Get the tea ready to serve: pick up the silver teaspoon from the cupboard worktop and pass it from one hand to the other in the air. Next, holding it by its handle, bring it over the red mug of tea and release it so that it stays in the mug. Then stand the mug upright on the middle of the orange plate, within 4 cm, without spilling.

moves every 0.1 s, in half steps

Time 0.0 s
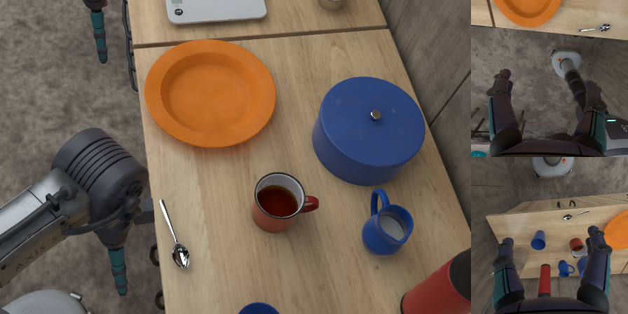C560 R482651303500600500483500599083t500450596i508549597m492549597e443606263 L469650380500600500517500401083t500550596i508451597m492451597e416619391

hold
R502508503500506500500t500504500i500496500m500496500 L500502497499502496500t500496500i500504500m500504500
R506524508502514499500t500507500i500493500m500493500 L504504495496506488500t500493500i500507500m500507500
R508538514503522498500t500510500i500490500m500490500 L506508495490512480500t500490500i500510500m500510500
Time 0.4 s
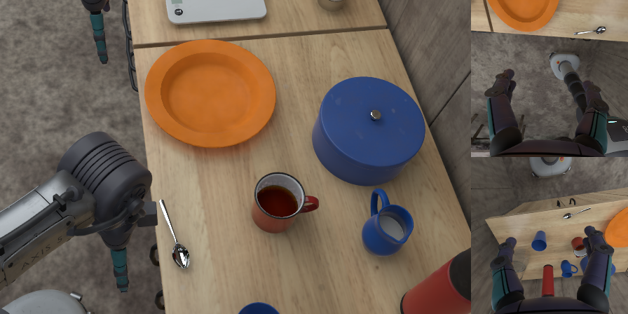C560 R483655304501600501490499600077t500455596i508544597m492544597e444606264 L470651380506600497514497401078t500545596i508456597m492456597e415619392

R511550517503528498500t500511500i500490500m500490500 L507510492488516474500t500489500i500511500m500511500
R513556520504532499500t500509500i500489500m500489500 L508510491488516471500t500491500i500511500m500511500
R515558519504532499500t500507500i500489500m500489500 L508512491487516470500t500492500i500511500m500511500
R515558519505532496500t500505500i500489500m500489500 L508512491487516470500i500511500m500511500
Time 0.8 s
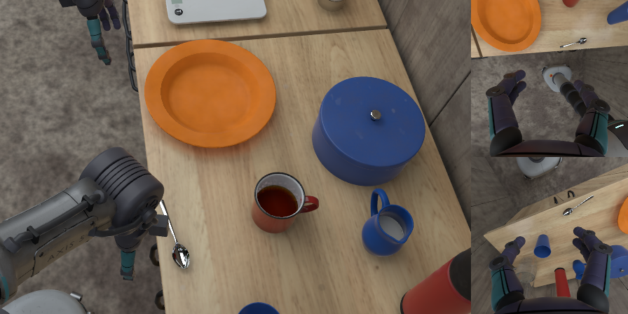C560 R486667308502600503514496599054t500465596i508531597m492531597e446609269 L472654378527595486499486401055t500534596i508469597m492469597e409625398

R513558520505534496500t500505500i500491500m500491500 L507510490487516470500t500495500i500511500m500511500
R513556520503534498500t500506500i500496500m500496500 L510510490487518470500t500494500i500511500m500511500
R515556519503532498500t500507500i500497500m500497500 L510512490488518471500t500493500i500505500m500505500e484544525
R515556519505532496500t500500499i500497499m500497499 L508514491488516471500t500492500i500505500m500505500e487552525
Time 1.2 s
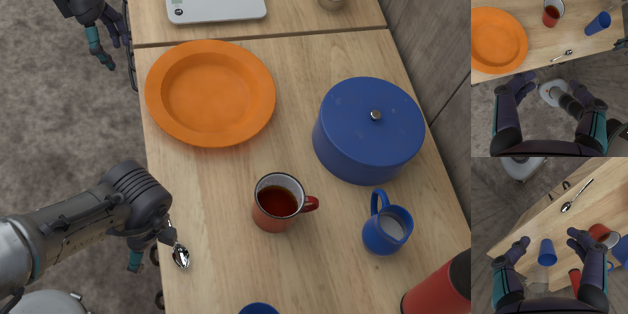C560 R489680313505600505538493592042t500472597i508525597m492525597e450613276 L474656375545585473482479404038t500528596i508479597m492479597e405633404

R513558520505532496500t500510499i500488498m500488498 L508514491487516470500t500492500e486550521
R513558520503532498500t500499500i500499500m500499500 L508512491487516470500t500498499i500504499m500504499
R513556520504534499500t500502500 L508512491488516471500t500488497i500511497m500511497
R515556519506534498500t500499500e521538521 L510512490488516471500t500497500i500501500m500501500
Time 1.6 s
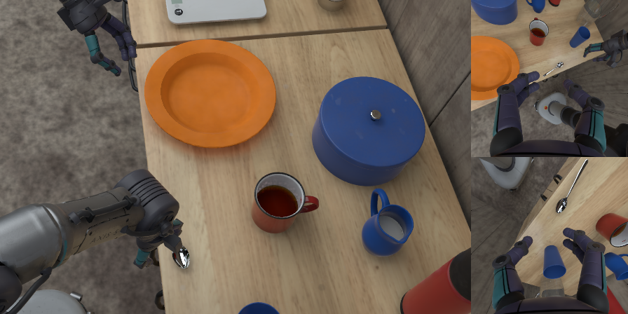C560 R492693317508599507560490579037t500474596i508522597m492522597e453619283 L477659373558570459465476409023t500519595i508485596m492485596e401643407

R515558519505532496500t500501500e527542515 L510514490487518470500t500492498i500504499m500504499
R513558520503532498500e525544516 L510514490487518470500t500502501i500495501m500495501
R513556520503532498500t500501500e522546516 L511514492488518471500
R513556520505532496500e521548514 L510514490488518471500
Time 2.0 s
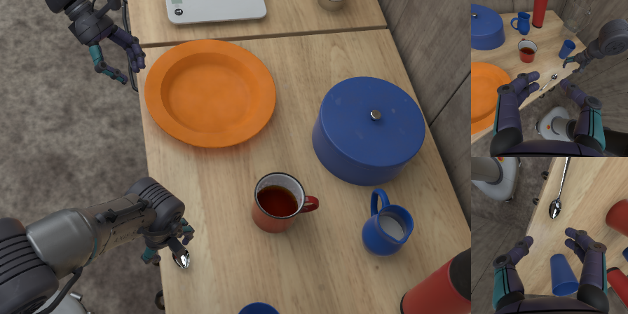C560 R495706322512599507578486562037t500475596i508523597m492523597e458629286 L479662371565551445448477418025t500519596i508483596m492483596e399650409

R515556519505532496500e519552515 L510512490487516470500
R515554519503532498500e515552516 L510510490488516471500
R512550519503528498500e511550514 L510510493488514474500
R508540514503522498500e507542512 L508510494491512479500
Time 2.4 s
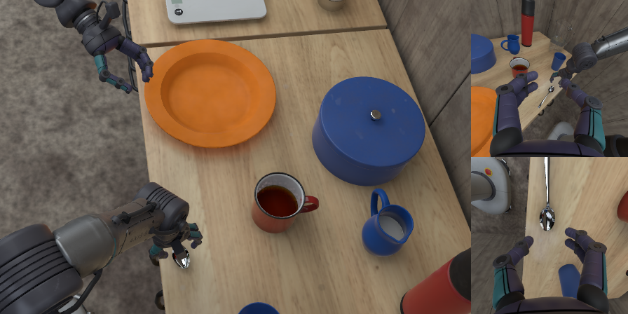C560 R498718326515599506589483542037t500475596i508523597m492523597e462641290 L481664369567532433435482426027t500519596i508481597m492481597e398653409

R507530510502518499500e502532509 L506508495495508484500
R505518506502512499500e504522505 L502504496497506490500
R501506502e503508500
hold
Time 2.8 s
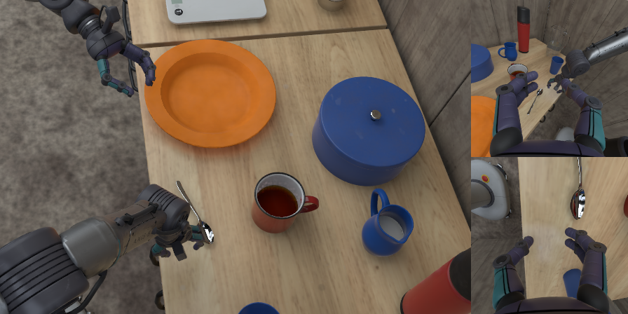C560 R499721327516598506592482536037t500475596i508523597m492523597e462646291 L482665368567527430432485429027t500519596i508481597m492481597e399654409

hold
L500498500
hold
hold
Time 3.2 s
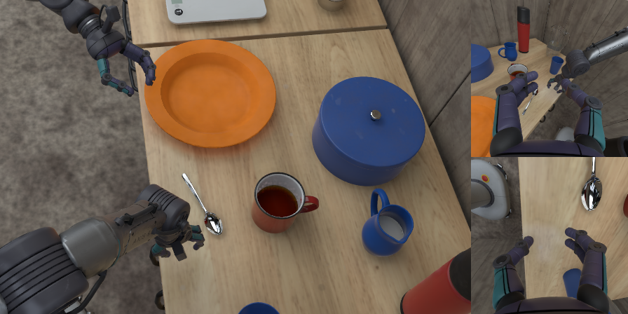C560 R499721327517598506592482536037t500475596i508523597m492523597e462645291 L482665368567527430432485429027t500519596i508481597m492481597e399654409

R499496496506494498500t500502500i500498500m500498500 L505510494507500502500t500502500i500498500m500498500
R498490494512486493500t500505500i500495500m500495500 L513524487516502508500t500505500i500495500m500495500
R494486492519478488500t500501500i500499500m500499500e509466468 L521536481521504511500
R493484490523474487500t500509498i500493498m500493498 L524542479525504513500
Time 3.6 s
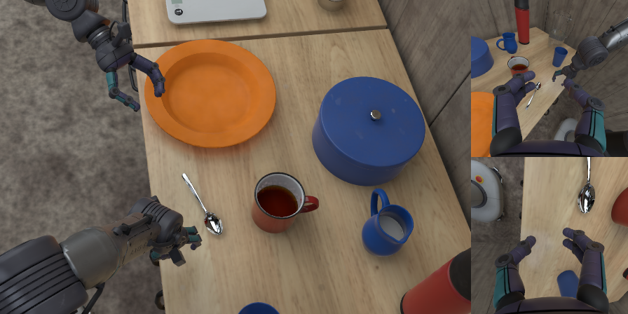C560 R499719326521596519585472545031t500478596i508521597m492521597e464641287 L485671365563539433431489428034t500523596i508478597m492478597e403651409

R493482490525474486500t500502500i500498500m500498500 L526544478529506515500
R493482490523474485500t500507499i500495499m500495499 L526544478531506514500
R494482489522474486500t500499501i500501501m500501501 L526544478530504513500
R494482489523474487500 L526544478528504514500
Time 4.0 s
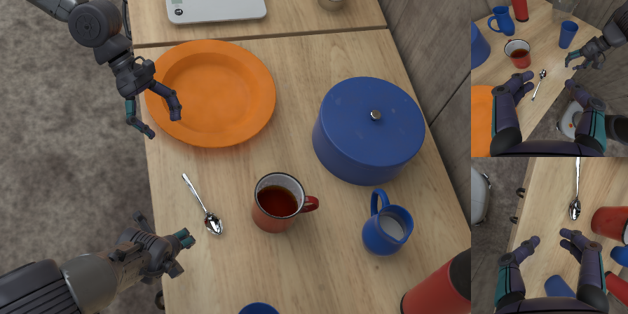C560 R497715324525588540571455554024t500483596i508518597m492518597e465635279 L491681361555560442429498430036t500524596i508477596m492477596e415643405

R496482491525472486500 L526544478529506515500
R496484491523472485500 L526544478529506515500
R494484489522474486500 L526544475530504513500
R494484489523474487500 L526544475530504513500
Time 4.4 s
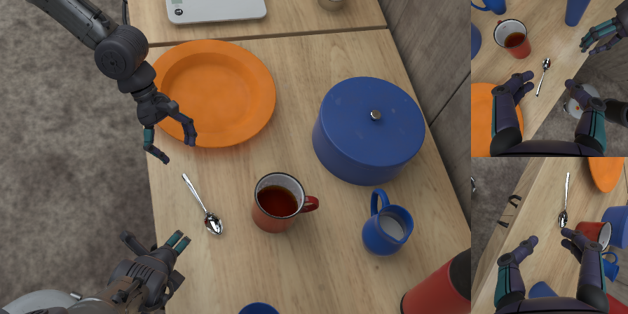C560 R496711323523576560554438557026t500481596i508519597m492519597e468634268 L497692356546577455426505433036t500524596i508477596m492477596e429636396

R493484490525474486500 L526544478528506514500
R494484492525472486500 L526544478528506514500
R491484494523472487500 L526546478529504515500
R494484492522474486500e499612390 L526546475529504515500
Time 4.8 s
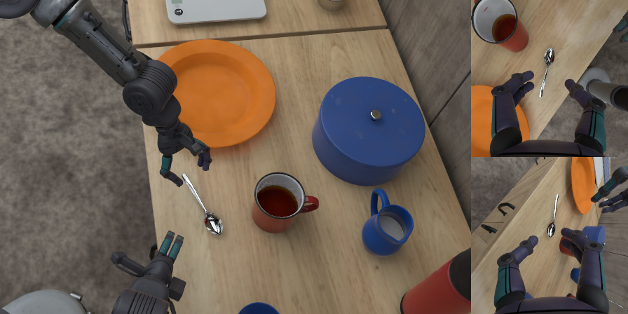C560 R494707321516562577535424554026t500481596i508519597m492519597e472646249 L503702351534590472422511438036t500524596i508477596m492477596e442634382

R499482488523474485500e483624405 L525544476528506514500
R499482486523474485500e474614437 L526544478530506513500
R496482491523474485500 L526546478530504513500
R497482492523474485500 L526546478528504514500
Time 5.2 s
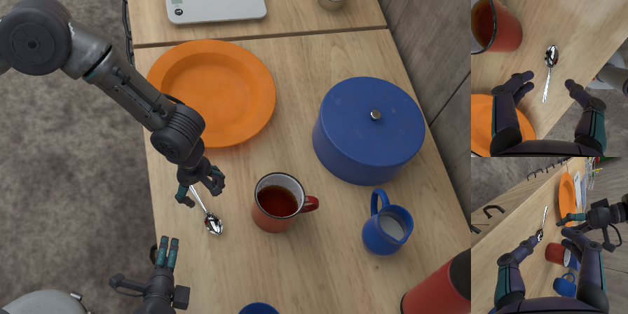C560 R494704319506546588517412545027t500481596i508519597m492519597e467669233 L508712346524597492419515444036t500524596i508477596m492477596e452640367

R497482492523474487500 L524542479525504513500
R495484494522478489500 L521536481524504512500
R496488495517482489500 L516528485519504508500
R499492498511488492500 L512520489512502506500
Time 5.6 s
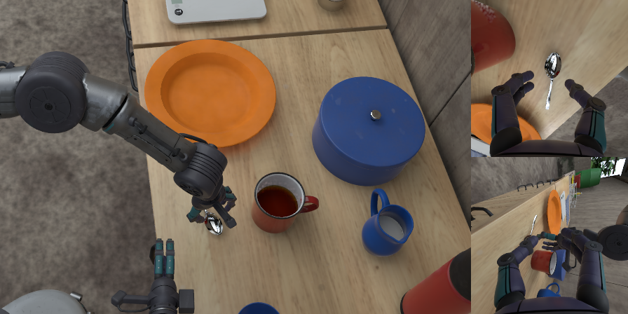C560 R493701317495533594503406534027t500481596i508519597m492519597e463679232 L512720343515599507416517449036t500524596i508477596m492477596e457652354

R498494501505494496500 L506510495507502502500
R498498501502498499500
hold
hold
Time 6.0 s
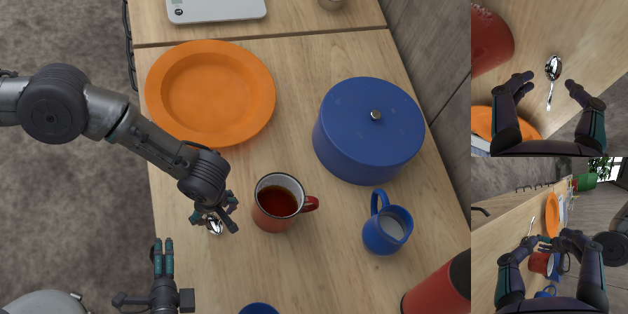C560 R493700318494532595502405532027t500481596i508519597m492519597e463680232 L513721343515598509415517450036t500524596i508477596m492477596e458655351

L498518501
L498538504500502500500
L500542503
L498538501500502500500
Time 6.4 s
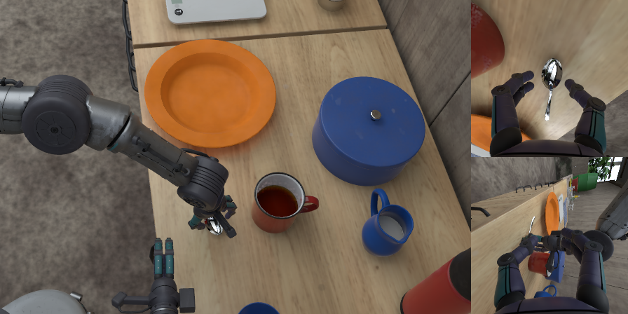C560 R493700318494532595502405532027t500481596i508519597m492519597e463680232 L513728343515598509415517451036t500524596i508477596m492477596e458660351

R499498498 L498526501
L500514500
L499506498
L500502500
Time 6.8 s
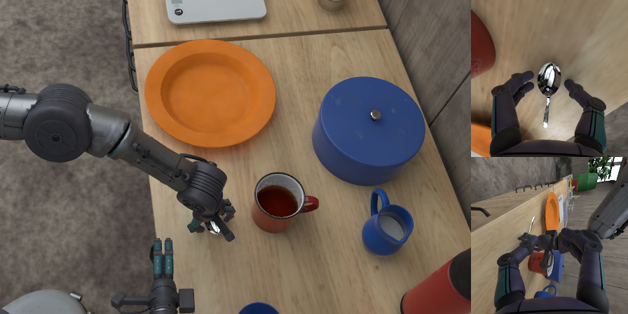C560 R493700317494532595502405532027t500481596i508519597m492519597e463680232 L513731343515598509414517451036t500523596i508477596m492477596e458664350

hold
L500502500
Lt500499500i500502500m500502500
Lt500495500i500505500m500505500
hold
Li500505500m500505500
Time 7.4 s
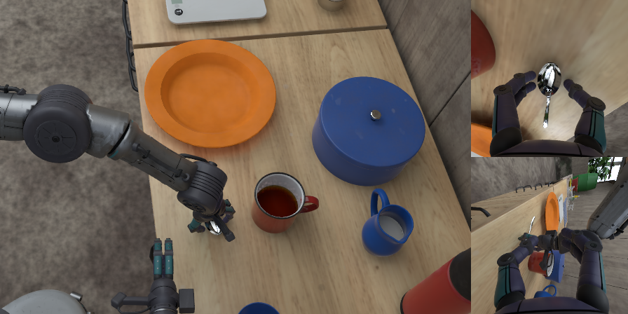C560 R493700317494532595502405532027t500481596i508519597m492519597e463680232 L513731343515599509414517451030t500521596i508480597m492480597e458664350

Lt500496500i500505500m500505500
Lt500496500i500505500m500505500
Lt500498500i500505500m500505500
Lt500497499i500502499m500502499
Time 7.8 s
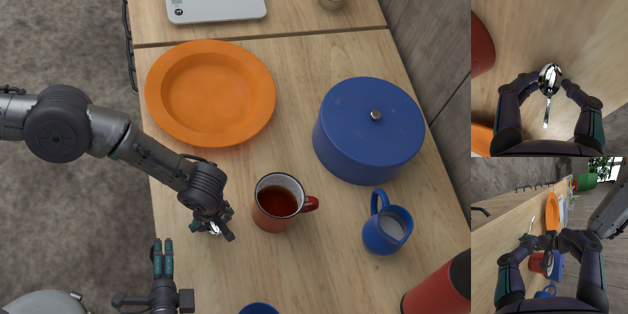C560 R493700317494532595502405532027t500481596i508519597m492519597e463680232 L513731343515599509414517451025t500520596i508483597m492484597e458664350

Lt500490497i500506498m500506498
Lt500484494i500511496m500511496
Lt500483494i500512496m500512496
Lt500487495i500511496m500511496
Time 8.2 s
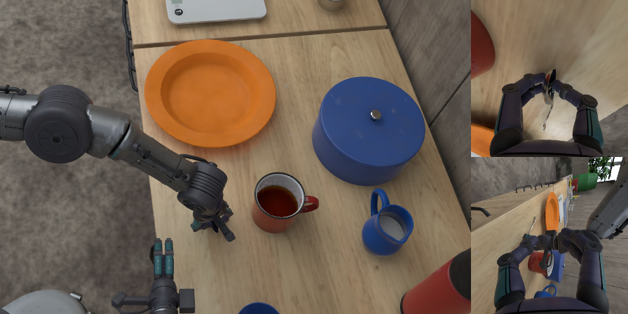C560 R493700317494532595502405532027t500481596i508519597m492519597e463680232 L513731343515598509414517451002t500506591i508493594m492492594e458664350

Lt500493498i500507498m500507498
Lt500495499i500506499m500506499
Lt500495499m500506499
L500496500t500494498i500506498m500507498
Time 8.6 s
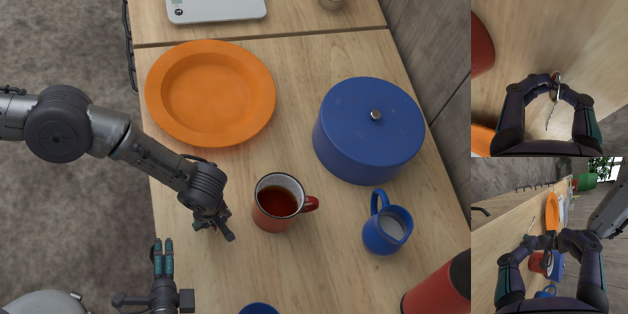C560 R493700317494532595502405532027t500481596i508519597m492519597e463680232 L513731343515598509414517451000t500504592i508495594m492495594e458664350

R498498501 L500478500498498501500t500493497i500507497
R498496501500498497500 L499460498494496502500m500508497
R497494500498496494500 L499452498488492504500t500492496i500507497
R497494500498496494500 L499452498482488506500
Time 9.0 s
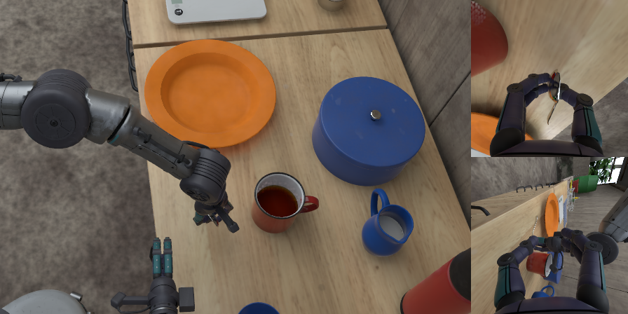C560 R492699317493533594498406533027t500481596i508519597m492519597e463679232 L513723343512599503416512446000t500504592i508495594m492495595e458658352

R497492500500498493500 L499460498476484508500i500507498
R497492500500498493500 L499470498472482509500
R497494500499496496500 L499474498470482510500t500492496i500508497m500508496
R496494501499496496500 L499476498470480510500
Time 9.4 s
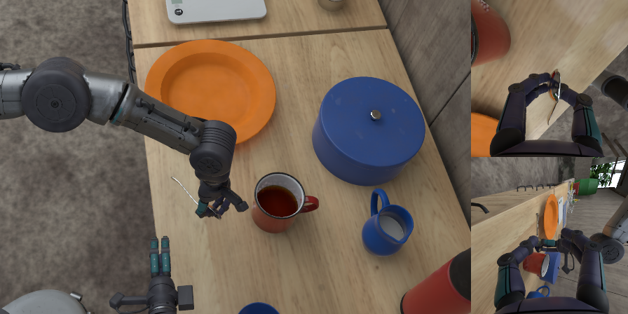C560 R492698317492534594494406533027t500481596i508519597m492519597e463678232 L513716342506598483424494435000t500504592i508496595m492495595e457656356

R496492501500496493500 L499478498470480510500
R497492500500496493500 L498478497470480510500
R497492500498498494500 L498476497470480510500t500491495m500509496
R497492500498498494500 L499476498470480510500
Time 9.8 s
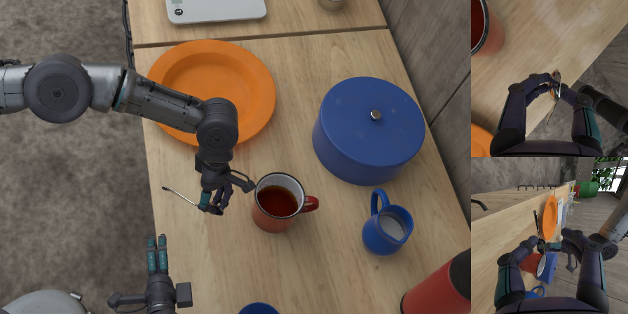C560 R491696317492535593488407534027t500481596i508519597m492519597e464677232 L512711341503592462437472428000t500504593i508496595m492496595e457658360

R496494501498496494500 L499478498470480510500
R496494501501496494500 L499478496470480510500
R497492500501496494500 L498478497470480510500
R497492500498496494500 L498478497470482510500
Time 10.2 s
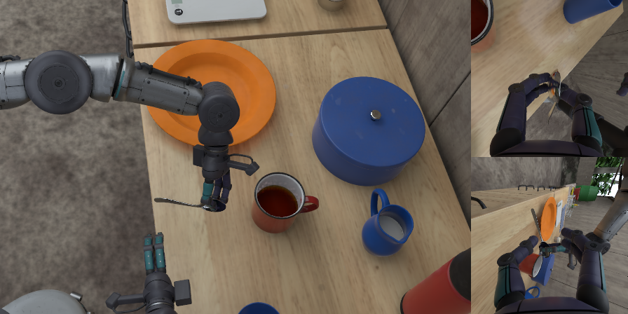C560 R491695317490536593483407534027t500481596i508519597m492519597e464676231 L512706340504581442451451428000t500504593i508496595m492496595e456659363

R497494500498498494500 L499478498470482510500
R497494500498498494500 L498478497470480510500
R497492500500496493500 L498478497471480512500
R496492501500496493500 L498478497470480510500
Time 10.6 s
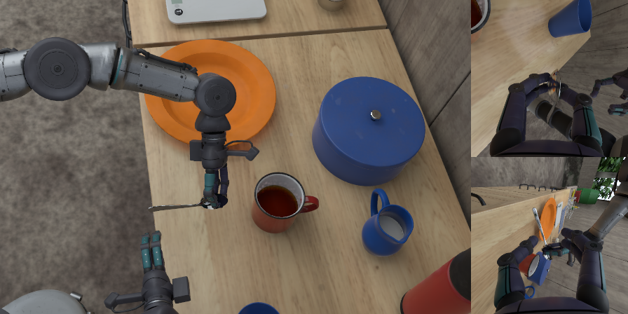C560 R490694317490537592478409534027t500481596i508519597m492519597e464675231 L512701339508567426466432435000t500504593i508496595m492496595e455659368

R497494500499496496500 L498478497470480510500
R497494500499496496500 L498476497470480510500
R497492500500498493500 L498478497470480510500
R497492500500498493500 L498478497470480510500
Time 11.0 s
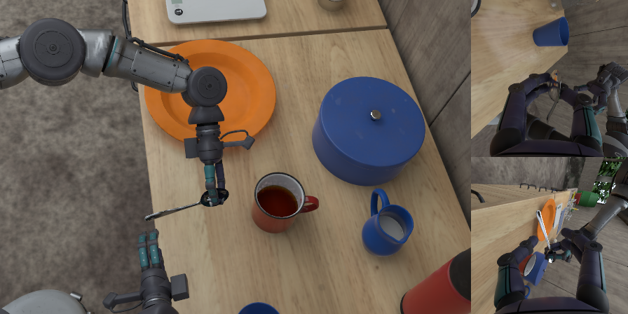C560 R490692317490538592473410534027t500481596i508519597m492519597e464674231 L512696338516549414481416449000t500504593i508496595m492496595e452659375

R497494500499496496500 L498480497474482509500e483510531
R496494501499496496500 L498482497476484508500e483510528
R497496500499498496500 L499486498481488505500
R497498500 L499490498486492505500
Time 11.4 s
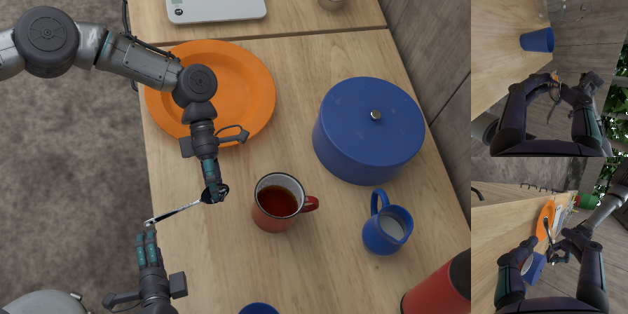C560 R489691317489539591469411534027t500481596i508519597m492519597e465673231 L512692338523536409490408461000t500504593i508496595m492496595e449661381

L499494498492496503500
R500498500
hold
hold
R500504503507496502500t500502500i500498500m500498500
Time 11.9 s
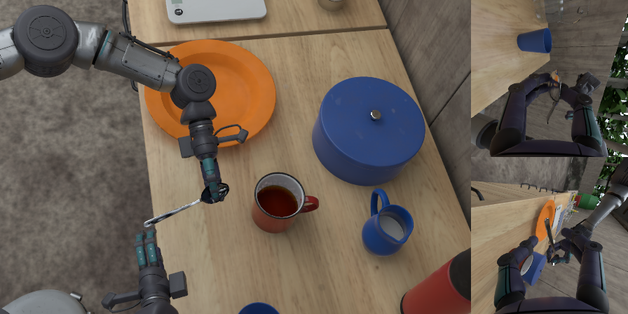C560 R489691317489539591469411534027t500481596i508519597m492519597e465673231 L512692338524534409492407463000t500504593i508496595m492496595e448661381

R502508506514490505500t500502499
R504510509520486507500t500509497i500493498m500493498
R504512512526482511500t500502500i500498500m500498500
R504514512527482512500t500504499i500496499m500496499
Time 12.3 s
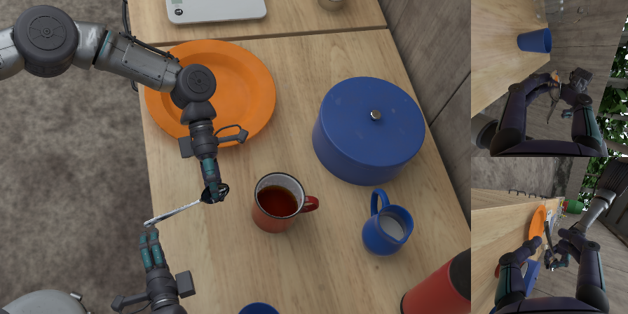C560 R490693319477525594472406518017t500486595i508514596m492514596e464681236 L512692337524534409492407463000t500504593i508496595m492496595e448661381

R506514511526482511500t500511496i500490497m500490497
R505514514526482511500t500502500i500498500m500498500
R504512515526484511500t500497502i500502501m500502501
R499508516522488509500t500493503
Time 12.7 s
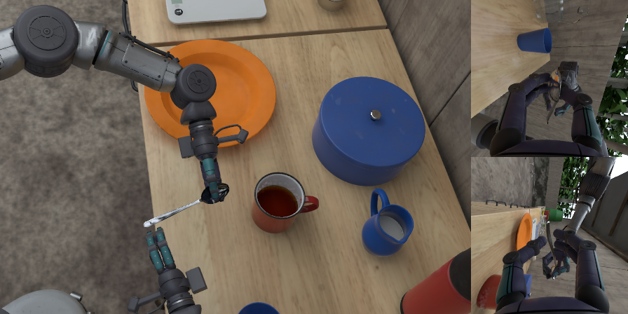C560 R491696322464503593479402495010t500490595i508511596m492511596e464687246 L512692337524534409492407463000t500504593i508496595m492496595e448661381

R497506515518492507500
R494504515515494506500
R494500515511496504500
R494500512508498504500
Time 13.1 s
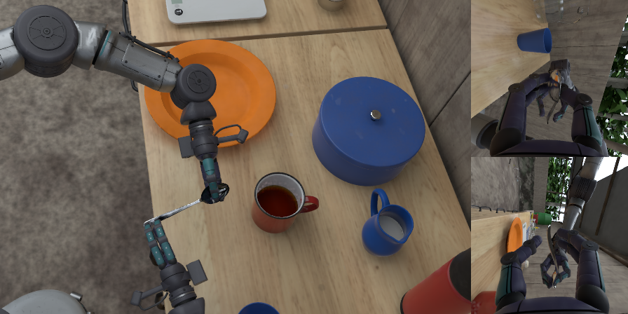C560 R490697326459491591484403483017t500485596i508514597m492514597e464690253 L512692338524534409492407463000t500504593i508496595m492496595e448661381

R496500508 Lt500490494i500507497
R496500505503500500500
hold
hold
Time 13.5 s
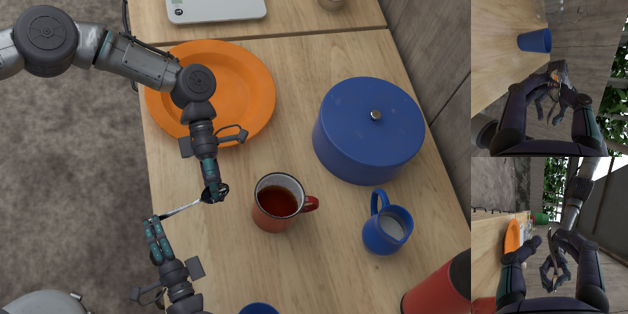C560 R489697327459488590485403480017t500485596i508514597m492514597e464691255 L512692338524534409492407463000t500504593i508496595m492496595e448661381

R500498500
hold
hold
R500500500t500504500i500496500m500496500
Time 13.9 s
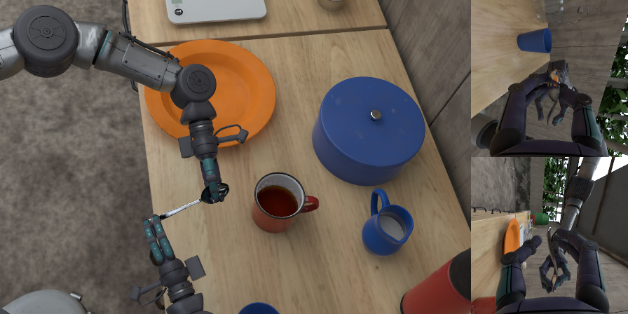C560 R489697327459488590485403480017t500485596i508514597m492514597e464690255 L512692338524534409492407463000t500504593i508496595m492495595e448661381

Rt500505500i500495500m500495500
Rt500505500i500495500m500495500
Rt500505500i500495500m500495500
Rt500505500i500495500m500495500
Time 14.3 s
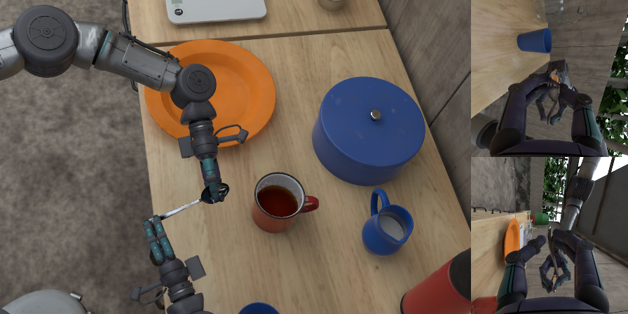C560 R489697327459488590485403480006t500491596i508509597m492509597e464690255 L512692338524534409492407463000t500504593i508496595m492495595e448661381

Rt500505500i500495500m500495500
Rt500505500i500495500m500495500
Rt500501500
Rt500505497i500496498m500497498
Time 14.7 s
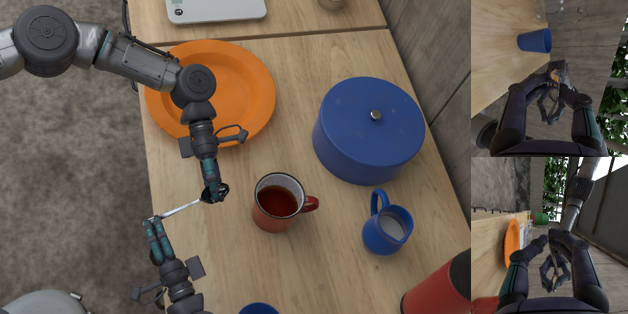C560 R489697327459488590485403480001t500493597i508506598m492505598e464690255 L512692338524534409492407463000t500504593i508495595m492495595e448661381

Rt500510494i500493496m500494496
Rm500495497
Ri500493497m500494498
Rt500509496m500494498
hold
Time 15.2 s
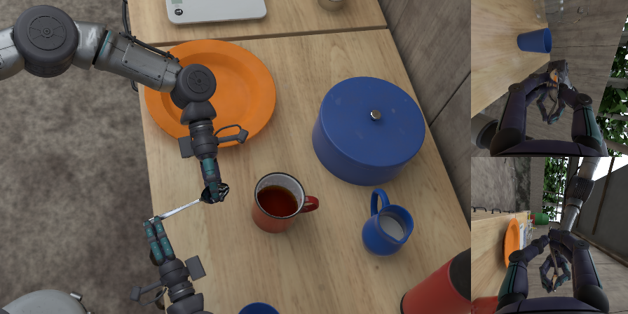C560 R489697327459488590485403480000t500495596i508506597m492505597e464690255 L512692338524534409492407463000t500504593i508495595m492495595e448661381

hold
Rt500513493i500489495m500490495 L498500501t500495497i500504498m500505498
Rt500516491i500487493m500488494 Lt500501500i500501500m500501500
L498498501i500499500m500499500
Ri500487493 L498498501
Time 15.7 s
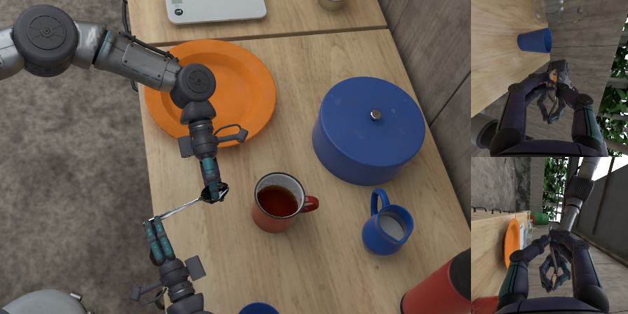C560 R489697327459488590485403480000t500495596i508505597m492504596e464690255 L511692338524534409492407463000t500505593i508494596m492494596e448661382

L497498502t500501500i500499500m500499500
L496498505i500499499m500499499
L497494515t500506501i500495500m500495500
L495490526502498499500t500513502i500489500m500490500
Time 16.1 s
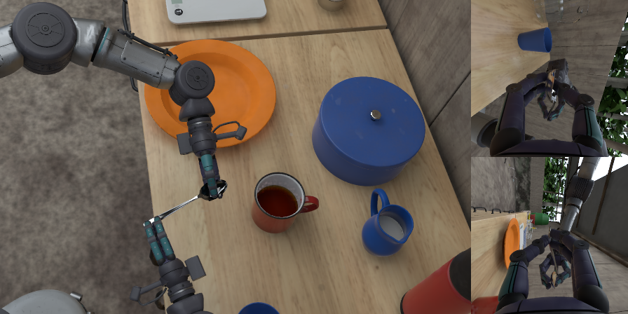C560 R489697327459488590485403480000t500496596i508505597m492504597e464690255 L511691339524534409492407463003t500507593i508492595m492492596e448660383

L494488535506496495500t500516503i500486501m500487501
L496490538512494493500t500516502i500485501m500485501
L503498528519490488500t500515502i500486501m500486501
L510508513523488485500t500514500i500487500m500486500
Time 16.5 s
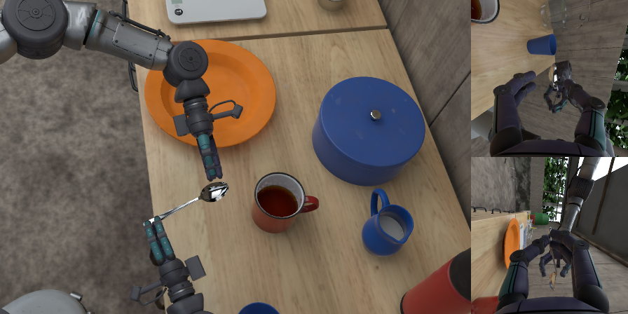C560 R489697327459488590485403480000t500496596i508505597m492504596e464690255 L511690347530540414489412455036t500524596i508477597m492477597e444657387

L514512505527486482500t500513500i500487500m500487500
L517512502529484483500t500513500i500487500m500487500
L516514501531486481500t500512500i500487500m500487500
L516514501530486480500t500511500i500488500m500488500
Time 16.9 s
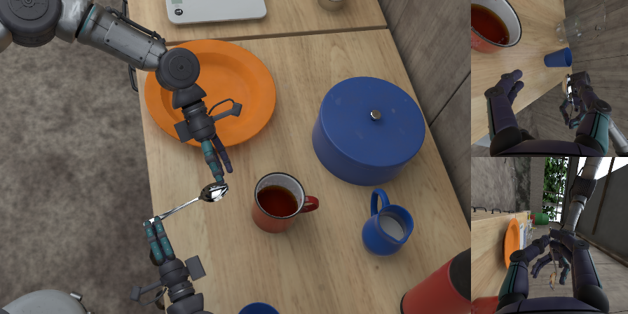C560 R489697327459488590485403480000t500496596i508505597m492504596e464690255 L514693348545553428483426435067t500540596i508462597m492462597e443652388

L517514499528484481500t500508501i500490500m500489500
L517514499528484481500t500506500i500493500
L518514501531484481500t500504500
L517514502531484481500t500502499m500499500
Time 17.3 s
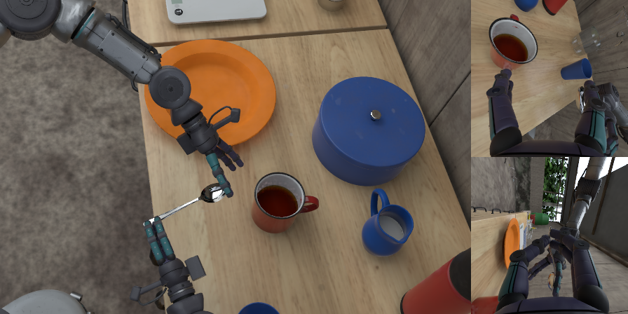C560 R489697327459488590485403480000t500496596i508505597m492504596e464690255 L519697348561559447483445418083t500549597i508451597m492451597e444648386

L516516501528484481500
L517516499528486481500
Ri500485492 L517516499529486483500
L517516499529484483500
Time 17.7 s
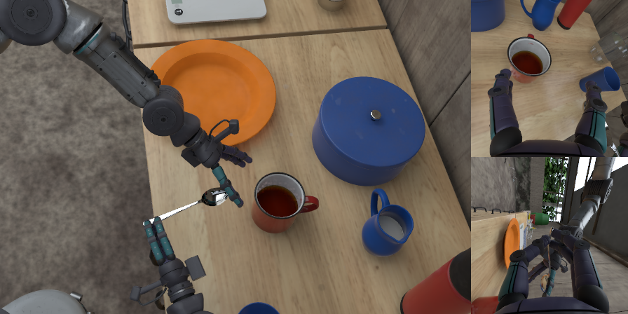C560 R489697327459488590485403481000t500496596i508507597m492503596e464690255 L523700349574559468486467407083t500550596i508451597m492450597e448642378

L517516499530484480500
L517514502530484480500
Ri500483491m500491495 L516514501527486482500
L514512499523488485500
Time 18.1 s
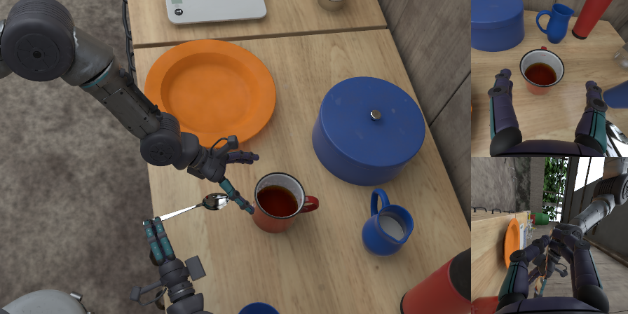C560 R489697327459488590485403481000t500496596i508507597m492503596e464690255 L527703349585552489494489401083t500550596i508451597m492450597e454641364

L510510500519490488500
Ri500485492m500489494 L506506501514492492500
L503502500
hold
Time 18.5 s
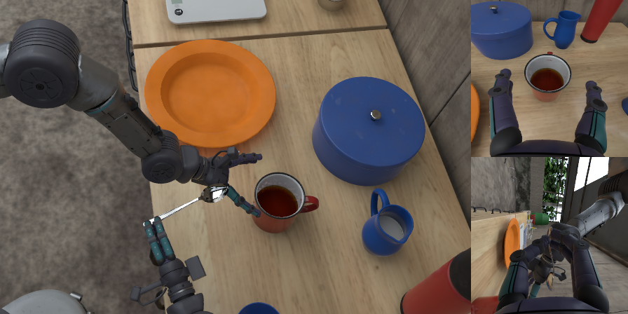C560 R489697327459488590485403480000t500496596i508506597m492504596e464690255 L528705349588547499499500400083t500550596i508451597m492450597e455642357

L500500500
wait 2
Lt500504498i500496498m500496498
Lt500512493i500487493m500488493
Lt500519487i500480487m500481487
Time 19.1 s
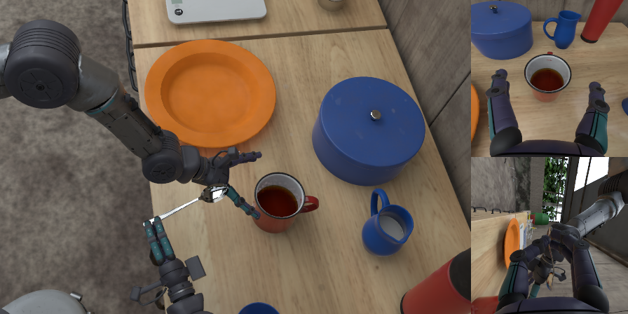C560 R489697327459488590485403480000t500496596i508506597m492504596e464690255 L529705349588547499499500400083t500557592i508444594m492444594e455642357

Lt500519485i500480485m500480485
Lt500513488i500486488m500486488
hold
hold
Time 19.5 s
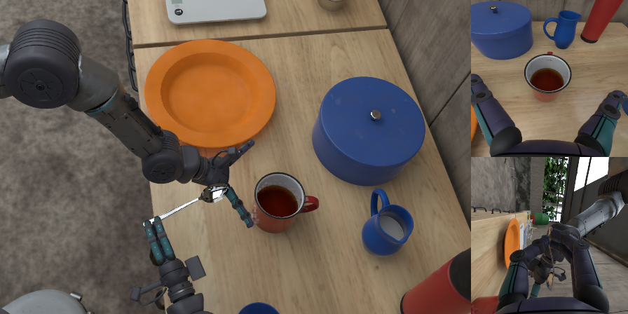C560 R489697327459488590485403480000t500496596i508506597m492504596e464690255 L529705349588547499499500400083t500572580i508428581m492428581e455642357

hold
R501480494496500508500e497502487 L507514500t500499501i500502502m500501502
R502460489493502518500 L517530499t500496504i500506505m500505504
R501444484493504523500 L526540501t500492507i500509507m500509507
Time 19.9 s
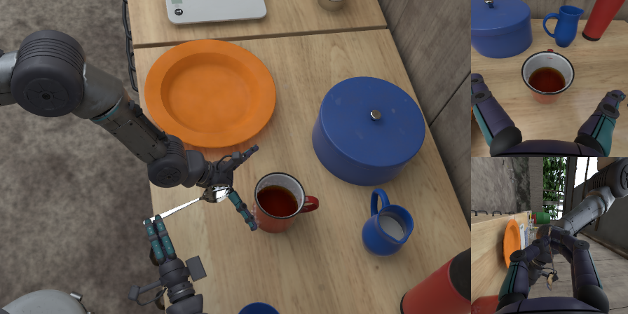C560 R490691325461488591494402484000t500496596i508506597m492504596e464690252 L531709349588547499499500400083t500570582i508431584m492431584e456646357

R501432482491504527500 L528542501t500491508i500510508m500510507
R501432482489502528500 L527534499i500505504m500506504
R501440482491502527500 L523522500i500505504m500502501
R500454487493502520500 L517514499t500498501i500505503m500490491
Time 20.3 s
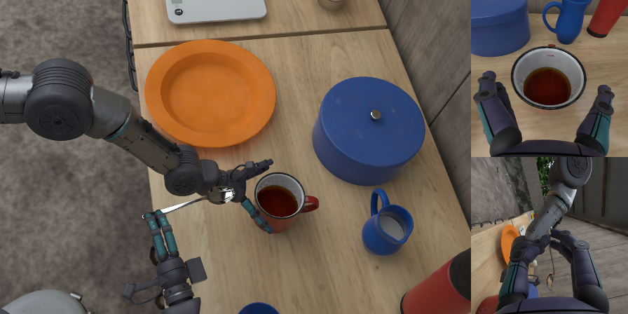C560 R490677321466487593513401492000t500496596i508506597m492504596e465685243 L537716350588547499499500400083t500562589i508439590m492441592e458658355

R501468492495502514500 L512508499t500498501m500486488
R499482496 L506504501t500499500m500489490
R499494498 Lt500495503i500505503m500496497
Lt500498501i500501501m500496496
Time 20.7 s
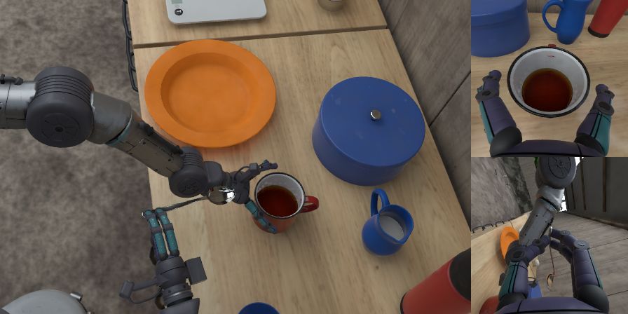C560 R490674321467487594518402493000t500496596i508506597m492504596e465683241 L538717350588547499499500400083t500559590i508443592m492431584e458661354

Lm500501500
Lm500504502
Lm500509506
Lm500510507
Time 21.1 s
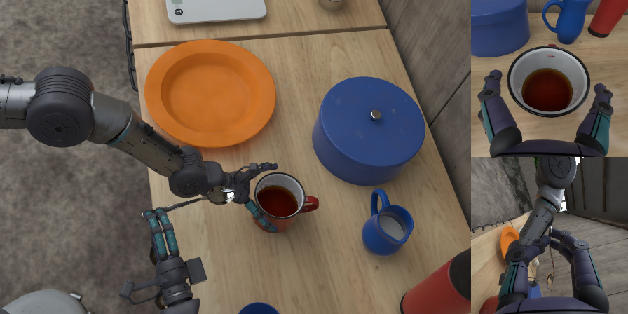C560 R490674321467487594518402493000t500496596i508506597m492504596e465683241 L538717350588547499499500400083t500558591i508443592m492436587e458661354

Lt500497502i500502501m500505504
Lt500496503i500506503m500505503
Lt500496503m500505503
Lt500496503i500505503m500505503
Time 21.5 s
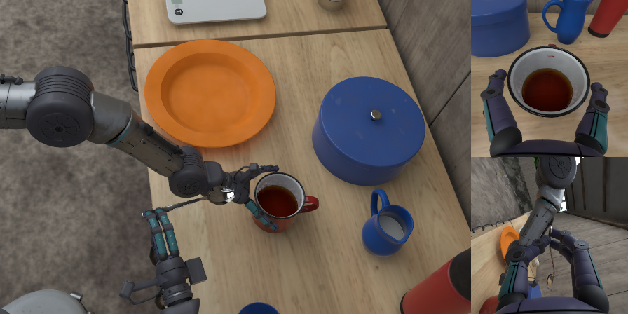C560 R490674321467487594518402493000t500496596i508506597m492504596e465683241 L538717350588547499499500400083t500555593i508448595m492443592e458661354

Lt500496503i500504503m500504503
Lt500495503i500504502m500504503
Lt500494502i500505501m500504503
Lt500493501i500506501m500505503
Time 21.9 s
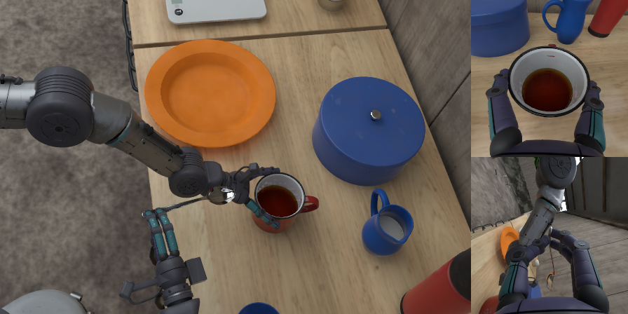C560 R490674321467487594518402493000t500496596i508506597m492504596e465683241 L538717350588547499499500400083t500549597i508451597m492447595e458661354

Lt500500499i500499500m500506502
Lt500504498i500498500m500507501
hold
Lm500505500
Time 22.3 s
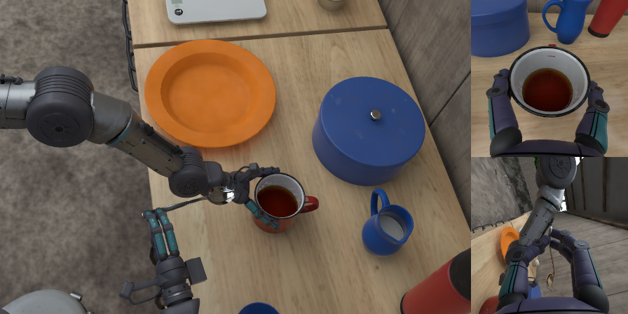C560 R490674321467487594518402493000t500496596i508506597m492504596e465683241 L538717350588547499499500400083t500551595i508450596m492455597e458661354

Lt500501500m500505500
Lm500505500
Lt500490504i500507503m500506502
Lt500476505i500517504m500515502
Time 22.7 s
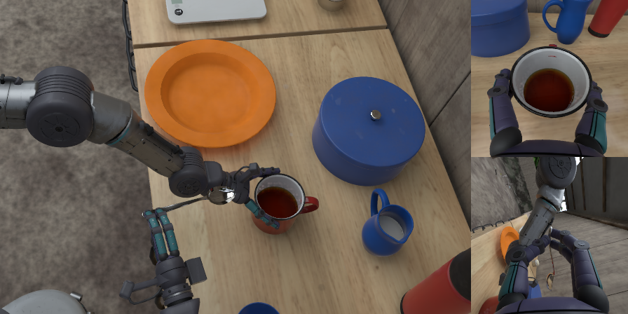C560 R490674321467487594518402493000t500496596i508506597m492504596e465683241 L538717350588547499499500400082t500548597i508452598m492458597e458661354

Lt500465503i500526504m500524501
Lt500468501i500526503m500529500
L500498500t500469499i500524502m500530499
Lm500531499
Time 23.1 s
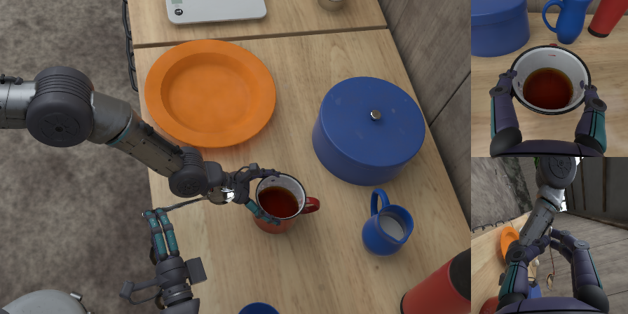C560 R490674321467487594518402493000t500496596i508506597m492504596e465683241 L538717350588547499499500400074t500544597i508457599m492459597e458661354

Rt500514492i500484491 Lm500530499
Li500522502
hold
hold
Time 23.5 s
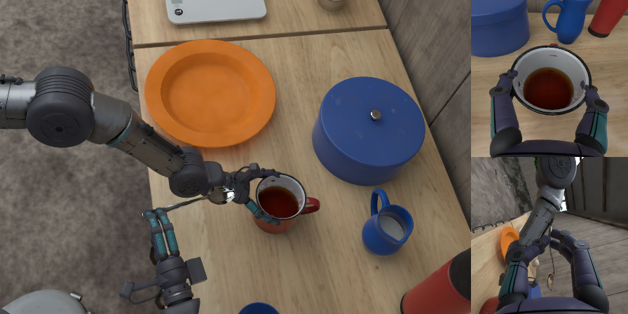C560 R490674321467487594518402493000t500496596i508506597m492504596e465683241 L538717350588547499499500400074t500544597i508458599m492459597e458661354

hold
hold
hold
R503496508497502510500 L497490500
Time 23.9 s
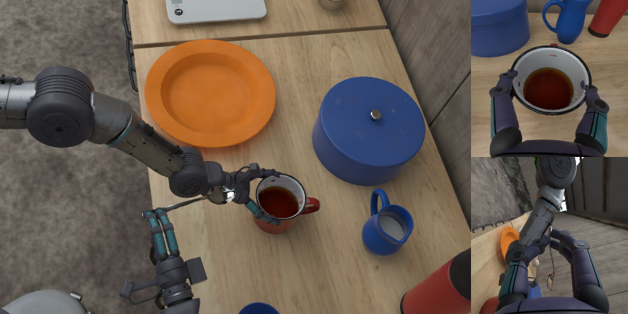C560 R490674321467487594519402493000t500496596i508506597m492504596e465683241 L538717349588548499499500400074t500544597i508458599m492459597e458661354

R507492515496506518500 L497484500
R509490521495508526500 L495478504
R511488524494508532500 L492476506502502499500
R511486527493508533500 L488476507502504499500
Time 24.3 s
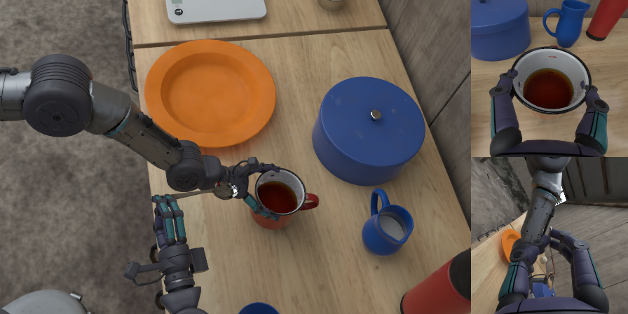C560 R493672326476485596539408496000t500496596i508506597m492504596e466681243 L537713350588547499498501400074t500544597i508458599m492459597e458656356

R512486529491510534500 L485478507500504500500
R513486527491510534500 L480480507499506498500
R512488526493510533500 L476482511499506498500
R511488527493510533500 L471484515500508500500e490470530
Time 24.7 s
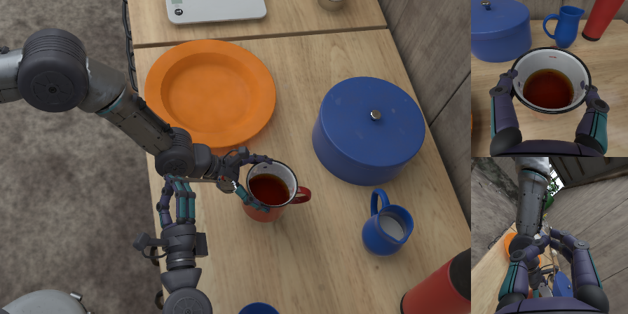C560 R496669332487487598561421498000t500496596i508505597m492504596e468678245 L532709352588547495494500400074t500544597i508458599m492459597e456650361

R512486529493508533500 L468488517500510500500e489472528
R513486527493508533500 L463490518500510500500e487476535
R512488529491510534500 L462490519500510500500
R511490532491510534500 L462490519500510500500
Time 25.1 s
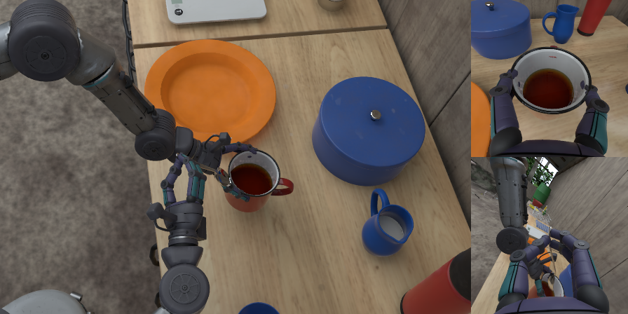C560 R499667339496491600579439497000t500496596i508505597m492504596e471674248 L524707356587547488486500401074t500544597i508458599m492459597e453644369

R511490537493510533500 L462490519500510500500
R510492540493510533500 L460492520500512500500
R510494543493508533500 L460492520500512500500
R508494544493508533500 L459492519500510500500
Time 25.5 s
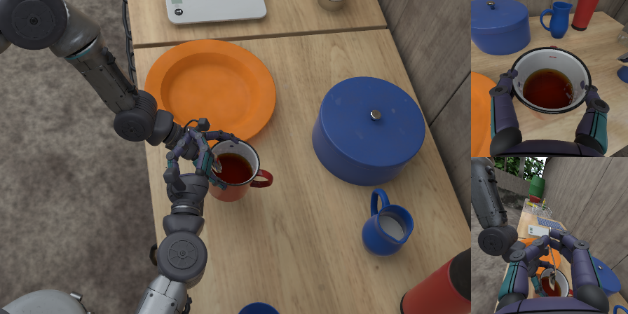C560 R502665348505497600592461495000t500496596i508505597m492504597e473668255 L516705360586547481478500402074t500544597i508458599m492459597e448641378

R510494543493510533500 L459490519500510500500
R510494543493510533500 L460490520500512500500
R510494543493510533500 L462492519500512500500
R509494541491508532500 L463492518500510500500
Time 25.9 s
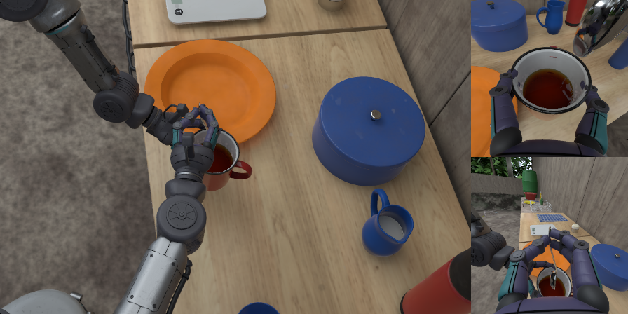C560 R504665357512505599598486489000t500496596i508505597m492504597e473661264 L507704365584547473470500405074t500544597i508458599m492459597e441639387

R507496535493508528500 L467494515500508500500
R505496526496506521500 L474494512500506500500
R505498519497504515500 L482496506500506500500
R503498510 L490496503
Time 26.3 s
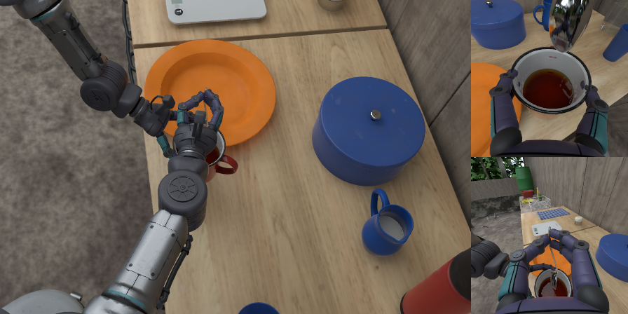C560 R506664363514510598599500486000t500496596i508505596m492504597e472655272 L502703367583547469465500406074t500544597i508458599m492459597e435639393

R500498503500500503500
hold
hold
hold
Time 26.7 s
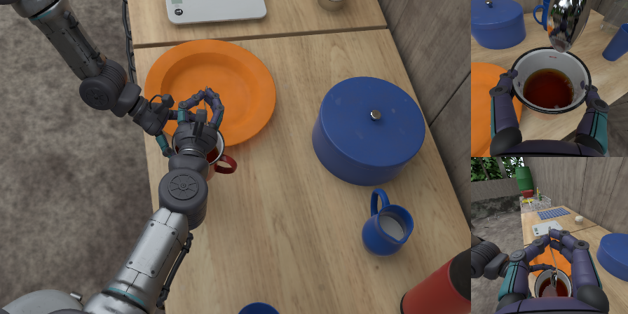C560 R506664363514510598599500486000t500496596i508505596m492504597e472655273 L502703367583547469465500406074t500544597i508458599m492459597e435639393

hold
Lt500470500m500531499
R499498498
hold
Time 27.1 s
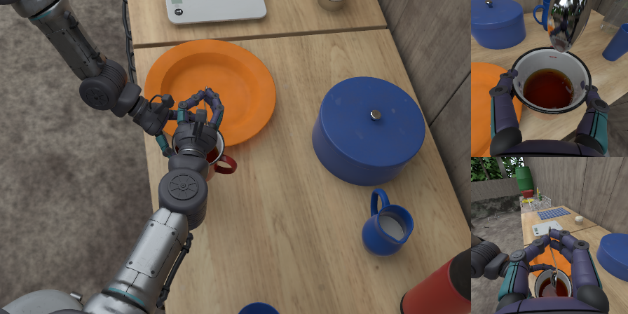C560 R506664363514510598599500486000t500496596i508505596m492504597e472655273 L502703367583547469465500406074t500544597i508458599m492460597e435639393

hold
R492524496
R487550493
R490568493
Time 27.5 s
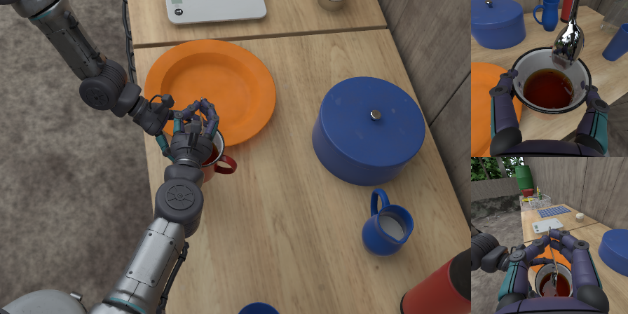C560 R504671362514510598599500486000t500496596i508505596m492504597e472659271 L502703367583547469465500406074t500544597i508458599m492460597e435639393

R492576496
R494568499
R497552500
R499534498
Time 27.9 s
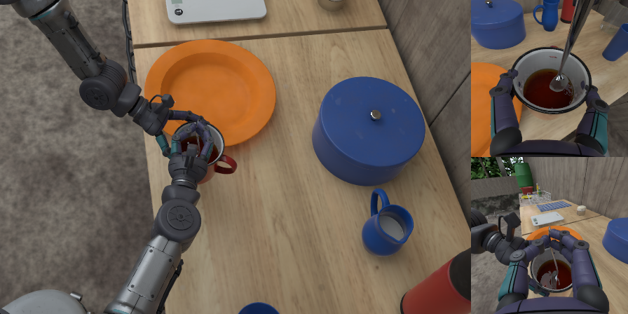C560 R503685362514510598599500486000t500496596i508505596m492504597e471670271 L502703367583547469465500406074t500544597i508458599m492460597e435639393

R499520498
R500510500
hold
hold
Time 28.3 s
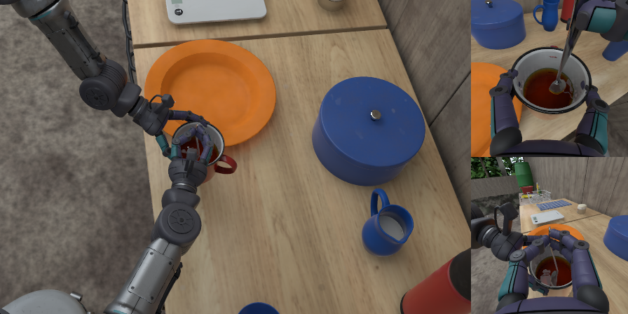C560 R503687362514510598599500486000t500496596i508505596m492504597e470673272 L502703367583547469465500406074t500544597i508458599m492460597e435639393

hold
R499498498t500507497i500492496m500494497 L500498500
R498498497t500501500i500499500m500499500 L500498503
R499498496t500499500i500501500m500501500
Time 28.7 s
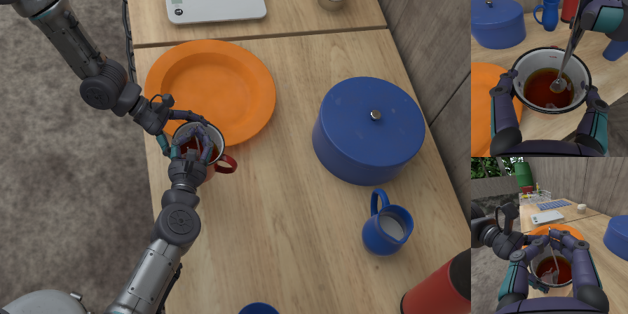C560 R503687361514510598599500486000t500495596i508506597m492506597e470673271 L502703367583547469465500406074t500544597i508458599m492460597e434639393

L500498503
R498498497t500499499i500501499m500501499 L500498503
R498496494 L500498503
R495488481t500495500i500505500m500505500 L500498503
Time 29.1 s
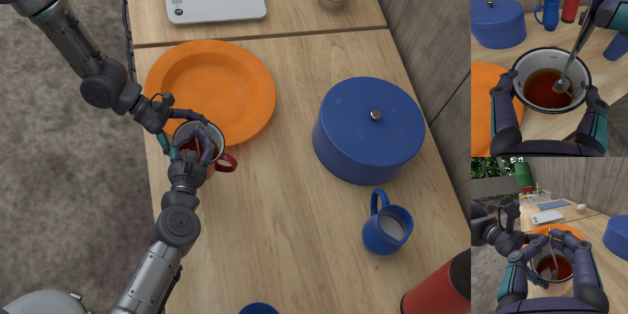C560 R503686360514510598599500486002t500493596i508507596m492507596e471672270 L502703368583547469465500406074t500544597i508458599m492460597e434639393

R492480463t500491500i500508500m500508500 L500498503
R485472441t500488500i500511500m500511500
R475466424t500488500i500512500m500512500 L498498501
R467466420t500488500i500512500m500513500 L498498504
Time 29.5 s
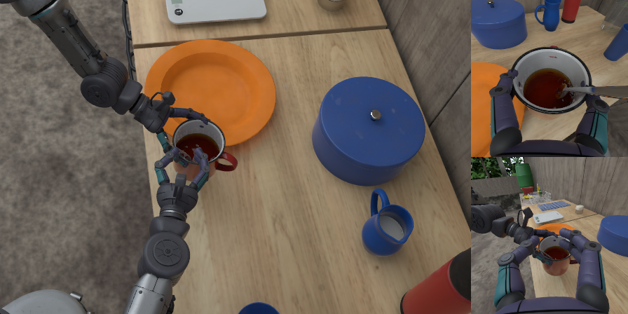C560 R499680346514510598599500485026t500481596i508518597m492518597e473668256 L502703368583547469465500406074t500544597i508458599m492460597e434640394

R466472425t500489500i500511500m500512500 L498496504499498498500
R471478442m500508500 L500498510499490498500
R477484460 L500498520500480500500
R486492478 L502498539500470500500
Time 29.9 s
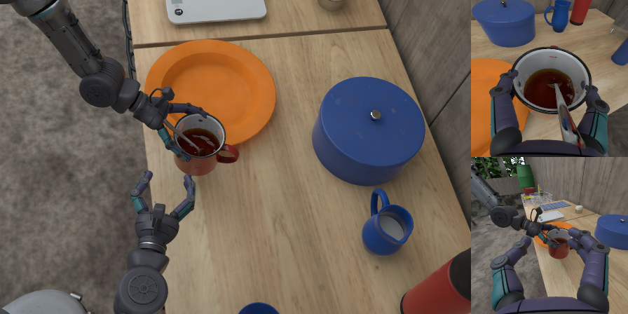C560 R493676335514510598599500486043t500472596i508527597m492527597e471664241 L503703372586547478475500403074t500544597i508458599m492460597e434639393

L505498556500464500500
L506498564500462500500
R500498500 L506498564500462500500
L506500564500462500500
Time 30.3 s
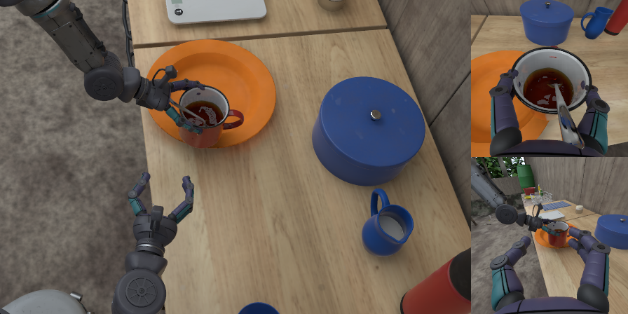C560 R493676335514510598599500486044t500472596i508527597m492527597e470664240 L504703386588547503504500400074t500544597i508458599m492460597e436637391

L505500562500462500500
L506498561500462500500
L506498561500462500500
L506498558502464499500e520500477
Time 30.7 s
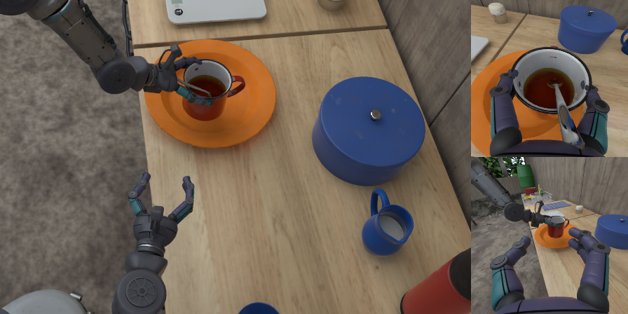C560 R493676335514510598599500486044t500472596i508527597m492527597e470664240 L505704401583547528532500405074t500544597i508458599m492460597e438637388

L506498551502468499500
L505498539500476500500
L501498527500482500500
L500498513
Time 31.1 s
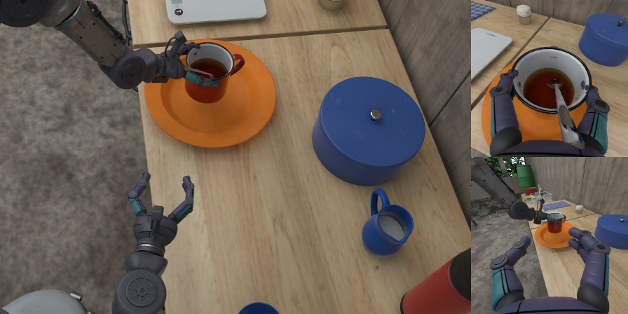C560 R493676335514510598599500486044t500472596i508527597m492527597e470664240 L506704409578547542548500412074t500544597i508458599m492460597e442637385

L500498503
L500498500500500500500
hold
L499500498
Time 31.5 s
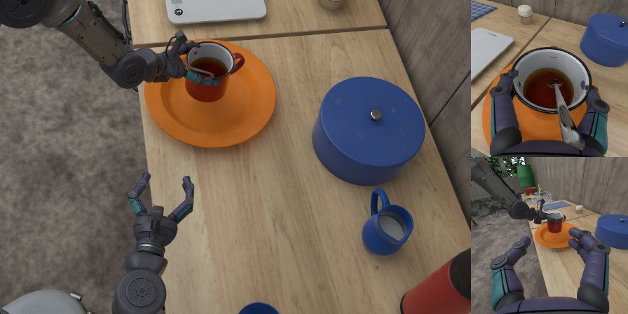C560 R493676335514510598599500486044t500472596i508527597m492527597e470664240 L506704409577547542548500412074t500544597i508458599m492460597e442638384

L501512502
L505526504
L508536504
L507540502
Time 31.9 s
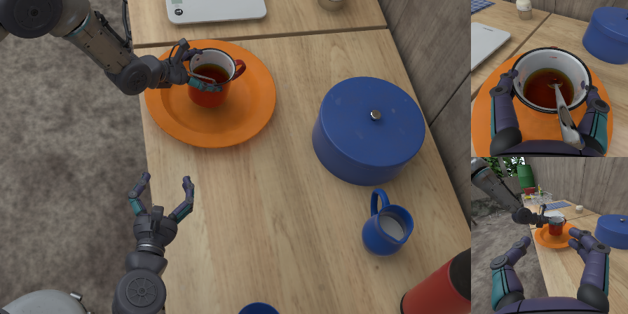C560 R493676335514510598599500486044t500472596i508527597m492527597e470664240 L508710410577547542548500412074t500544597i508458599m492460597e444643385

L504534502
L503524500
L500514500
L500506500
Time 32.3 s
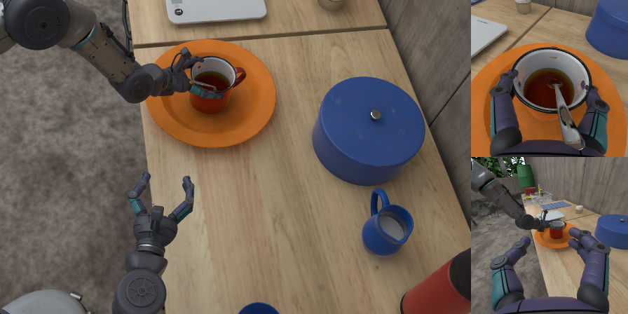C560 R493676335514510598599500486044t500472596i508527597m492527597e470664240 L508716410577547542548500412074t500544597i508458599m492460597e445649385

L500502500t500470501i500520502m500531499
hold
hold
L497500500t500477502i500515502m500524500
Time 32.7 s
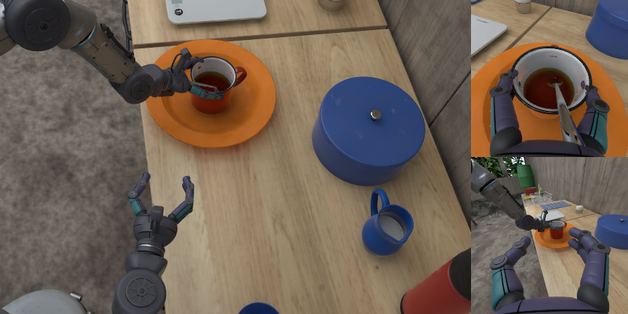C560 R493676335514510598599500486044t500472596i508527597m492527597e470664240 L509716410577547542548500412074t500544597i508458599m492460598e445649385

L496498498t500492502i500505501m500508501
Lt500501500i500499500m500499500
L496498498
Lm500499500
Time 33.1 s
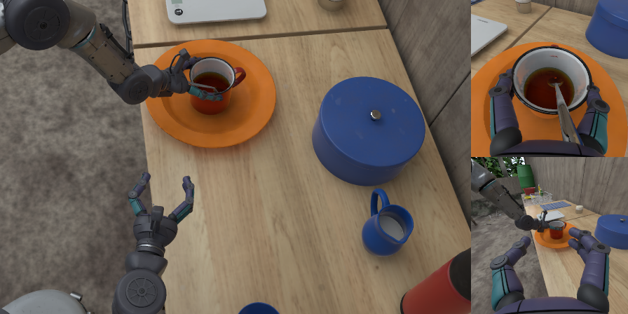C560 R493676335514510598599500486044t500472596i508527597m492527597e470664240 L508716410577547542548500412079t500547596i508456598m492458597e445649385

L496498498t500500501i500499500m500499500
L488496494t500502500i500497499m500497500
L477494487t500507498i500492497m500492499
L461488479t500510495i500486493m500488496
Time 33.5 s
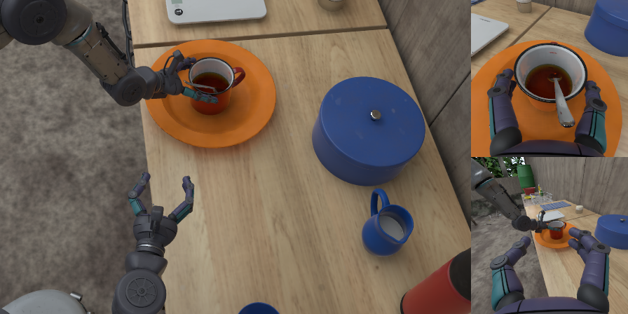C560 R493676335514510598599500486044t500472596i508527597m492527597e470664240 L504715408577547542548500412083t500551596i508452597m492453597e444647385

L449480473t500510494i500485491m500487494
L443470468t500509493i500487491m500488493
L440460468i500493495e475448504
L441456469i500497498e474446499
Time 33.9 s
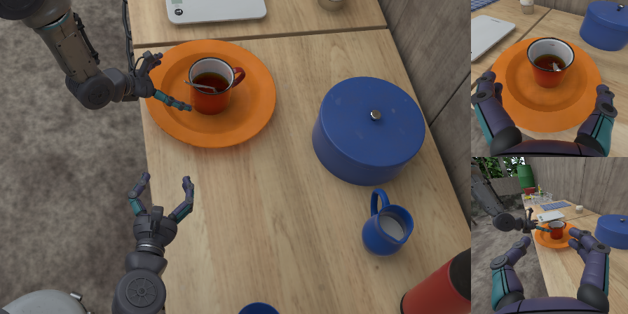C560 R493676335514510598599500486044t500472596i508527597m492527597e470664240 L492708401577547542548500412083t500561589i508438588m492440590e440637387

L445458471e473452498
L457466477i500501501
L471474485
L484486492t500500501
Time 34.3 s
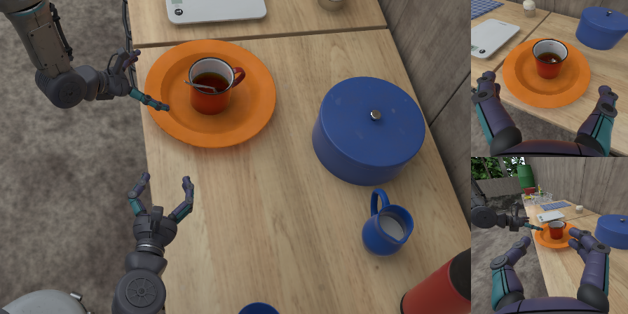C560 R493676335514510598599500486044t500472596i508527597m492527597e470664240 L483701396578547542548500412083t500562588i508438589m492439590e435628387

hold
hold
hold
hold
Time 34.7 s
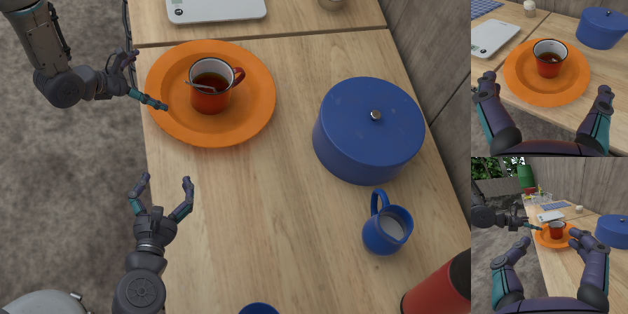C560 R493676335514510598599500486044t500472596i508527597m492527597e470664240 L483701396577547542548500412083t500562589i508439589m492439590e434628387

hold
hold
hold
hold
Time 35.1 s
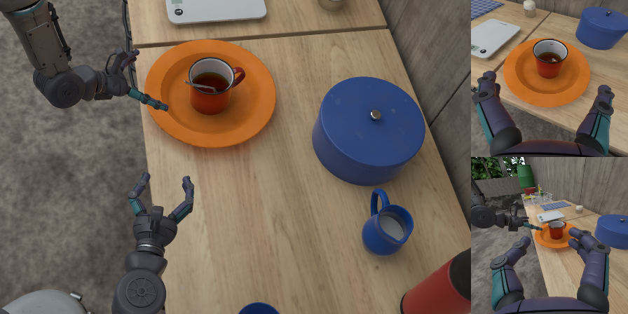C560 R493676335514510598599500486044t500472596i508527597m492527597e470664240 L483701396577547542548500412083t500562589i508439589m492439590e434628387

hold
hold
hold
hold
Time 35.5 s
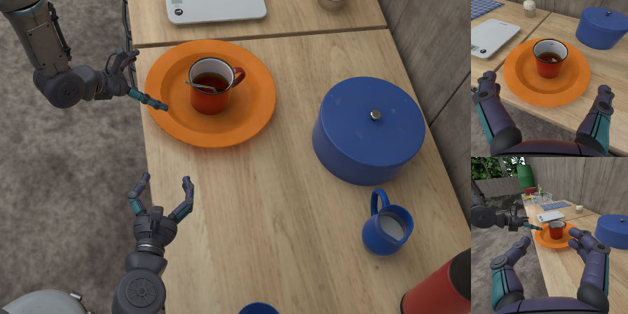C560 R493676335514510598599500486044t500472596i508527597m492527597e470664240 L483701396577547542548500412083t500562589i508439589m492439590e434628387

hold
hold
hold
hold
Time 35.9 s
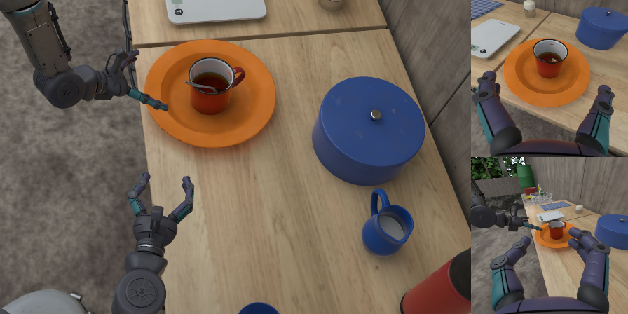C560 R493676335514510598599500486044t500472596i508527597m492527597e470664240 L483701396577547542548500412083t500562589i508439589m492439590e434628387

done
